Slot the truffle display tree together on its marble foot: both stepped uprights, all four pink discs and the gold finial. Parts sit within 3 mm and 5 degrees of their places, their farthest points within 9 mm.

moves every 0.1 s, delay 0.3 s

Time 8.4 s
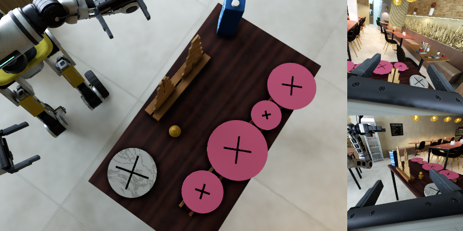C580 R390736275589507545545485412110e283774257 L468700352549507413413500451110e454765415

hold
R496500496500502501500
R489500490501504502500
R479501481502508504500
R470502472503512506500
R470501473503512506500
R478501480502508505500
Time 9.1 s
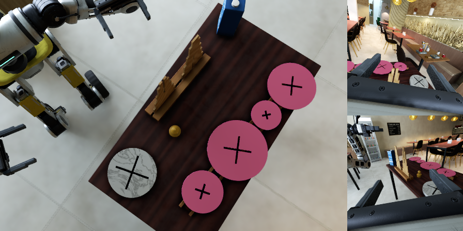C580 R385736270592509539540488409110e276771259 L468700352549507413413500451110e454765415

R488501489501505503500
R496500495
hold
R500500500
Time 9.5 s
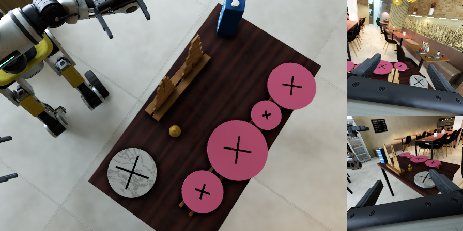C580 R375736261595515526528493404110e264766264 L468700352549507413413500451110e454765415

hold
hold
R500498500 L500498500
R500492500e501492499 L500491500e500491500
R500483500e501484499 L500483500e500483500
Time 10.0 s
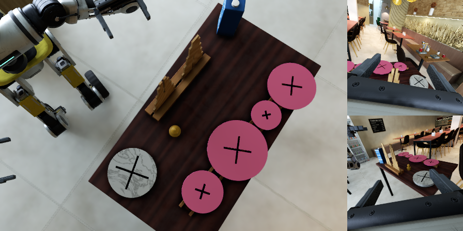C580 R375736261595515526527493404110e263766264 L468700352549507413413500451110e454765415

R500477500e501478498 L500477500e501477501
R500476500e501477497 L500476500e501476502
R500479500e501479499 L500479500e500479501
R500481500e501481500 L500481500e499481500
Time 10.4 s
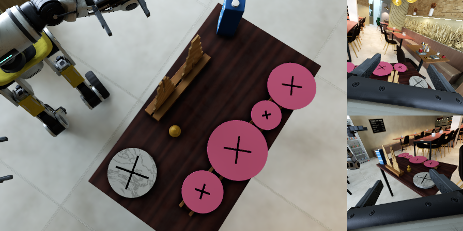C580 R375729261595515526527493404110e264759264 L468693352549507413413500451110e455758416

R500480500e501480500 L500481500e500481500
R500481500e500480500 L500481500e500481499
R500483500e500482501 L500482500e499483499
R500488500e500485503 L500487500e497489496
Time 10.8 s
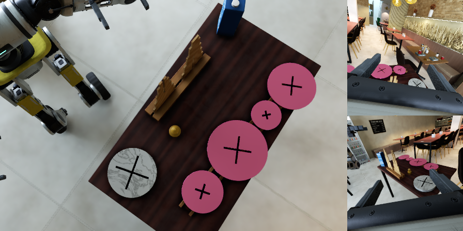C580 R375720261595515526527493404110e264750263 L468683352549507413413500451110e455748416

R500495500e500493503
R500499500e501499500
hold
hold
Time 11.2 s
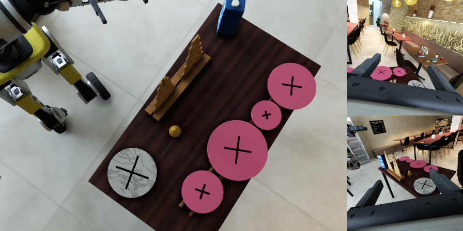C580 R375715261595515526527493404110e264744265 L468678352549507413413500451110e454744415

hold
L502509497503498502500
L505521492506496505500
L508533487509495508500
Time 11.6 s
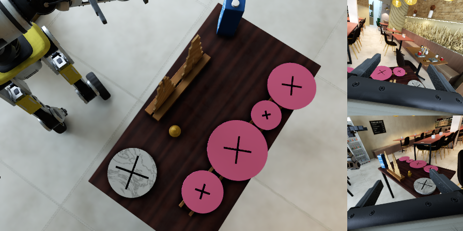C580 R375715261595515526527493404110e264744264 L468678352549507413413500451110e455743415

L510542485511493510500
L511546484512492510500
L511546484513492511494
L510546484513492511500
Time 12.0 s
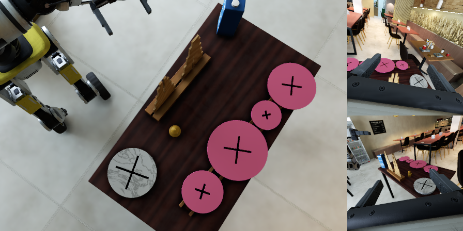C580 R375715261595515526527493404110e264744264 L472692347554523419417497444110e453745417

L510546484513492511492
L510546484513493511500
L510545485512493511491
L508541486511493510500
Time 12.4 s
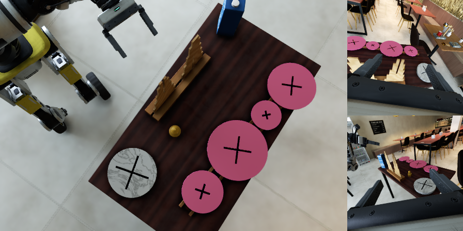C580 R375715261595515526527493404110e264744264 L476712339557547433426496433096e452743421

L507537487511494509500
L506532489510494507496e511461501
L505526492507495506500e509480493
L504517495504497505500e506498490
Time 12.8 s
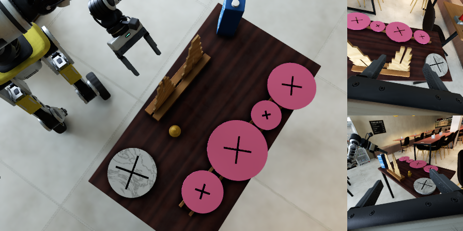C580 R375715261595515526527493404110e264744264 L480731333555567449433498425087e455729424

L501508497e503502493
L499501499501500500500e501500499
hold
hold
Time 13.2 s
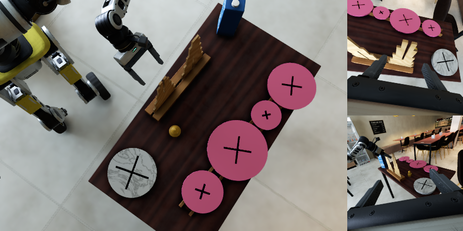C580 R375715261595515526527493404110e264744264 L482739331553574458438499422083e458725421

L505505495
L511510491
L517514487
L519516486
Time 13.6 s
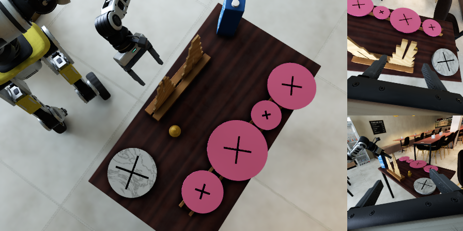C580 R375715261595515526527493404110e264744265 L483740330553574458438500422083e458726420

L516515488
L512513491
L508511493
L506510494
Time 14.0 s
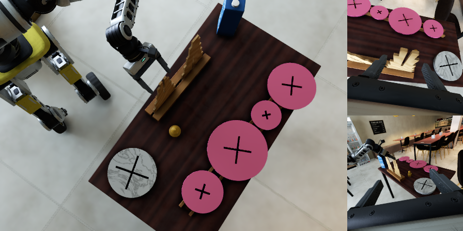C580 R375715261595515526527493404110e264744265 L490746324553574458438500422083e459733414

L504506497
hold
hold
L500500500499499500465
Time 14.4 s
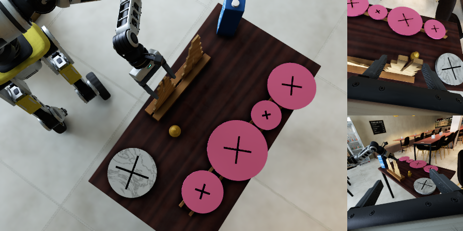C580 R375715261595515526527493404110e264744265 L493750322553574458438500422083e459735412

hold
L500500500500500500500
hold
L500498500
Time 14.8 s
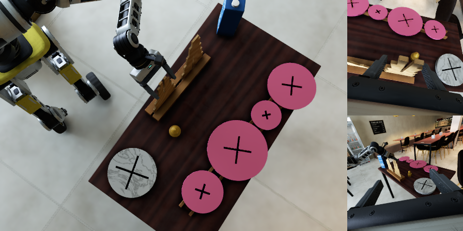C580 R375715261595515526527493404110e264744265 L493750322553573458438500421058e459735413

L500492500
L500486500
L500477500
L500471500
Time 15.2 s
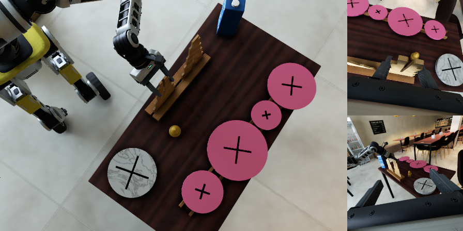C580 R375715261595515526527493404110e264744265 L493749322553573458438500421059e459735412

L499475500
L500483500
L500492500
hold
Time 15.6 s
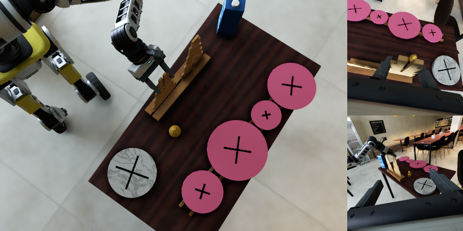C580 R375715261595515526527493404110e264744265 L493739322553574458438500422059e462733408

hold
hold
L496500492502499503500
L491500483504497506500
L484500473506496510500e510501452
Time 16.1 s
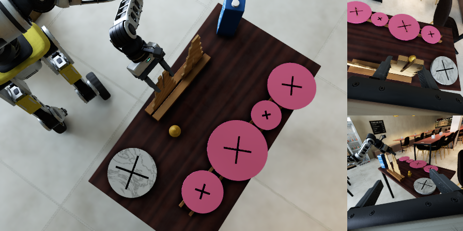C580 R375715261595515526527493404110e264744265 L493737322553573458438500421059e462733407

L479501466507495513500e510489446
L477500462508494513500e508480446
R500500500 L475499461508494513500e504474449
L475498459506494510500e500472453
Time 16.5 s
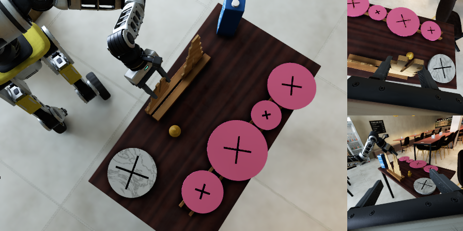C580 R375715261595515526527493404110e264744264 L488737313546582466442498419059e466732388

L476498457503494506500e496473456
L477498455500493501500e494472462
L477497454497493497500e491473464
L480496456494494492500e489479468
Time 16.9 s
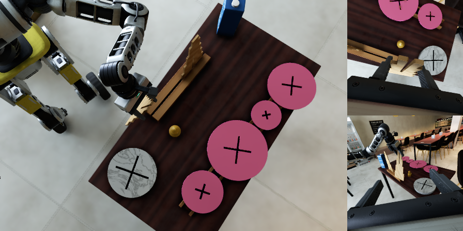C580 R375715261595515526527493404110e264744264 L477737295533592479450498413059e466721366

L482496458492495488500
L484496461491495486500
L485495463490495485500
L486496465491495485500
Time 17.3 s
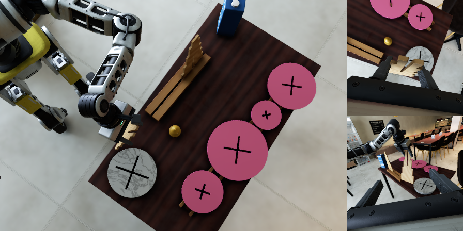C580 R375715261595515526527493404110e264744264 L468735276543588478460497409059e461712351

L486499468492496487500e482490475
L490505478494497491500e488492485
L496509489497498495500
L499508496
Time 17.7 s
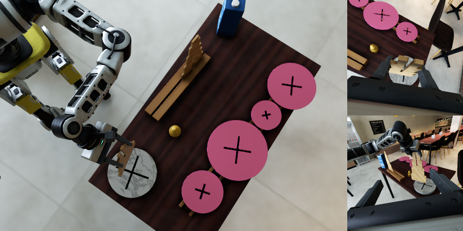C580 R375715261595515526527493404110e264744265 L461734259563572472466493406059e453709339

hold
hold
hold
L500506501
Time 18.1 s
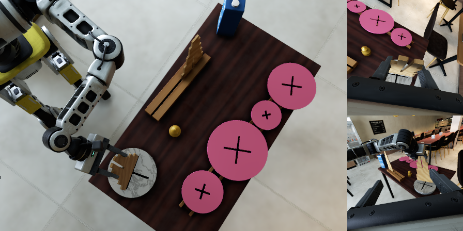C580 R375715261595515526527493404110e264744264 L460737255568567470468491406059e451710336

L500512500
L500515500
L500514500
L500510500
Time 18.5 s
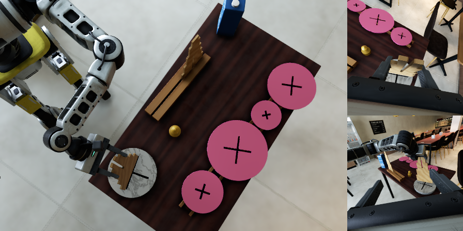C580 R375715261595515526527493404110e264744264 L460739255568567470467491406059e452711336

L500506500
L499503501
L497501501
L496501501
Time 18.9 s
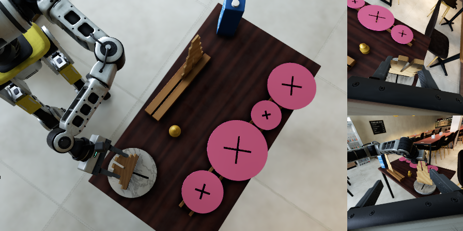C580 R375715261595515526527493404110e264744264 L460744255568567470467491406059e452713337

L497501501e501495501
L502503500e502493502
L506504500500500501500e503495503
L506506501500500502500e503499504
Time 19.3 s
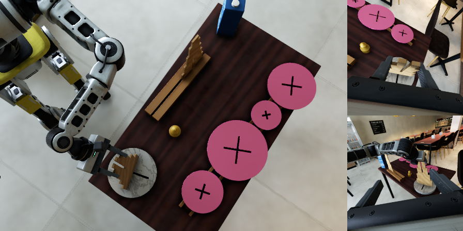C580 R375715261595515526527493404110e264744264 L458745255568567470467491406058e452713337

L505506501500500503500
L503506498502500502500
L502504495503500501500
L501502496
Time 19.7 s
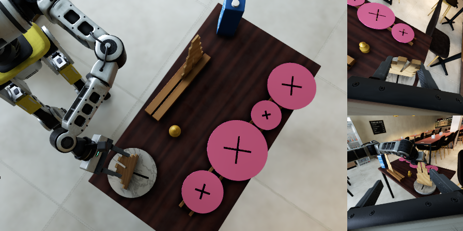C580 R375715261595515526527493404110e264744264 L461747255567568470468491406058e453712338

hold
hold
hold
L501503495503500501500
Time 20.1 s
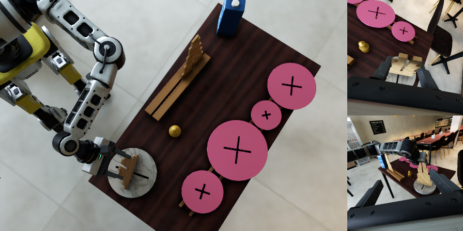C580 R375715261595515526527493404110e264744264 L461748254566570472468493406058e452712336

L503506491505500502500
L502507490505500501500
L502508491505500501500
L502507495
L501506499
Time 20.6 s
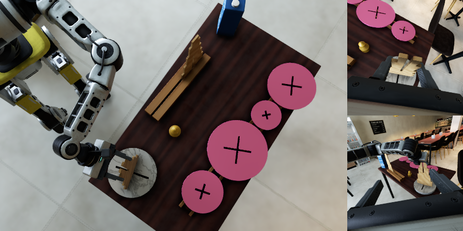C580 R375714261595515526527493404110e264744264 L462749251565572475468497405058e448712333

hold
hold
L501503500500500501510
L499499501500500500525
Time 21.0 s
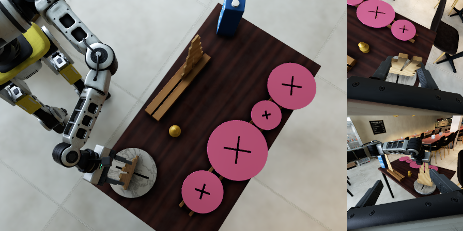C580 R375715261595515526527493404110e264744265 L462749249565573478468500405058e446712331

L496494501
L492489503
L483481506
L478473510
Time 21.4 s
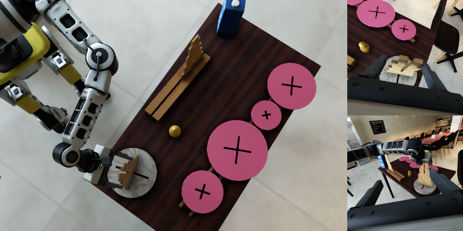C580 R375715261595515526527493404110e264744264 L461748250565573478468500405083e447711331

L484475520500501500500
L497483532500502500500
L512491541500503500500
L522498546500504500500
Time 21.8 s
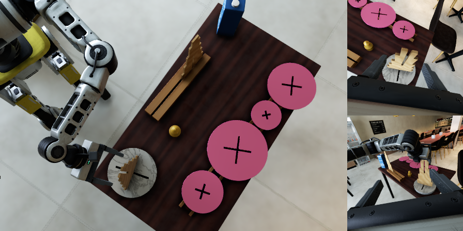C580 R375715261595515526527493404110e264744264 L454739255565572477467500406083e448707333

L525502547500504500500
L525503547500504500500
L526502548501504500500
L526502548501503500500
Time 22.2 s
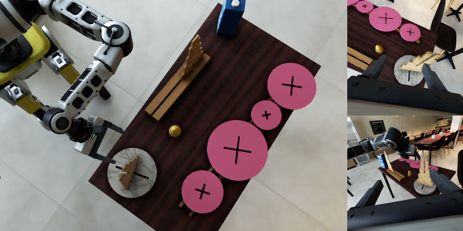C580 R375715261595515526527493404110e264744264 L461737274564572473461499408083e461707351

L525502547500503500500
L524502547500504500500
L524501547501504500500
L524501547501504500500
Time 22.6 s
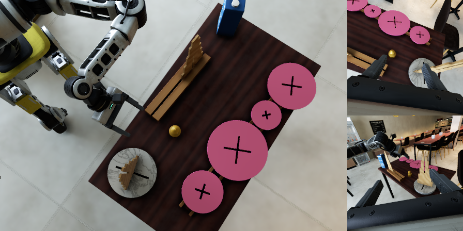C580 R375715261595515526527493404110e264744264 L472737295562572469456499410083e469709376

L525501546500504500500
L525501547500504500500
L525501547500503500500
L524502547500503500500
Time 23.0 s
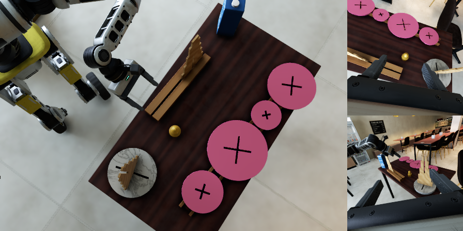C580 R375715261595515526527493404110e264744264 L482738316560572465450500413083e467710404

L524501547500504500500
L524501547500504500500
L525502547500504500500e467502539
L525501547500504500500e468504533
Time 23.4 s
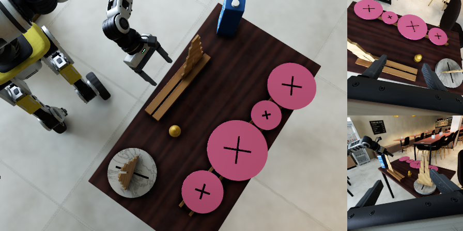C580 R375715261595515526527493404110e264744264 L493738336558572462445500416083e455710429

L524501546500504500500e470503526
L522501543500503499500e474501520
L516502532500503499500
L510503520
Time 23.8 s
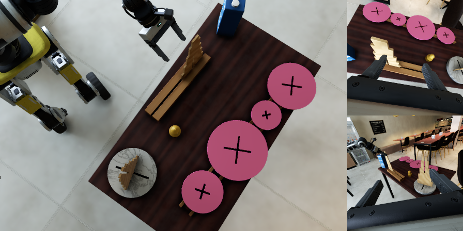C580 R375714261595515526527493404110e264744264 L504739357555572458440499420083e440711443

L505502509
hold
L500500500
hold
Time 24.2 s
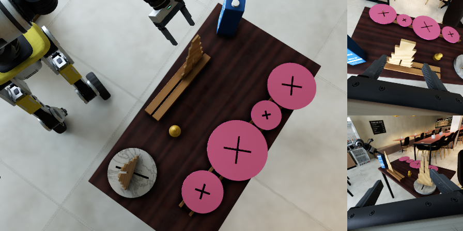C580 R375715261595515526527493404110e264744264 L509740367555571456438500422083e434711447

L501501499
L506504496
L511508491
L516513487
L518516485
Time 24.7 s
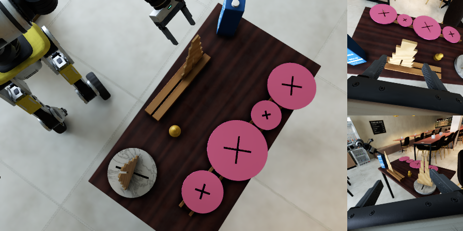C580 R375715261595515526527493404110e264744264 L510740366555571456438500422083e435711447

L516515487
L512512491
L508510494
L506509495
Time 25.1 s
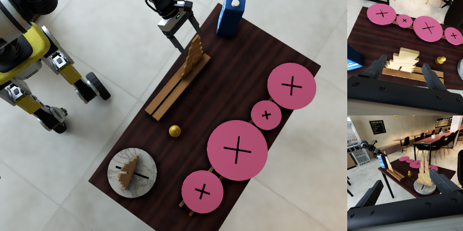C580 R375715261595515526527493404110e264744264 L517747361555571456438500422083e442710441

L504506497
hold
hold
L500499500500500500464
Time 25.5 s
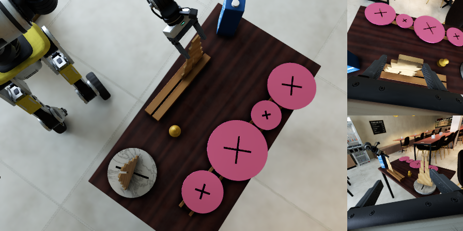C580 R375715261595515526527493404110e264744264 L520750358555571456438500422083e445710439

hold
L500500500
hold
L499499500
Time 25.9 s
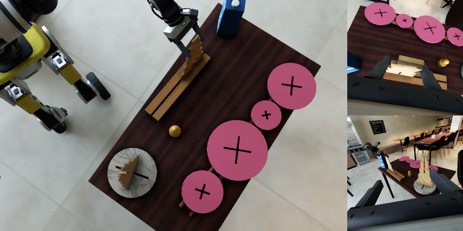C580 R375715261595515526527493404110e264744264 L520750358555571456438500422058e445710439

L499491500
L499481500
L497468498
L492458494
L481460485
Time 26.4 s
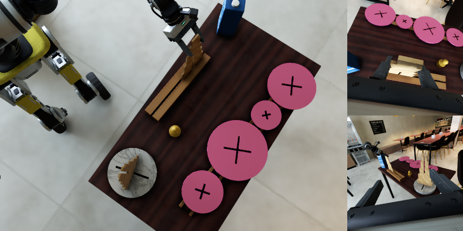C580 R375715261595515526527493404110e264744264 L520746358555571456438500422059e445710439

L472468476
L468472472
L469474474
L475479480
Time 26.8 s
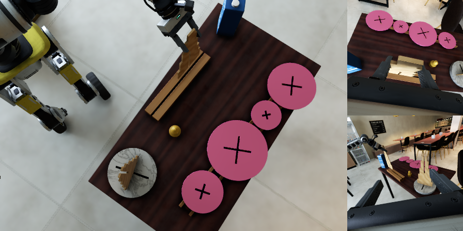C580 R375715261595515526527493404110e264744264 L512730352555571456438500422059e448710437

L483486486
L492493493
hold
L500500500
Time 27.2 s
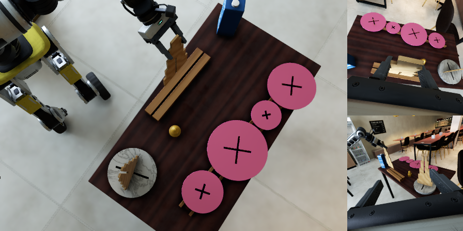C580 R375715261595515526527493404110e264744264 L501721343555571457438500421059e453709431

hold
B501500500
B508500502
B520500506
B534500510
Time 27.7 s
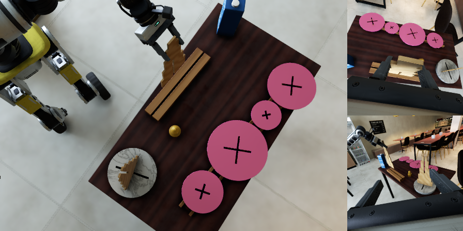C580 R375715261595515526527493404110e264744264 L500720342555571456438500422059e453709431

B547501514
B555501516
B559501517
B559501518
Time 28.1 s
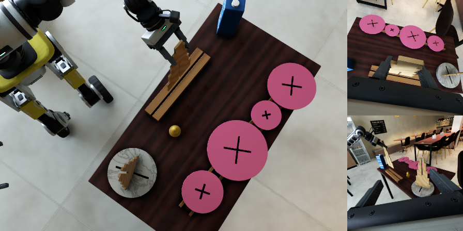C580 R386714251595515529530493405110e275744252 L509720337556571458440500420059e460709423

B555501517
B547501514
B536500510
R499499501500500500500 B522500507
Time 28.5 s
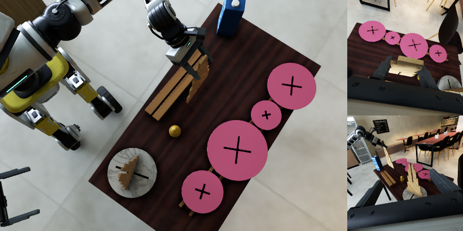C580 R409715234593515534535493407110e298744229 L528721326558571461445500417059e473709410

R498499501 B508500503
hold
hold
hold
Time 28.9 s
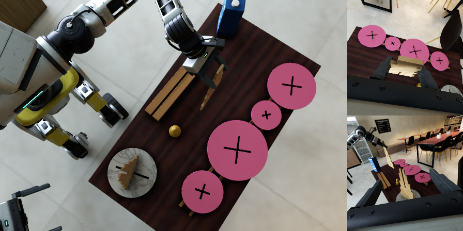C580 R419715226592516536537494407110e308744219 L536721321559571462447500415059e479709404

hold
hold
hold
L494495492500504500500
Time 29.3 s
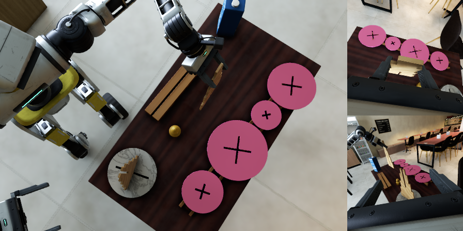C580 R418715227592515536537493407110e308744219 L535720322559571462446500416059e478709405

L487490483500508501500
L479483473500512502500
L473478466499516502500
L470477463499517502500
L470476462499518502500
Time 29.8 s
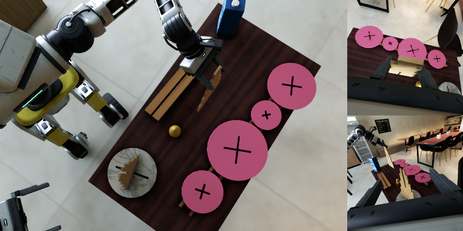C580 R418715227592515536537493407110e308744219 L531717317555572458440499420059e482709401

L469476461500518503500
L469476462500518503500
L469476462499518502500e514486467
L469475463499518502500
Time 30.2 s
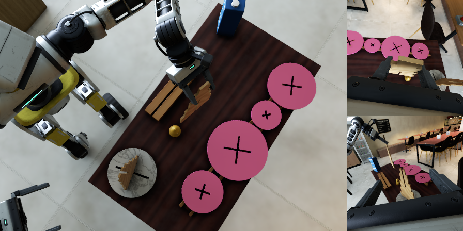C580 R418715227592515536537493407110e308744219 L518707300539573444421496439059e490706388

L469475463499518502500
L469476463499518503500
L469476463499518503500
L469475464499518502500
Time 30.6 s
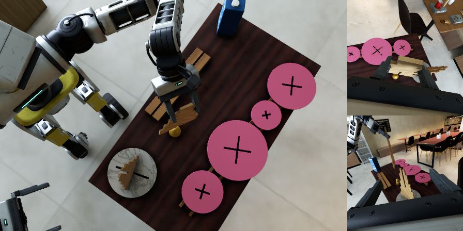C580 R418715227592515536537493407110e308744219 L504696284520574436407493463059e496700373

L469476464499518502500
L469476464499518502500
L469476464499518503500
L469475465499517503500
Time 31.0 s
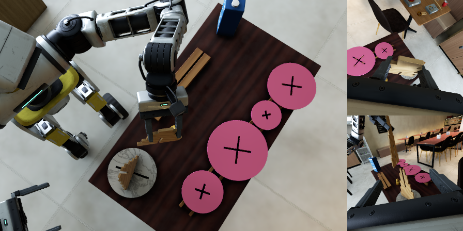C580 R418715227592515536537493407110e308744219 L491685267498574433401489490059e498694354

L469476466499517502500
L471480468499516502500
L480492478499511502500
L490503489499506501500
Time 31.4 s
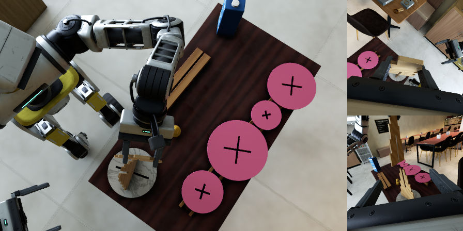C580 R418715227592515536537493407110e308744219 L477675251477573436403484517059e493686334

L497505496
hold
L500501500
hold
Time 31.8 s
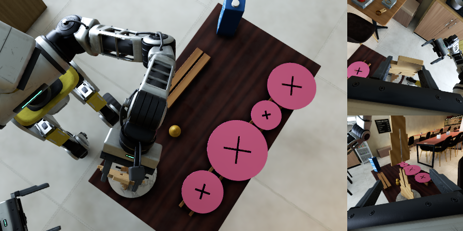C580 R418715227592515536537493407110e308744219 L469672243466572439407483532059e490685326

L501501501
L500506500
L498511499
L498514499
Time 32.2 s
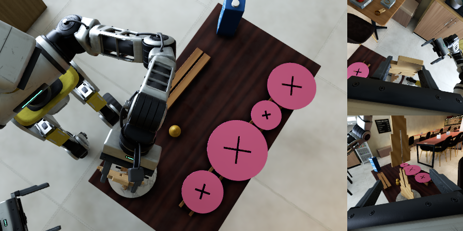C580 R418715227592515536537493407110e308744219 L469673243466572439407483532059e490685327

L498513500501501500500
L498510501
L497506501
L497504501
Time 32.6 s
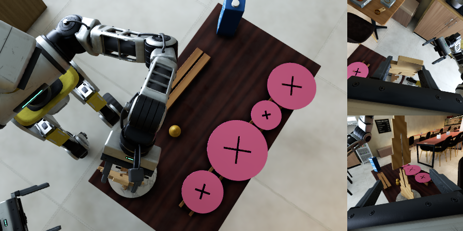C580 R418715227592515536537493407110e308744219 L469678243466572440407483532059e492688328

L496503502
L491501503498500497500
L487499504497500494500
L491499504498500495500
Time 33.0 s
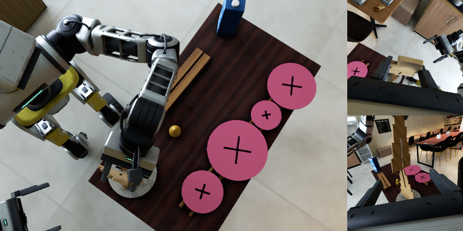C580 R418715227592515536537493407110e308744219 L467680243466573440407483532059e493690328

hold
hold
hold
L490499503499500495500
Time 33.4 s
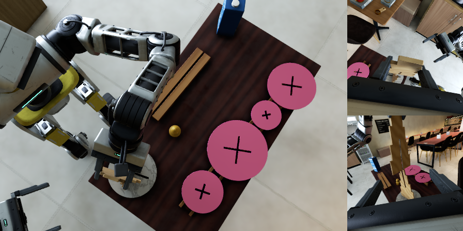C580 R418715227592515536537493407110e308744219 L463681245471573438406490533059e493689330

L481500506497500490500
L486507506497500492500
L496514505498500498500
L502512502
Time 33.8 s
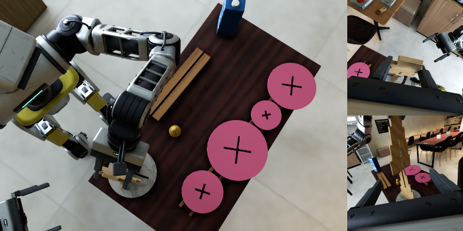C580 R419715227592515536537493407110e308744219 L461680245474573437406495533059e493688331

hold
hold
hold
L501509501500500500500
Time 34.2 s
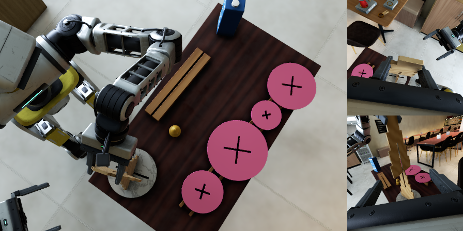C580 R419715227592515536537493407110e308744219 L459684247477572435405500533059e494691333

L501519501499500500500e505509510
L501526501498500500500
L501530501498500501500
L501532501
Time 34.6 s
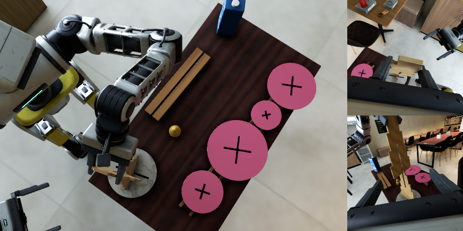C580 R418715227592515536537493407110e308744219 L459686247477572435406500533059e495693335

L501532502499500501500
L500532502499500501500
L501532502499500500500
L501529501499500500500
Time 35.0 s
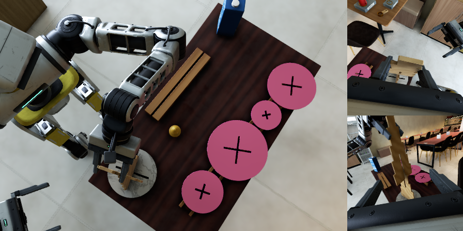C580 R418715227592515536537493407110e308744219 L459699248477570432405500533059e498701340

L500523501499500501500
L500514501
hold
hold
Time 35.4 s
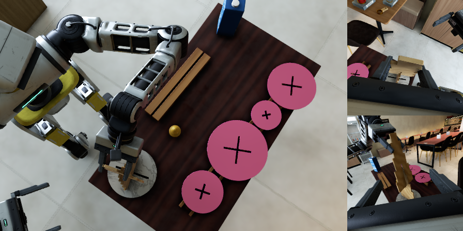C580 R418715227592515536537493407110e308744219 L459711249476568430405500533059e499708345

hold
L500504500
L501507500
L501507500
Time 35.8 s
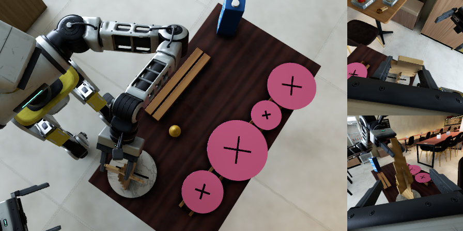C580 R418715227592515536537493407110e308744219 L459713249476567430405500533059e500709346

L500506500
L500505500
L500505500
L500506499502500500500
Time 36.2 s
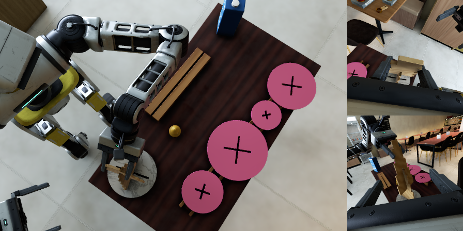C580 R418715227592515536537493407110e308744219 L459715249476567430405500533059e500710346

L500506499
hold
L500502500501500500500
hold
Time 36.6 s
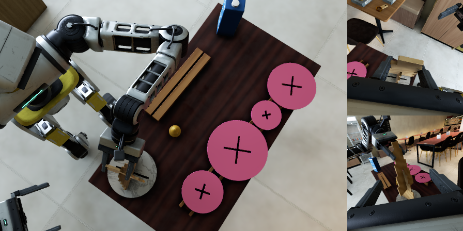C580 R418715227592515536537493407110e308744219 L459717248476568431405500532059e500710346

hold
L499503499503500499500
L499507497505500498500
L499513497505500498500
L499520498504500499500
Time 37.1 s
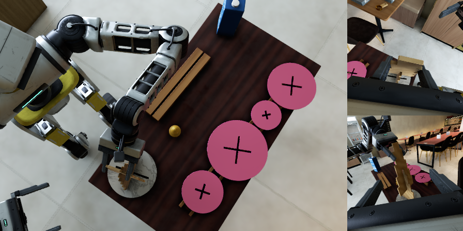C580 R418715227592515536537493407110e308744219 L459717248476569431405500532059e500710345

L500529499
L500537499
L500541500
L500541500
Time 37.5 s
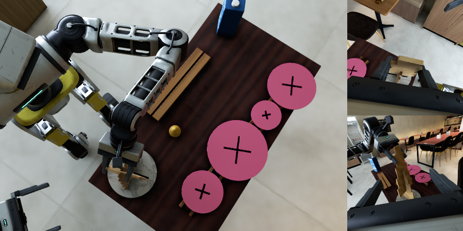C580 R418715227592515536537493407110e308744219 L459724247478573436405500533059e499712343

L501534500
L500526500
L500519500
L500516500
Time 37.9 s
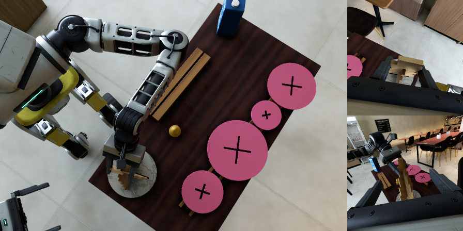C580 R418715227592515536537493407110e308744219 L459740247478573436405500533059e499720346

L500517500e499505502
L500518500e499504502
L501512500
hold
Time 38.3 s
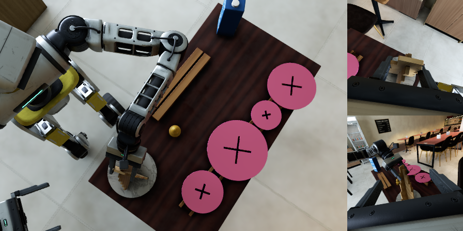C580 R418715227592515536537493407110e308744219 L459747247478573436405500533059e499723347

hold
hold
L500502500500500500510
L500500501500500500524
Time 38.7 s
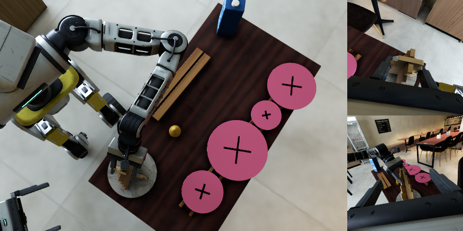C580 R418715227592515536537493407110e308744219 L459751247478573436405500533059e499724348

L502495504
L504487508
L506479517
L509474524500499501500
L515479525498495504500
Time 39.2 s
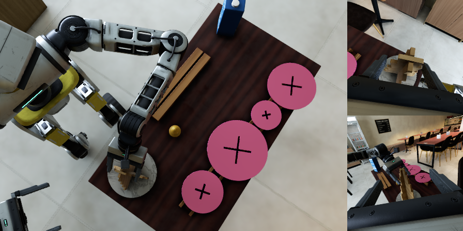C580 R418715227592515536537493407110e308744219 L459749248478573436405500533083e499723350

L520490522497490507500
L521501516497487509500
L520507511497486510500
L521510509496485510500
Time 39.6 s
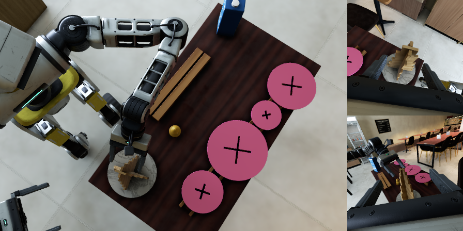C580 R418714227592515536537493407110e308744219 L464740258479571433404497527083e499720363

L521511510496485510500
L521511510496486510500
L521511510496485511500
L522511510496485511500
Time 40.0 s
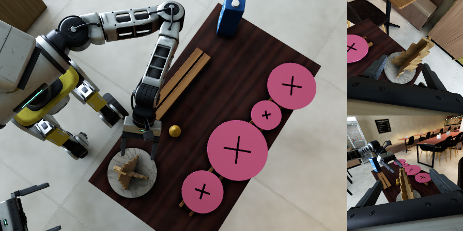C580 R418715227592515536537493407110e308744219 L474743264484564425402483506083e495721376

L521510510496485510500
L522511510497485510500
L521511511497486510497
L522511511496486510500
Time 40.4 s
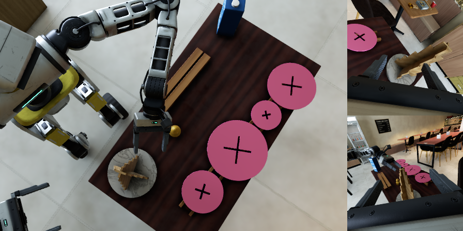C580 R418715227592515536537493407110e308744219 L483748268492557419407467486083e491721386

L522511511496485510497
L521511511496485510500
L521510510496485510497
L522511511497485510500
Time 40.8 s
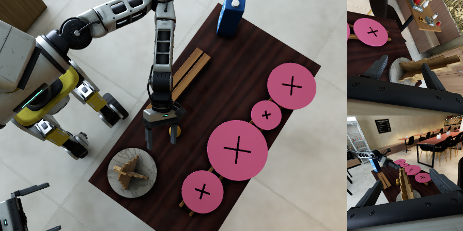C580 R418715227592515536537493407110e308744219 L493753273502552415418452469077e488719392

L522511511497485511495
L522511511496485511500
L522511511496485510495
L522511512496485510500
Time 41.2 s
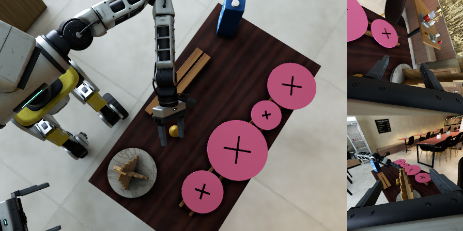C580 R418715227592515536537493407110e308744219 L502758278514549414436438455069e485718396

L522511512496485510494
L522511512496485511500
L522511511496485511493
L522511511496485510500
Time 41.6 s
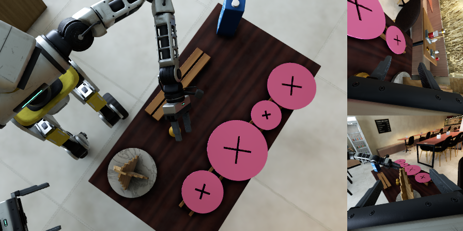C580 R418715227592515536537493407110e308744219 L512763283526546415458426447058e484718398

L522512512496485510493
L521512512496485511500
L521512512496485511492
L522512512496485510500
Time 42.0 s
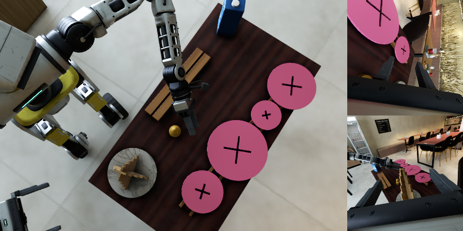C580 R418715227592515536537493407110e308744219 L521768288537546419482418445044e483719399

L521512513496485510493
L521512513497485511500
L521512512497486511495
L519510511496487509500e499511498
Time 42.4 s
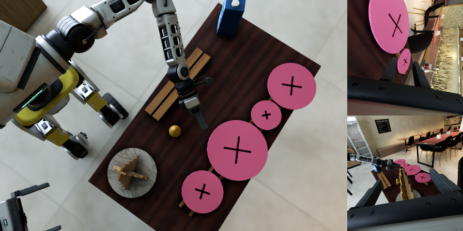C580 R418715227592515536537493407110e308744219 L531773294547548426508414449029e483722398

L516510510497488508500e498513499
L509507506499493505500e500507498
hold
hold
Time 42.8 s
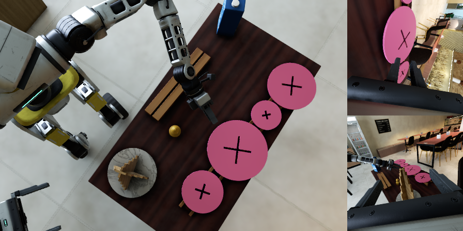C580 R418715227592515536537493407110e308744219 L539778299554552434531415458024e483726398

hold
hold
L500500500
R500505500e500505500 L500504500e500505500
R500513500e500513500 L500513500e500513500
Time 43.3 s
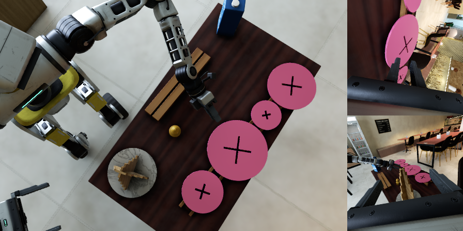C580 R418715227592515536537493407110e308744219 L541779300555553436535415460024e483726397

R500520500e500520501 L500521500e500521500
R500524500e499523502 L500524500e499524500
R500525500e499523502 L500525500e500523500
R500522500e500522501 L500522500e500521500
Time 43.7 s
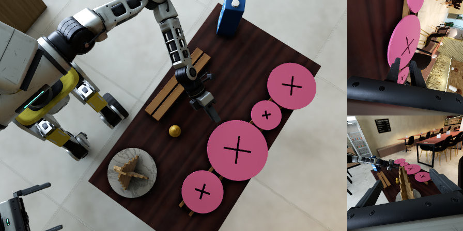C580 R418720227592515536537493407110e308749220 L541784300555553436535415460024e483731397

R500518500e501519499 L500518500e500519501
R500512500e501514496 L499512500e500514501
hold
L500500500
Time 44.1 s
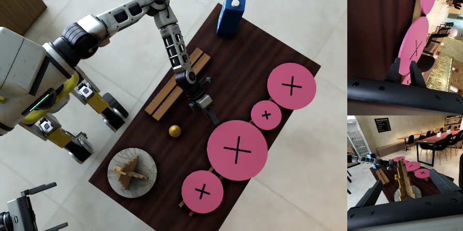C580 R418730227592515536537493407110e308759220 L541794300555553436535415460024e483741397

hold
hold
hold
L504505495
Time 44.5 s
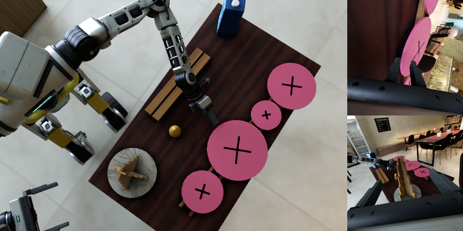C580 R418731227592515536537493407110e308761219 L541795300555553436535415460024e483742397

L508509491
L510511488e501523488
L511511487e502522486
L510510489e503516487
R500500500 L508507491e502511490
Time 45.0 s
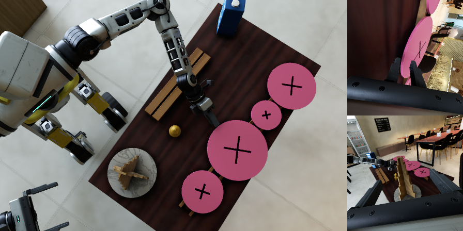C580 R418731227592515536537493407110e308761219 L543798297555553436535415460024e484748394

L504504495e501506494
Le500501499
hold
L500500500500499500476
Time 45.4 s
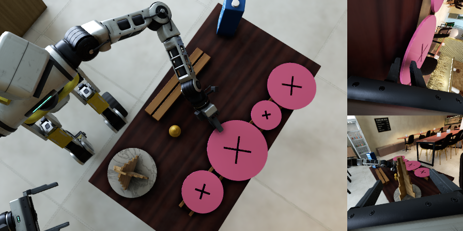C580 R418731227592515536537493407110e308761219 L547802293555553436535415460024e484754390

hold
L499502500500500500500
L499503501
L499501501
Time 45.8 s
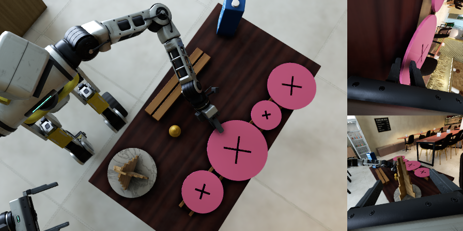C580 R418731227592515536537493407110e308761219 L547801292556553436534415460016e484754389

L500492499
L502482498
L504468496
L505457494
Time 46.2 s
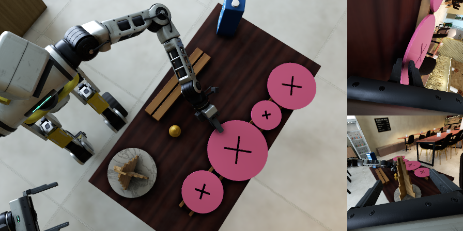C580 R418731227592515536537493407110e308761219 L547801292556552435534414461016e484754390

L506452493e508481497
L506450493
L506451493
L505455494
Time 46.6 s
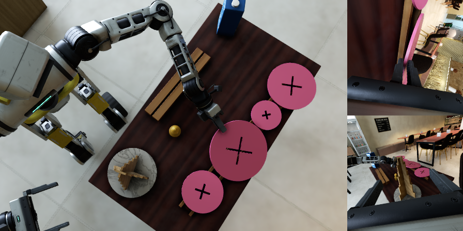C580 R418731227592515536537493407110e308761219 L549785290556552436535415461009e487747390

L505464495
L503476496
L501489498
hold
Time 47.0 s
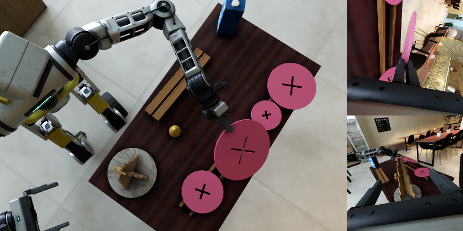C580 R418731227592515536537493407110e308761219 L552765288555554436535416460006e490743387

hold
L495491497498505500500
L488482494497511500500
L483475492495514499500
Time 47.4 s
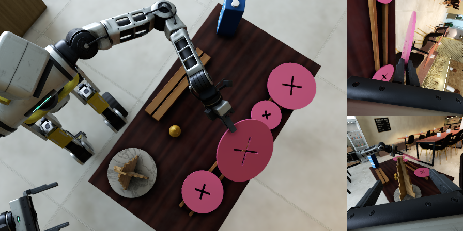C580 R418731227592515536537493407110e308761219 L552761287555554436535416460006e490743386

L480473491495516500500
L479472490495518500500
L479471490495518500500
L479471491495517500500
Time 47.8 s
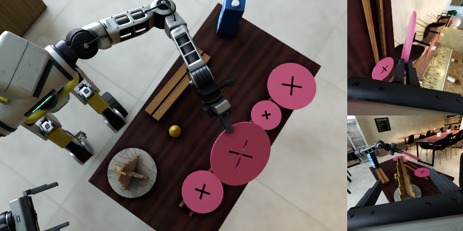C580 R418731227592515536537493407110e308761219 L546753284543550425528414458006e490740388

L479472491495517500500
L479472491495518500500
L478472491495518501500
L478473492494517501500
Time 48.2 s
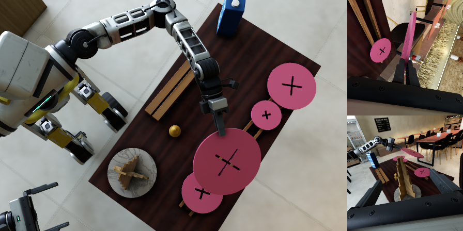C580 R418731227592515536537493407110e308761219 L537741280520545413517411458006e491740385

L477475492494517500500
L477477492495517500500
L477478492495517501500
L476480492495517501500
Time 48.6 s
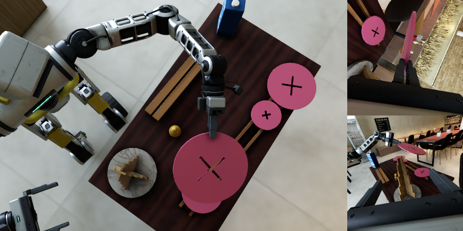C580 R418731227592515536537493407110e308761219 L527729276495539408507408461006e494741378

L475483492495517501500
L474486492495517501500
L473489492495518500500
L472492492494518500500
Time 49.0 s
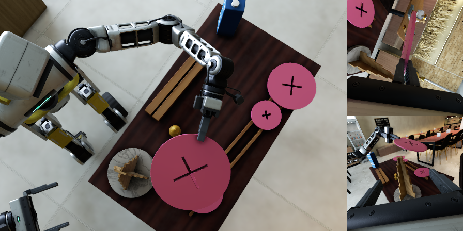C580 R418731227592515536537493407110e308761219 L517719273470532410498406467006e497742368

L471495491495517501500
L469500491495517502500
L468504491495517501500
L468507491495517501500
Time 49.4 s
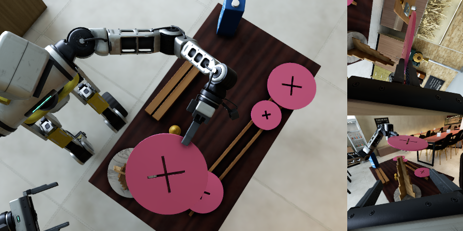C580 R418731227592515536537493407110e308761219 L504715269446526420490404476006e498743359

L468508491495517501500
L469512492495517501500
L473516493496515501500
L484517495497509501500
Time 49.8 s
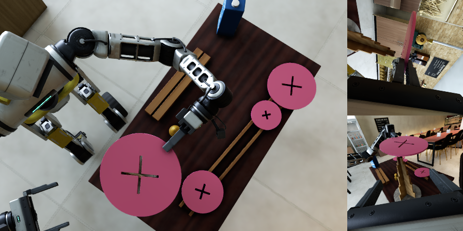C580 R418731227592515536537493407110e308761219 L490717265426520435486402486006e497747349

L494516498499503501500
L499510500
hold
hold
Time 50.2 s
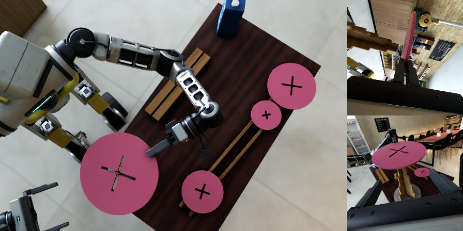C580 R418731227592515536537493407110e308761219 L481724262416516449485401493006e495752345

L501504500
L501508500499501501500
L501507500
L501504501
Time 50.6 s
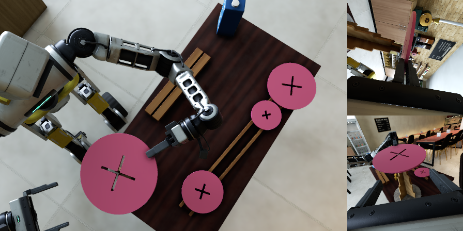C580 R418731227592515536537493407110e308761219 L481727262416517449485401493006e495753345

L502502502
L505502502
L504502502
L501502500500500501500
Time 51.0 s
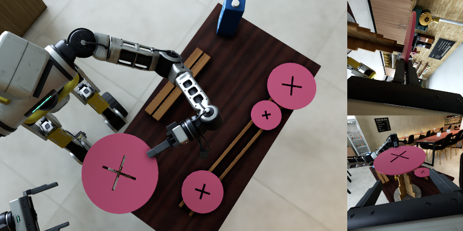C580 R418731227592515536537493407110e308761219 L481729263415515449486401494006e495754345

L499505500499500503500
L499507500498500504500
L499505500
hold
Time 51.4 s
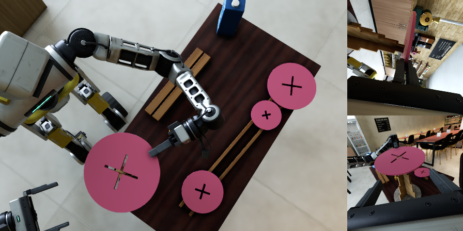C580 R418731227592515536537493407110e308761219 L482731263415515450487401494006e495755346

hold
hold
L500505500498500505500
L501513500496500509500
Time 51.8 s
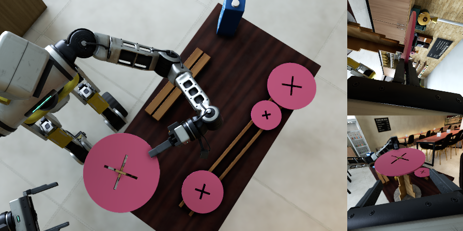C580 R418731227592515536537493407110e308761219 L482732263415512449489401495006e494756346

L501524500496500509500
L500533500496500507500
L500538500
L500539500
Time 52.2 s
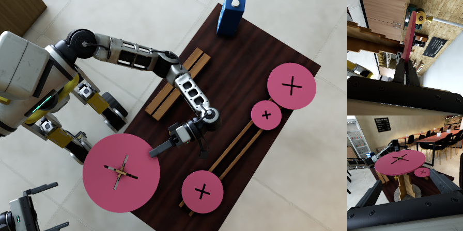C580 R418731227592515536537493407110e308761219 L482738263414502449498400499006e492762347

L500540500500500501500
L500540500
L500540500
L500540500
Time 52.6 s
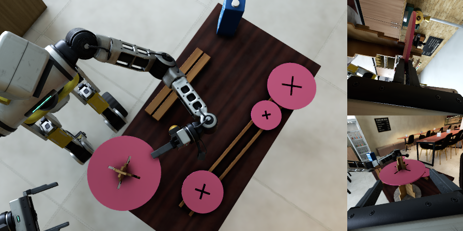C580 R418731227592515536537493407110e308761219 L482755263414498449501400501006e488769349

L499540500500500500500
L499538500501500499500
L500530500502500496500
L500521500504500493500
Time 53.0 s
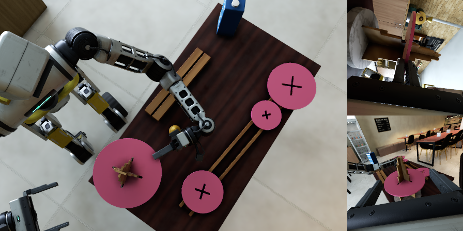C580 R418731227592515536537493407110e308761219 L482773263414498449501400501006e484773347

L500513500503500495500
L500507500
L500503500
L500501500
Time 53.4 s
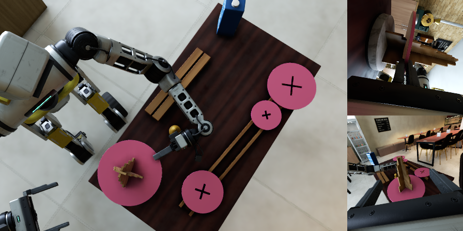C580 R418731227592515536537493407110e308761219 L482784263414508449494400496006e484774347

hold
hold
L502500501501500499512
L506500504
L518498510501499500500
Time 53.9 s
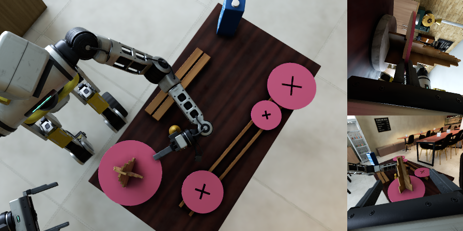C580 R418731227592515536537493407110e308761219 L482784263414507449494400497006e484774346

L528496516503497500500
L528496517508493499500
L524496515513489499500
L521496513515488499500
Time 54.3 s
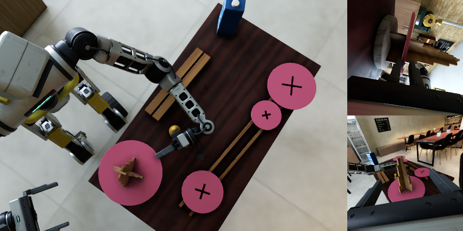C580 R418731227592515536537493407110e308761219 L488784266415508448494400495018e486771347

L519496512514488498500
L518496512514488498500
L518496512514487499500
L519497512514487499500
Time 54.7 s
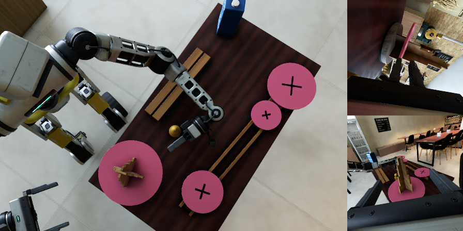C580 R418731227592515536537493407110e308761219 L498782273424520438494403475018e488767359

L520498513514487499500
L522498514513486498500
L523499515511485498500
L524501516510484498500
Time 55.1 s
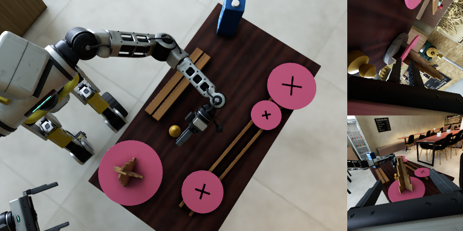C580 R418731227592515536537493407110e308761219 L506781278438536431500411454018e490761369

L525502517509484498500
L526502518508484497500
L527503519507483497500
L527504519506482497500
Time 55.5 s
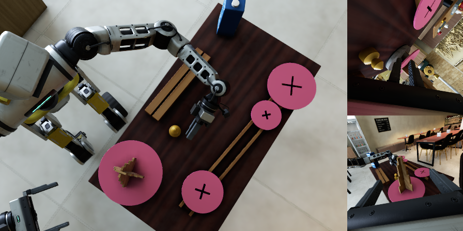C580 R418731227592515536537493407110e308761219 L517781285456550425510420441018e490755378

L528504519505482497500
L529505520504482496500
L529506520503482496503
L529506520502482496500
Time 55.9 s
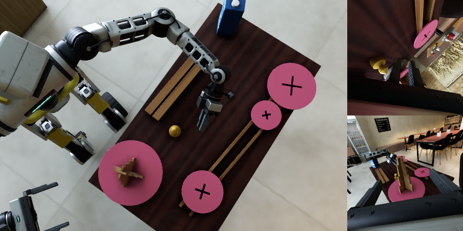C580 R418731227592515536537493407110e308761219 L529782293479559422523426437018e488749387

L530506521502481495500
L530507522502481495500
L529507522502482495500
L529507522501482495500
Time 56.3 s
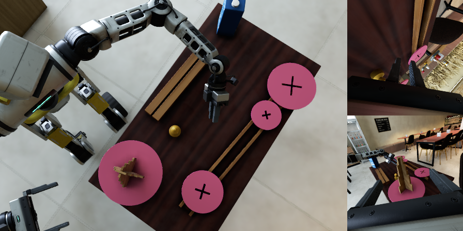C580 R418731227592515536537493407110e308761219 L542784302504563423536427442021e485743394

L530506522501482495500
L530507523502482495500
L529506523502481495500
L529506523501481495500
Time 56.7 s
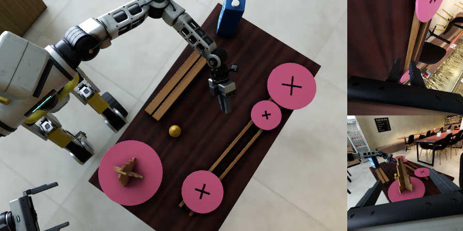C580 R418731227592515536537493407110e308761219 L555787312530564429545425452021e484739397

L529506523501482495500
L529506523501482496500
L529506524501481496500
L528506524501481495500
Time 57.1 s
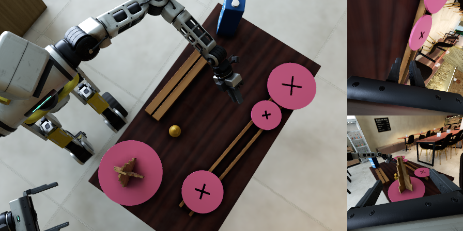C580 R418731227592515536537493407110e308761219 L568790322553562442551422464021e484738397

L528506525502481495503
L528506526502481495500
L527506525501481495500
L525505522501483495500
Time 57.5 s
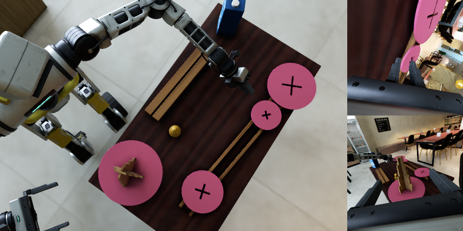C580 R418731227592515536537493407110e308761219 L580793333571558461554419477021e485743395

L521504519502486496500
L512502511501491498500
hold
hold
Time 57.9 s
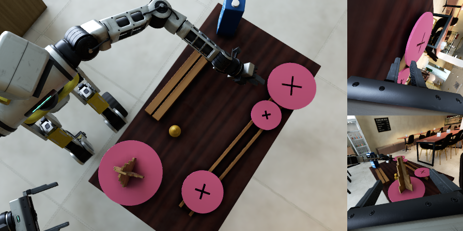C580 R418731227592515536537493407110e308761219 L591795343582554482553416490024e486751389

L500500500
hold
L503502500
L508506498
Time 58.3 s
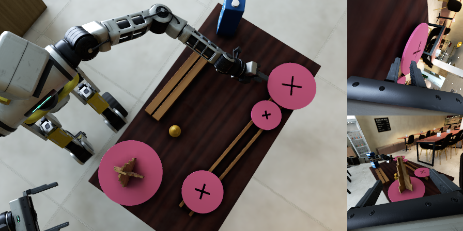C580 R418731227592515536537493407110e308761219 L593796345584553487552415492024e486752388

L514510497
L517511497
L516510497
L513508498
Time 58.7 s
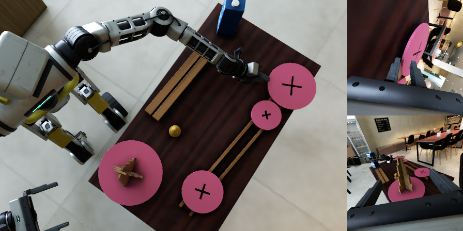C580 R418731227592515536537493407110e308761219 L597798344584553487552415492024e487755383

L508505499
L503502499
hold
hold
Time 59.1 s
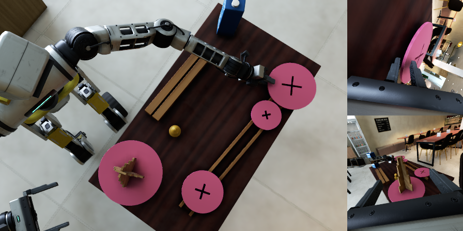C580 R418731227592515536537493407110e308761219 L602802343584553487552415492024e490757375

L500500500500500500476
hold
hold
hold
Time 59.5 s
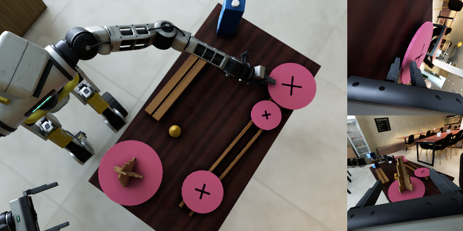C580 R418731227592515536537493407110e308761219 L603801343584553486552415492017e490757375

L500498500
L502491500
L504479500
L506467499
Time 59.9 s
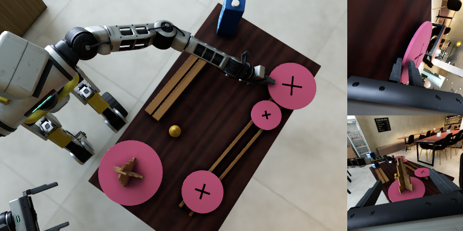C580 R418731227592515536537493407110e308761219 L603801343584552487551414492016e490757375

L507459499
L507456498
L508456499
L508458499
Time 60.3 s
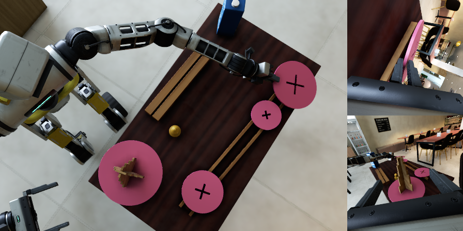C580 R418731227592515536537493407110e308761219 L605787343584552487551415492010e492752376

L506465499
L504475499
L503486499
hold
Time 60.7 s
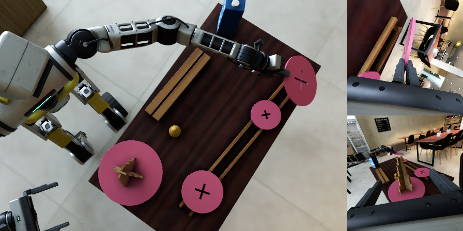C580 R418731227592515536537493407110e308761219 L608770343584553487552415492006e494746374

hold
hold
L491495493499504498500
L479490485498508497500
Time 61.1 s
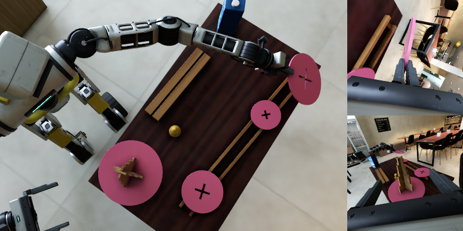C580 R418731227592515536537493407110e308761219 L609766342584553487553415492006e495745373

L468485477498512497500
L461482471497516497500e487487536
L457481468496518497500e486481535
L455481467496518497500
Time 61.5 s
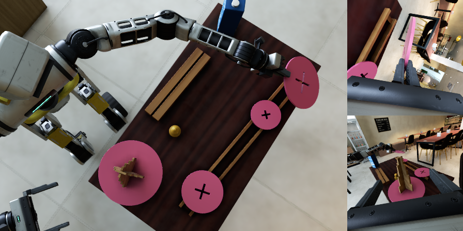C580 R418731227592515536537493407110e308761219 L601762336583550477549413488006e492744382

L455480467496517497500
L456480467496517496500
L455480467496518496500
L455480468497518496500
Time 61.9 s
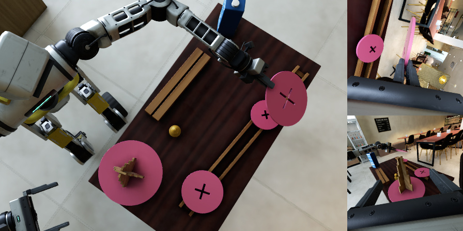C580 R418731227592515536537493407110e308761219 L582754322576544453541411481006e486736395

L455479468497517496500
L455479468496517496500
L454480468496518496500
L454480469496518496500
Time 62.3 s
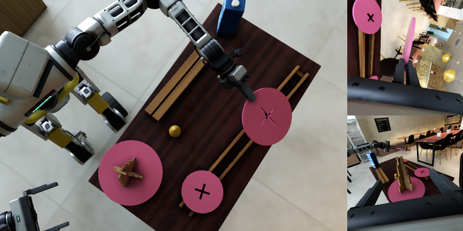C580 R418731227592515536537493407110e308761219 L562746308564538433530407476006e482729401

L455480469496517497500
L454479469496517497500
L453480470496518496500
L453481471496518496500
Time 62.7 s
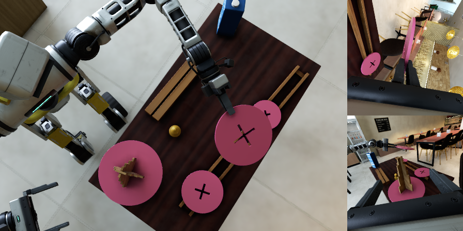C580 R418731227592515536537493407110e308761219 L542737294545531416518405475006e481726402

L452483473496517496500
L450484475496517496500
L448485478496518496500
L447487481496518497500
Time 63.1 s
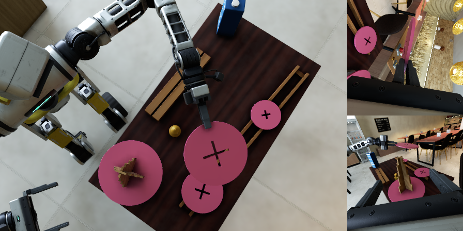C580 R418731227592515536537493407110e308761219 L521729281523524406506403477006e483730399

L445490485496518497500
L444493488496518497500e505508492
L443495492496517496500e504507493
L443497495496517496500
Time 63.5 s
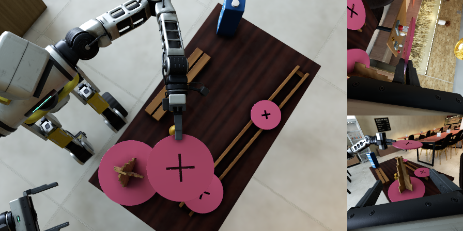C580 R418731227592515536537493407110e308761219 L497723273497518402495402482006e486736394

L446502497496516497500
L454507498497514498500
L472513499498508499500
L490515499
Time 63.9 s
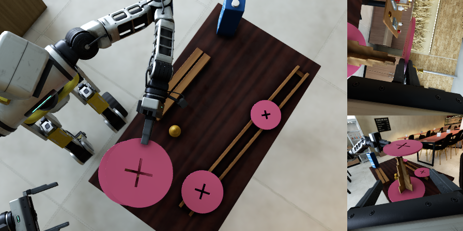C580 R418731227592515536537493407110e308761219 L473723270473513405486401490006e488740390

L499510500
L501504500
hold
hold
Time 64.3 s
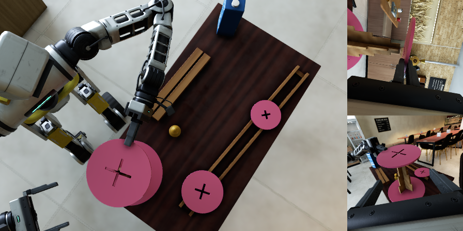C580 R418731227592515536537493407110e308761219 L465728270467512407485401493006e488743390

L500504500
L500507499
L500507500
L501505500
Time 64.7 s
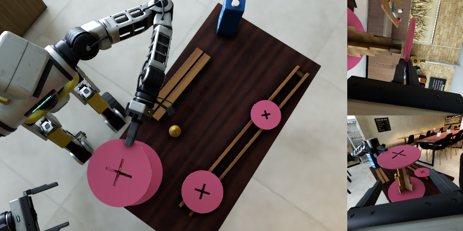C580 R418731227592515536537493407110e308761219 L466729270467512407485401493006e488743390

L503503501
L506502502
L505503502501500500500
L502504501
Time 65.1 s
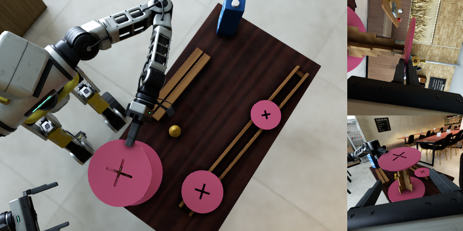C580 R418731227592515536537493407110e308761219 L466731270466511406485401494006e487744391

L500505500499500502500
L499506499498500503500
hold
L500500500
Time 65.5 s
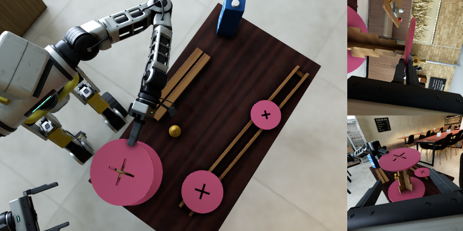C580 R418731227592515536537493407110e308761219 L467733270466511407486401493006e486745391

L500500500500499501500
hold
hold
L500506500497500505500
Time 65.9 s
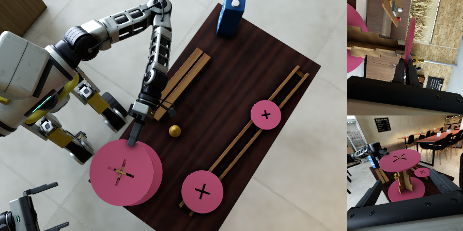C580 R418731227592515536537493407110e308761219 L467733270466510406488401494006e486746391

L501515500495500510500
L501527500495500509500
L500537500497500505500
L500543500
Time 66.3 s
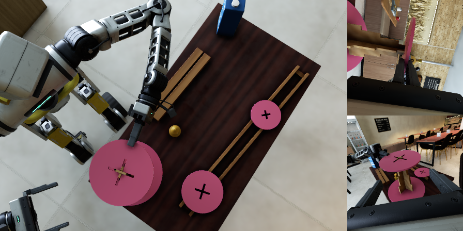C580 R418731227592515536537493407110e308761219 L467737270465504406496400498006e484750392

L500544500
L500544500
L500542500
L500535500
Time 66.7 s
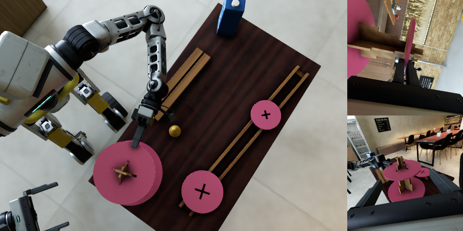C580 R418731227592515536537493407110e308761219 L467755270465499406501400500006e476765392

L500527500
L500517500
L500509500
L500504500
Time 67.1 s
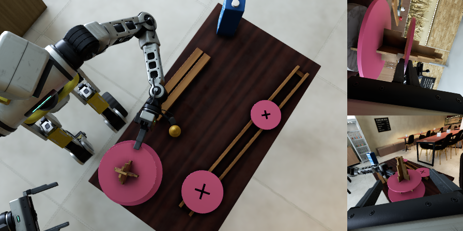C580 R418731227592515536537493407110e308761219 L467770270465500406500400500006e468774392

hold
hold
L501501502501500500512
L503501506
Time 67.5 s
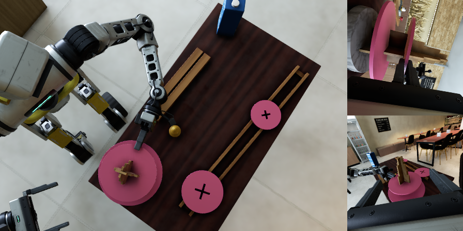C580 R418731227592515536537493407110e308761219 L467772270465499406500400501006e467776391

L509501516502501500500
L516501522504502499500
L523501508509504498500
L529502489514505498500
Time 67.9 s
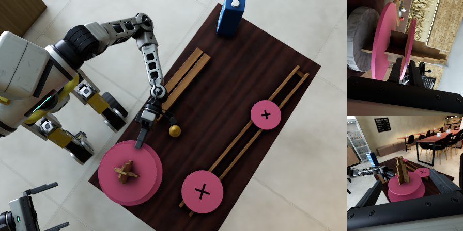C580 R418731227592515536537493407110e308761219 L469773274465500406501400500018e466774394

L533504479516504498500
L533505478517501497500
L530507479516495498500
L528509481515490498503e516491482
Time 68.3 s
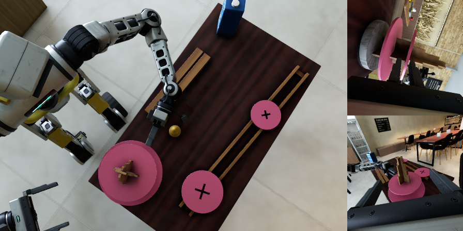C580 R418731227592515536537493407110e308761219 L481774272459518411497402481018e478765389

L524510484513487498500
L521511486511485499503
L519511489509484499500
L518511490509484499500
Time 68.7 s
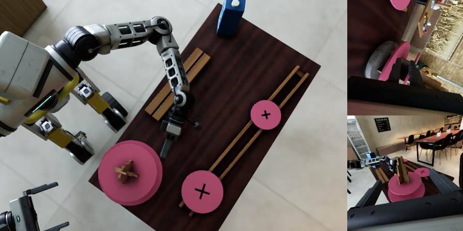C580 R418731227592515536537493407110e308761219 L493778263471540413498409459021e486761380

L517511491509484499500
L516512491508483499503
L515512492508483499500
L515511493508483499500
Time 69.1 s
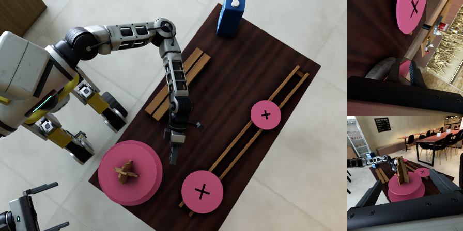C580 R418731227592515536537493407110e308761219 L501783259492552415508415447022e490758376

L515510494507483498500
L515511494507483498503
L516511494507482499500
L515511494507483499500
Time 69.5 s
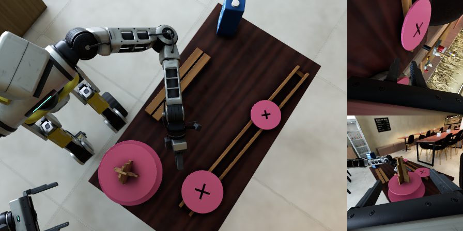C580 R418731227592515536537493407110e308761219 L508788255514561422521421442025e490760370

L514510494507484499500
L512509495507486499500
L507506498504491499500
hold
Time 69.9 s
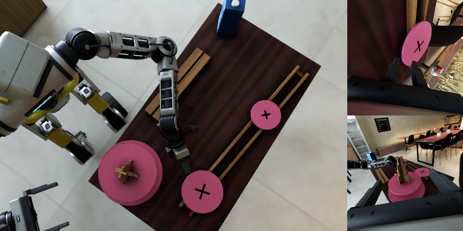C580 R418731227592515536537493407110e308761219 L513792253531568433533427441028e490764362

hold
hold
L503505496
L505510491
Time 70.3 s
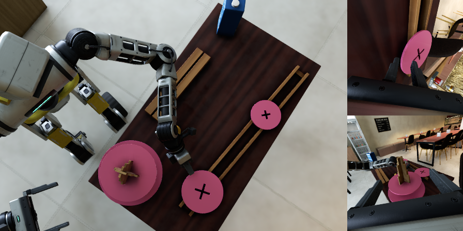C580 R418731227592515536537493407110e308761219 L516794252539570441539429441028e489766356

L507513488
L507514487
L506512490
L505509493
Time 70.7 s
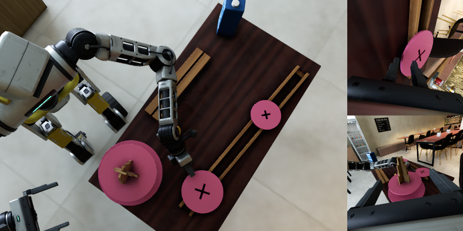C580 R418731227592515536537493407110e308761219 L518798249539571441539429441028e488768353

L503505496
hold
hold
L500500500500500500472
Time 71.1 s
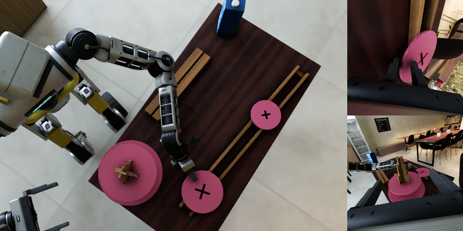C580 R418731227592515536537493407110e308761219 L520802245539571441539429441028e488769349

hold
hold
hold
L500502501
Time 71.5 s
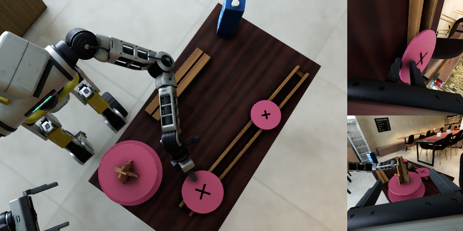C580 R418731227592515536537493407110e308761219 L520801245539569440538428442021e488769349

L501495500
L503485497
L504473494
L505462492
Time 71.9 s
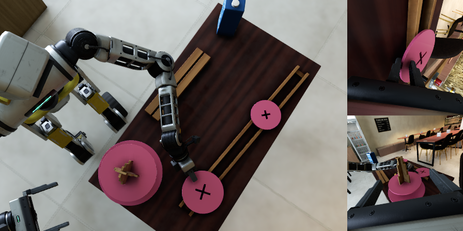C580 R418731227592515536537493407110e308761219 L520800245539569439538428442019e488769349

L506456491e510478484
L507454490
L506455490
L506458490
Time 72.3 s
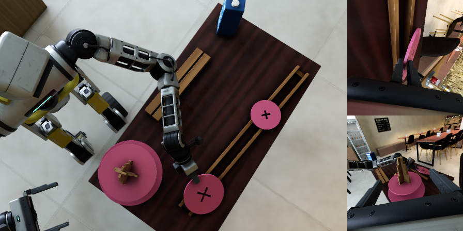C580 R418731227592515536537493407110e308761219 L523784242539570440539428442008e491762344

L505468493
L503480496
L501490498
hold
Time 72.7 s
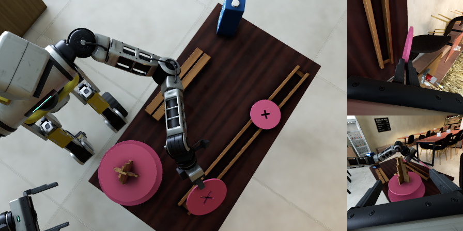C580 R418731227592515536537493407110e308761219 L525767238539571441539429441006e493754337

hold
hold
L495492501498506500500
L490484502495511501500
L487478503493514501500
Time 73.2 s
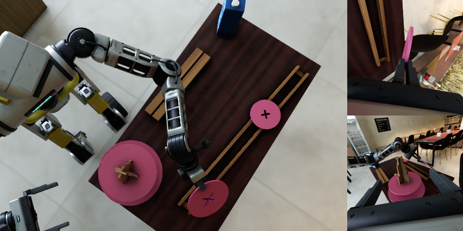C580 R418731227592515536537493407110e308761219 L525764237539571441539429441006e494753336

L485477504493516501500
L484476504493517501500
L484476504492517502500
L484475504492517502500
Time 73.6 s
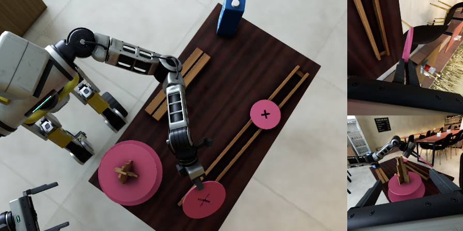C580 R418731227592515536537493407110e308761219 L521757238527566430529425441006e495752342

L483475504493517501500
L484475505493517501500
L484476505492517501500
L483477506492517502500
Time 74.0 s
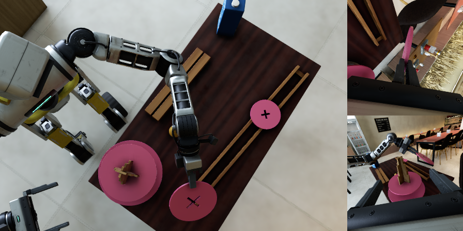C580 R418731227592515536537493407110e308761219 L514746240505558419516419444006e496751345

L482478506493517502500
L481478506493517501500
L481479507493517501500
L481482508493516502500
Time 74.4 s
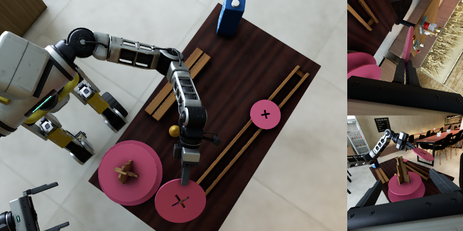C580 R418731227592515536537493407110e308761219 L506736243482548414504413451006e496751345

L480483509492517502500
L479485509492517501500
L478488510493517501500
L476491511493517502500
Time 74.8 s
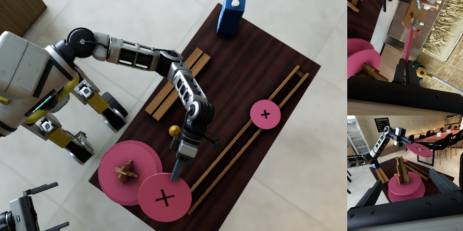C580 R418731227592515536537493407110e308761219 L498727246459538417494408461006e496751343

L475494512493517502500
L473497514492516501500
L472499514492516501500
L473503514493517502500
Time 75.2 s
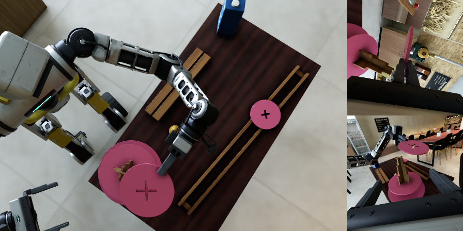C580 R418731227592515536537493407110e308761219 L487722251438528427487404474006e495753340

L476508513494516502500
L485514508496510501500
L495515503
L499510501
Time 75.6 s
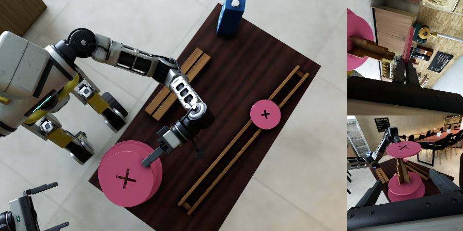C580 R418731227592515536537493407110e308761219 L475723257421519442485402489006e492758338

hold
hold
hold
L500504499
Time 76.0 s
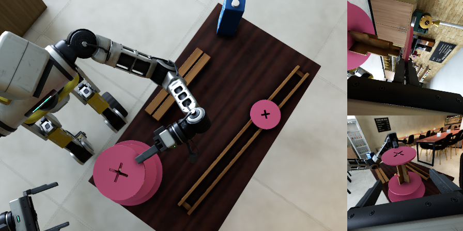C580 R418731227592515536537493407110e308761219 L473728258418517446484402492006e491761339

L500508499499500501500
L500508500
L501505501
L503502502
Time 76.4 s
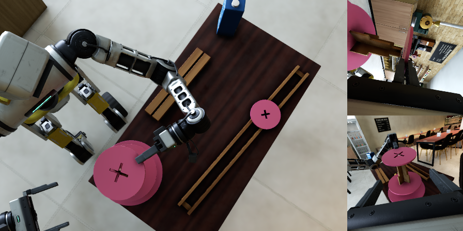C580 R418731227592515536537493407110e308761219 L473729258418517446485401492006e490762339

L505503502
L504503501
L501502500
L499504500499500502500
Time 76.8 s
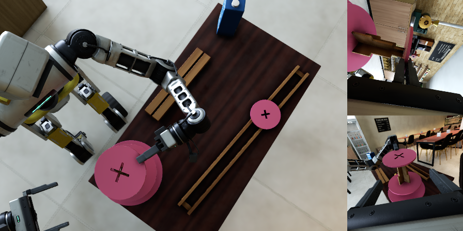C580 R418731227592515536537493407110e308761219 L474731259417516446485401493006e490763340

L499507500499499503500
L500505500499499502500
L500501500499500501500
hold
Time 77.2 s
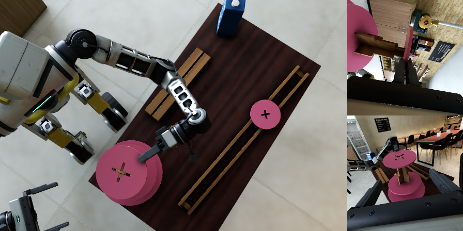C580 R418731227592515536537493407110e308761219 L474733259417514445487401494006e489765341

hold
L500505500498500504500
L500511500496500508500
L501521500496500509500
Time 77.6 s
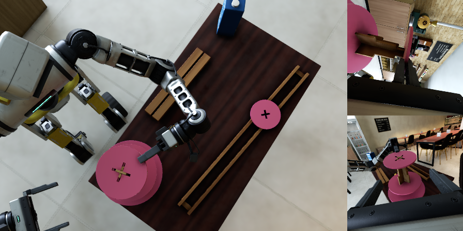C580 R418731227592515536537493407110e308761219 L474733259417513445488401494006e489765341

L500530500497500507500e485522504
L500536500498500504500
L500536500
L500529500
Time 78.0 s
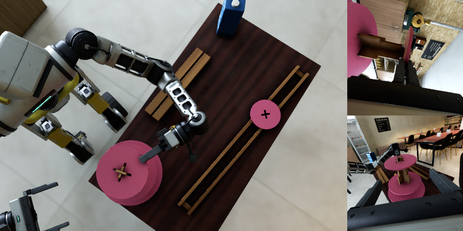C580 R418731227592515536537493407110e308761219 L474742259417501445500400500006e484773343

L500521500
L500514500
L500508500
hold
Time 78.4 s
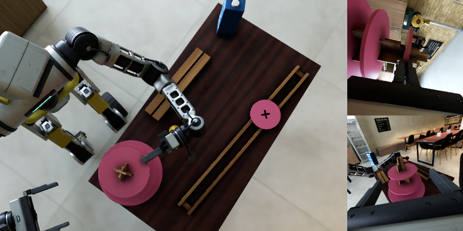C580 R418731227592515536537493407110e308761219 L474755259416499445501400500006e480778345

L500501500
hold
hold
L502501501501500499512
L506501504
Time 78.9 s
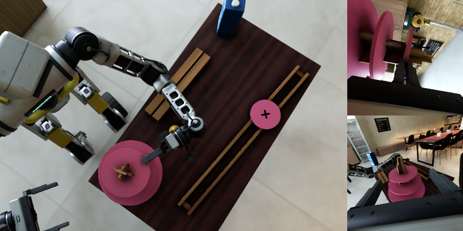C580 R418731227592515536537493407110e308761219 L474757259416499445501400501006e480778345

L517501511501499500500
L528502517501496500500
L532505518503491500500
L532509516505485501500
L530511514506482501500
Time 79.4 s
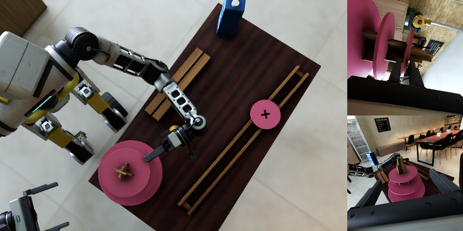C580 R418731227592515536537493407110e308761219 L479758262417500444500400499018e482777348

L528512513506482500500e495503527
L528511512506483500500
L528511513506482500500
L529512514506482500500
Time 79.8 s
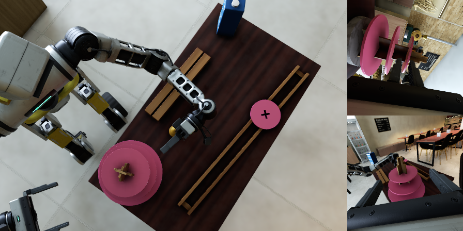C580 R418731227592515536537493407110e308761219 L493762269432504427502400492018e481777361

L529512514505482500500
L529512514505482501500
L529512514506482501500
L529511514506482500500
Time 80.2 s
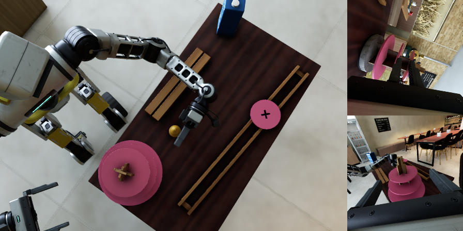C580 R418731227592515536537493407110e308761219 L506767275454512412505401484018e478776372

L529512515506482500500
L528512515506482500500
L529512515506482500500e494496515
L529512516506482501500e495496513
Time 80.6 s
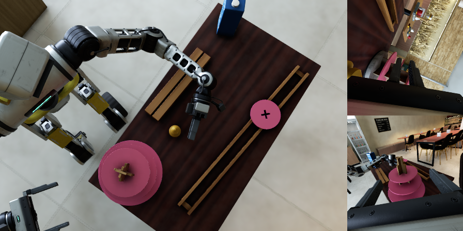C580 R418731227592515536537493407110e308761219 L519772281480520404511403478018e476774382

L529512517506482501500
L529511517506482500500
L529512516506482500503
L529512517506482500500
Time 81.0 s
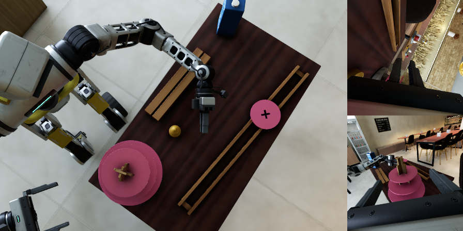C580 R418731227592515536537493407110e308761219 L531777289506528404519406473018e473772388

L529512518506482500500
L528512518506482501500
L528513519506482501500e505488505
L528512519506482500500
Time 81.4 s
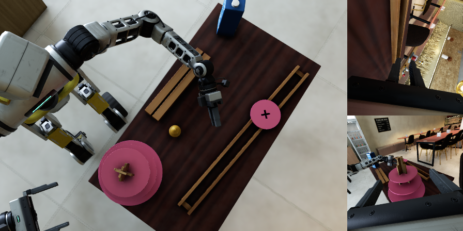C580 R418731227592515536537493407110e308761219 L544783296532537413527408471021e474766394

L528511519506482500500
L528511520506482501500
L528512520506481501503
L528512520506481500500
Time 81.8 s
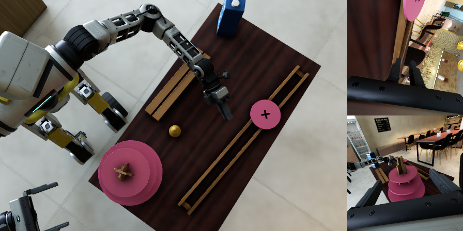C580 R418731227592515536537493407110e308761219 L557788304553544428535411471021e476763394

L527511519506482500500
L524510518505484500500
L519508515504487500500
L511505509503492500500
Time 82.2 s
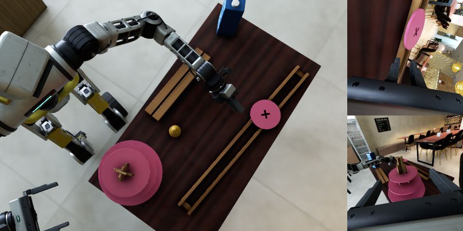C580 R418731227592515536537493407110e308761219 L569793313570550449544414475024e476771387

hold
hold
hold
L506504497
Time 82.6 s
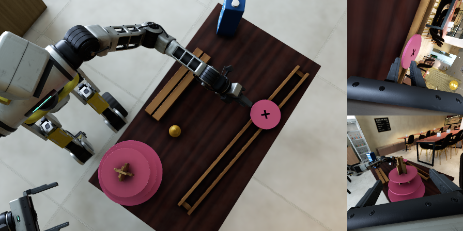C580 R418731227592515536537493407110e308761219 L576796318577553464548415477024e476774382

L511508494
L514510492
L515511492
L514509494
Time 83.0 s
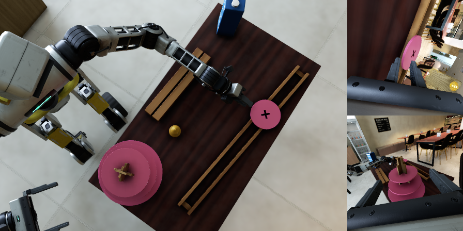C580 R418731227592515536537493407110e308761219 L577797317577553464548415477024e477774379

L510507495
L505504497
hold
hold
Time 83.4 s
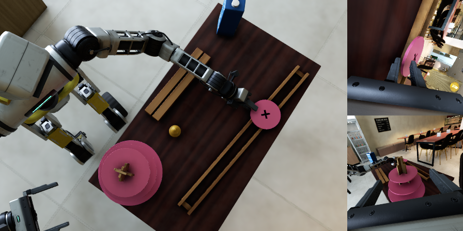C580 R418731227592515536537493407110e308761219 L583801314577553464548415477024e480774372

L500499500500500500476
hold
hold
L499504501
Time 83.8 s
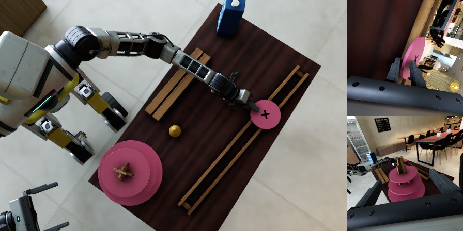C580 R418731227592515536537493407110e308761219 L584802314577553464548415477022e481774372

L499503501
L500497500
L502488499
L505475498e509487501
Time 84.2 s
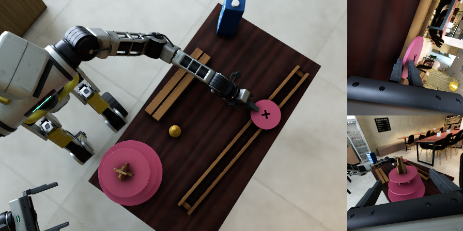C580 R418731227592515536537493407110e308761219 L584801314577551463546414478015e480774372

L506465498
L507460498
L506463497
L505470497
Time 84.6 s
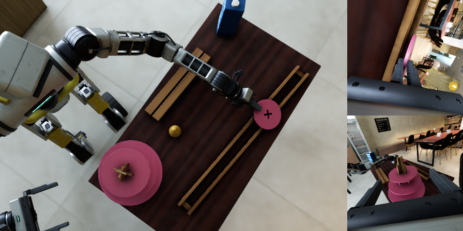C580 R418731227592515536537493407110e308761219 L586790313577552463547414477007e484770372

L503481499
L502491500
hold
hold
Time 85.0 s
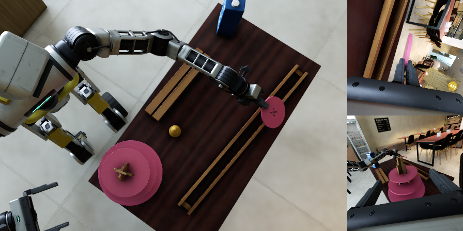C580 R418731227592515536537493407110e308761219 L588777312577553464548415477006e487765371

hold
L490494494499505500500
L479487487497511500500
L471482484496515499500
L467480482496517499500
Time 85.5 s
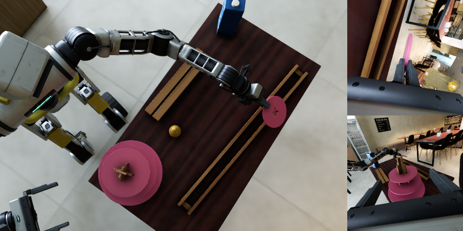C580 R418731227592515536537493407110e308761219 L588777312576553463548415477006e487765371

L465479480496518499500
L465479479496519500500
L464479480496519500500
L464478481496519499500
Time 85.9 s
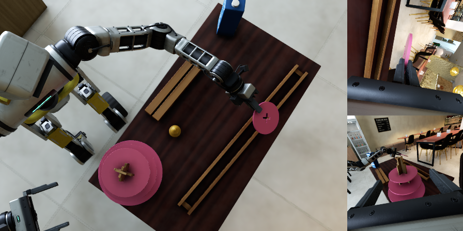C580 R418731227592515536537493407110e308761219 L575768304566549444541413472006e485763380

L464478481496519499500
L464479481496519500500
L464479482496519500500
L464478482495518499500
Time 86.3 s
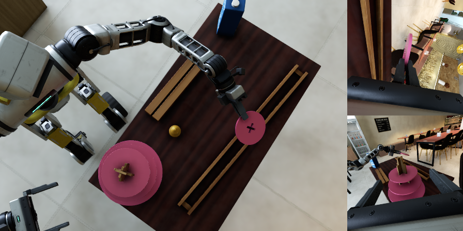C580 R418731227592515536537493407110e308761219 L559759296548545424531411466006e484761383

L463478482495518499500
L463479482496518499500
L463479483496519500500
L463479483496519500500
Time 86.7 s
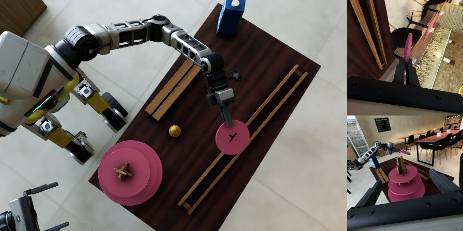C580 R418731227592515536537493407110e308761219 L543750288525539411520409465006e485761382

L463478483496518499500
L463479483496518499500
L463480484496519500500
L463481485496519500500
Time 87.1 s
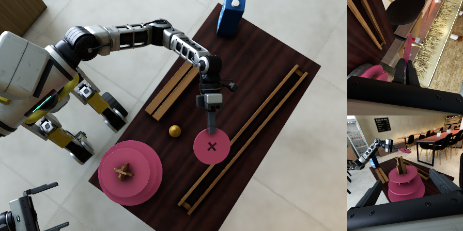C580 R418731227592515536537493407110e308761219 L527740280499534406509406466006e488761376

L463482485496518500500
L462483485496518500500e505502472
L462484485496518499500
L462486485495518499500
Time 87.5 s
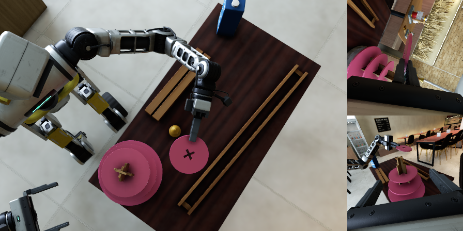C580 R418731227592515536537493407110e308761219 L510731273472528408499404471006e491760367

L462489485495518500500
L461491485496518500500
L460494484496518499500
L460498484496518500500
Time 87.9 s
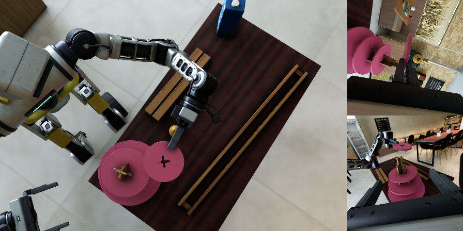C580 R418731227592515536537493407110e308761219 L493725266448523418491403478006e492761354

L461503486496518500500
L465507488496516499500
L479512492498510500500
L493515497e493510496
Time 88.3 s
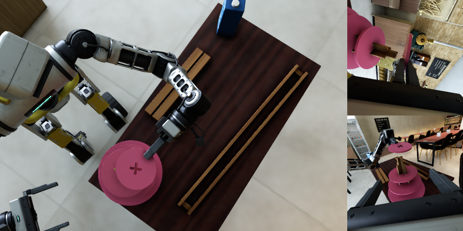C580 R418731227592515536537493407110e308761219 L475723259427519434486402487006e491762341

L499511500500500500500
L500504500
hold
hold
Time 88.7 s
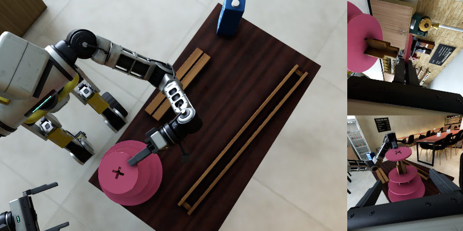C580 R418731227592515536537493407110e308761219 L468728256420518443484402492006e488765338

L501504500
L500508500500501501500
L500508500
L501505500
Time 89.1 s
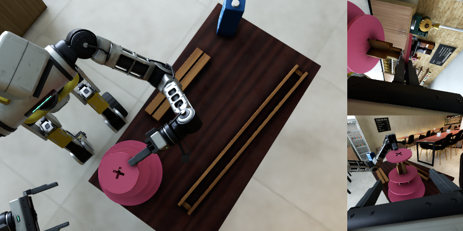C580 R418731227592515536537493407110e308761219 L468729256420518443484402492006e488766338

L503503501
L505503502
L505504502
L501502501
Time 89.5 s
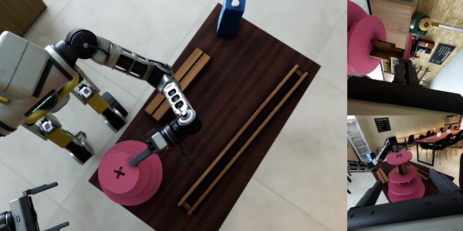C580 R418731227592515536537493407110e308761219 L468731256419516443485401493006e487767338

L499504500499499501500
L499506499498499503500
L500504500498500503500
hold
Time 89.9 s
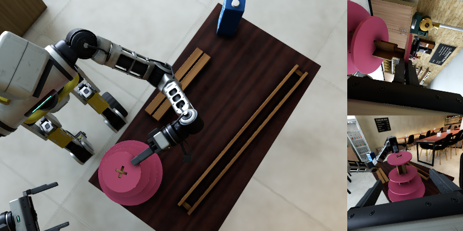C580 R418731227592515536537493407110e308761219 L469733257420516443485401492006e487768339

hold
L500505500498500505500
L501511500495500510500
L501515500496500509500
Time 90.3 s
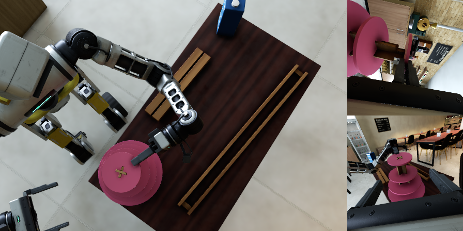C580 R418731227592515536537493407110e308761219 L469734257419513443488401494006e486769340

L500515500498500505500
L500512500499500502500
L500508500
L500504500
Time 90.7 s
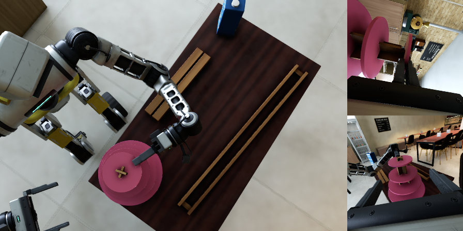C580 R418731227592515536537493407110e308761219 L469740257418501442499400499006e481776342

L500502500
hold
hold
L502502501501500500512
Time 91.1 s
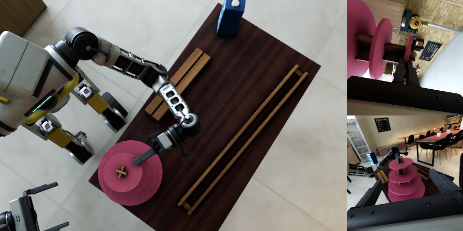C580 R418731227592515536537493407110e308761219 L469742257418500442500400500006e480777342

L506502504
L517501512500500498500
L526502519500500496500
L529508521501499490500
L527513520501498484500e511488513
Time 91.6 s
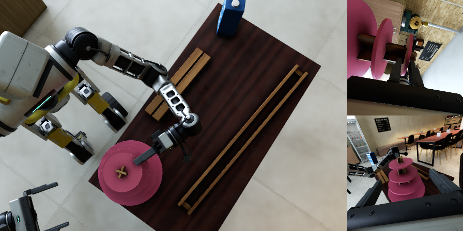C580 R418731227592515536537493407110e308761219 L471742258418500443500400500018e482776344

L524515519501498481500e509489512
L523516517501498481500
L522516517501498481500
L522516517501498481503
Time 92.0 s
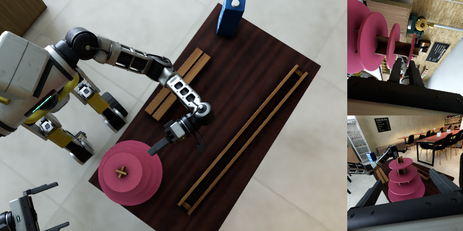C580 R418731227592515536537493407110e308761219 L483746267421515441482402499018e486771349

L521516517501498481500
L519517516501498482500
L516518516501498482500
L515519516501498481507
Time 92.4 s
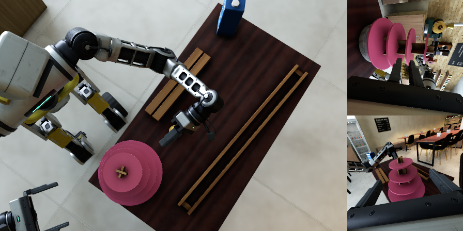C580 R418731227592515536537493407110e308761219 L493753275430538439455411496021e489767357

L512520515501498481500
L510521515502498481508
L508522515501498481500
L505522514501498482509
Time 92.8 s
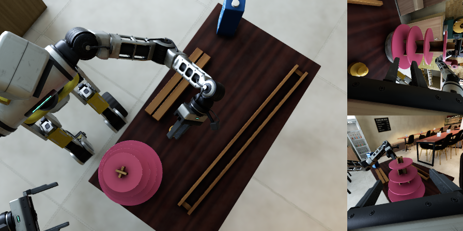C580 R418731227592515536537493407110e308761219 L500762282446556438432427493028e488765366

L502524514501498482500e488504526
L500525514501498481510e486505527
L498526514501498481500
L496526513501498482510
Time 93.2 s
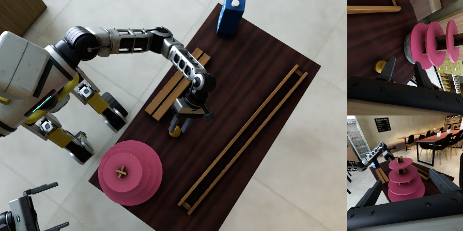C580 R418731227592515536537493407110e308761219 L503771288466570437414450490045e484766377

L496526513501498482500
L496525513501498482508
L496522512501499484500
L497518510501499486500
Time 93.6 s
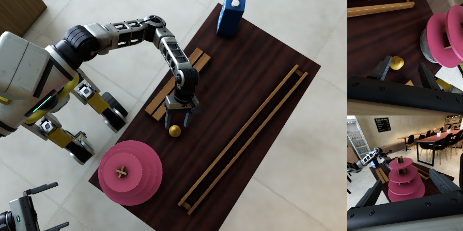C580 R418731227592515536537493407110e308761219 L502783294490578438404476486065e477767390

L498511505
L499504501500499498500
hold
hold
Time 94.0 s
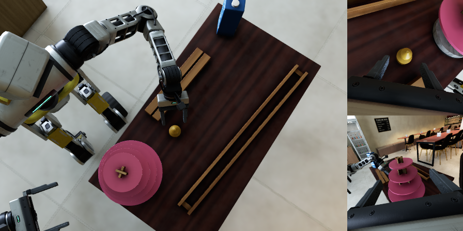C580 R418731227592515536537493407110e308761219 L500792299509579439401499484073e469768397

L500505496
L501512491
L502517486
L502520484
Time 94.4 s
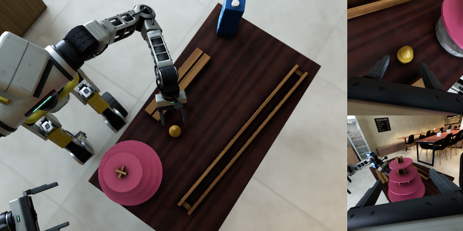C580 R418731227592515536537493407110e308761219 L500792299510579439401500484073e469769397

L502518486
L502514489
L501511491
L501510493
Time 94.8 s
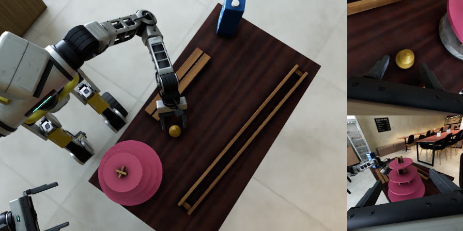C580 R418731227592515536537493407110e308761219 L501800293510579439401500484073e470773391

L500506496
hold
hold
L500500500500501500467
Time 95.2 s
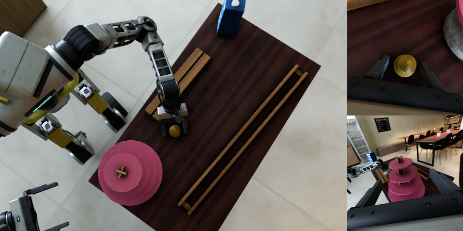C580 R418731227592515536537493407110e308761219 L502805289510579439401500484073e470776388

hold
L500500500500500500500
hold
L500499500
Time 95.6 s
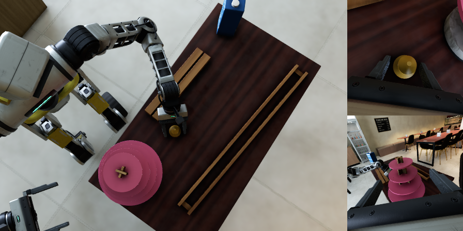C580 R418731227592515536537493407110e308761219 L502805289509579439401500484047e470776388

L500494500
L501487500500500500490
L501478501
L500473501e507494497
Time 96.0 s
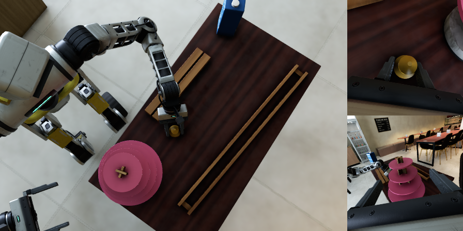C580 R418731227592515536537493407110e308761219 L502804289509579439401500484047e470775388

L500477500
L500486499
L500493500
hold
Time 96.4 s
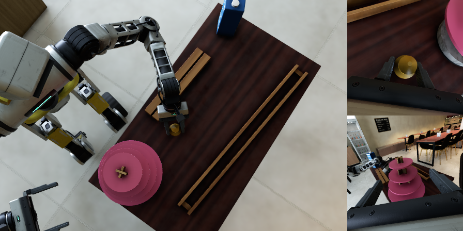C580 R418731227592515536537493407110e308761219 L502794289509579439401500484047e473773387

L500500500
hold
L500499499
L497490497498503499500
L493480494496506499500
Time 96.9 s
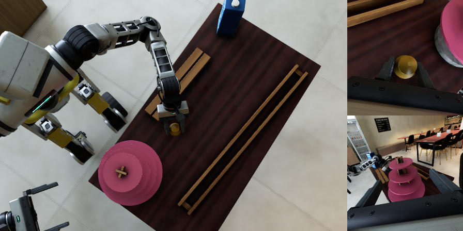C580 R418731227592515536537493407110e308761219 L502792289509579439401500484047e474772387

L489468490493510499500
L486460486491513499500
L485456485490514498500
L485455485490515498500
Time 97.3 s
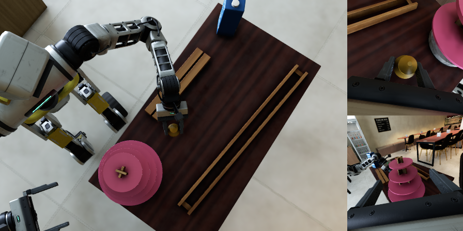C580 R418731227592515536537493407110e308761219 L499784287505575434400500493047e476771386

L484454485490515498500
L484454486490514499500e512498478
L484455486490514499500
L484455485490515499500
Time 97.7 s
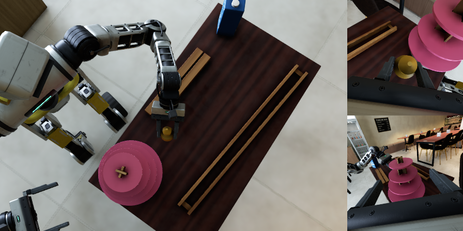C580 R418731227592515536537493407110e308761219 L492764280491564424401504515047e481768380

L482454484490514498500
L480454483491513498500
L478457482494511498500
L476460479497509498500
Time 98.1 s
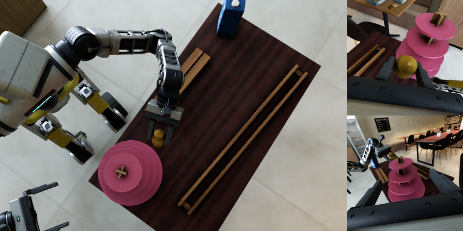C580 R418731227592515536537493407110e308761219 L485744273475553419407510535047e488765368

L473468475501504498500e512477455
L471477472506499498500e509474454
L473488473510494497500
L476497476512491497500
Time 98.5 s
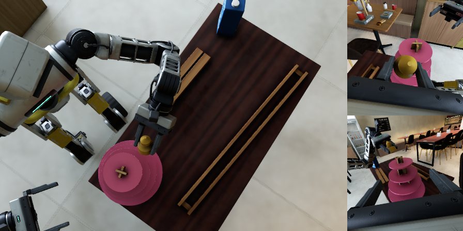C580 R418731227592515536537493407110e308761219 L474727264466551421413515546047e494757351

L478503478513490498500
L479506479513490498500
L485510485509492499500
L493512493504496499500
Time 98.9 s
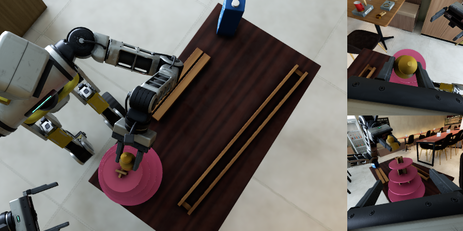C580 R418731227592515536537493407110e308761219 L464724254476563427409511540047e496747337

L498508498502499500500
hold
hold
hold
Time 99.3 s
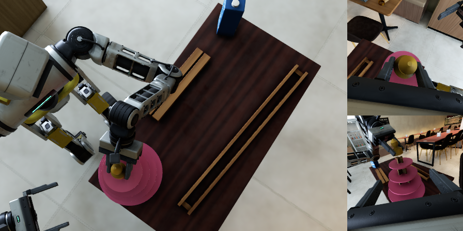C580 R418731227592515536537493407110e308761219 L459729248484572433406508532047e494741327

hold
hold
L500504500
L501508500499500500500
L501508500
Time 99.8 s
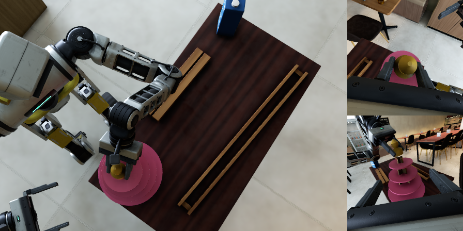C580 R418731227592515536537493407110e308761219 L459729248483572433406508532047e494741327

L500505500
L500503499
L501503498
L501503498501500501500
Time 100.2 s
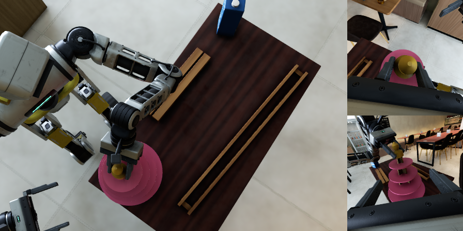C580 R418731227592515536537493407110e308761219 L459731248483572432406508532047e494744329

L501503499503500501500
L500505500506500502500
L500505500507500503500
L500504500505500502500
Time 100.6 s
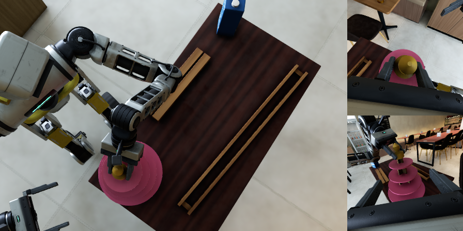C580 R418731227592515536537493407110e308761219 L459733248482573434406507532047e494744328

hold
L501502500
hold
hold
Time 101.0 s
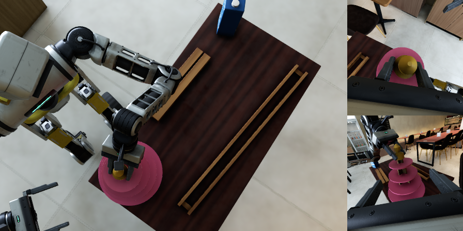C580 R418731227592515536537493407110e308761219 L459734248480577439406502533047e494743327

L501503499502500501500
L501506499503500502500
L501510499
L501513500501499500500
L501510500
hold
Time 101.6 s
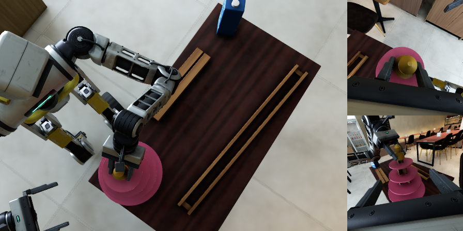C580 R418731227592515536537493407110e308761219 L459735248479577440406499533047e494743326

hold
L501503500501500500510
L500501501500500500523
L501494504
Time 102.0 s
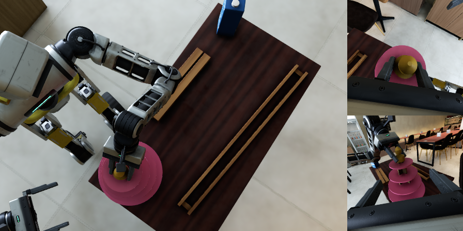C580 R418731227592515536537493407110e308761219 L459737248479577440405499532047e494744327

L503486509
L505478516
L508470523e509478515
L509466526e510472519
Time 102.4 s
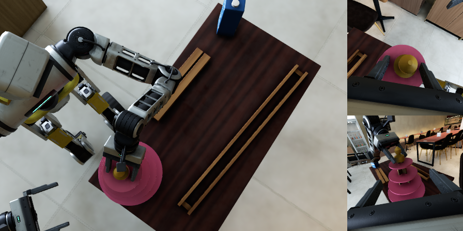C580 R418731227592515536537493407110e308761219 L460735249479578440405499532070e494743328

L509466526e509471522
L507473520e506477518
L505482514
L503492507
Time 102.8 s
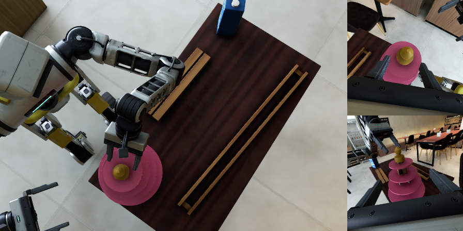C580 R418731227592515536537493407110e308761219 L463722259479577440405500532070e498732335

hold
hold
hold
hold
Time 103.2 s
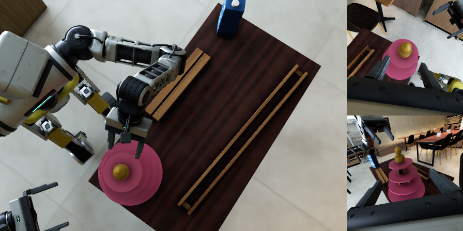C580 R418731227592515536537493407110e308761219 L465715264479577440405499532070e499728338

hold
hold
hold
hold
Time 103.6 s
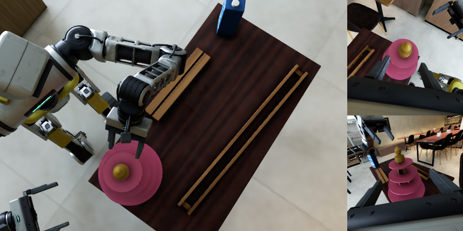C580 R418731227592515536537493407110e308761219 L465715264479577440405499532070e499728338

hold
hold
hold
hold
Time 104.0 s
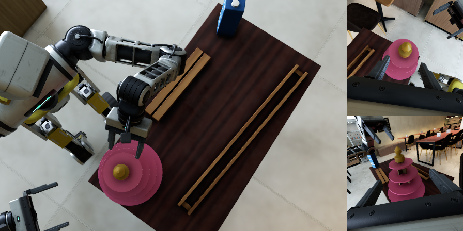C580 R418731227592515536537493407110e308761219 L465716264479577440405499532070e499728338

done
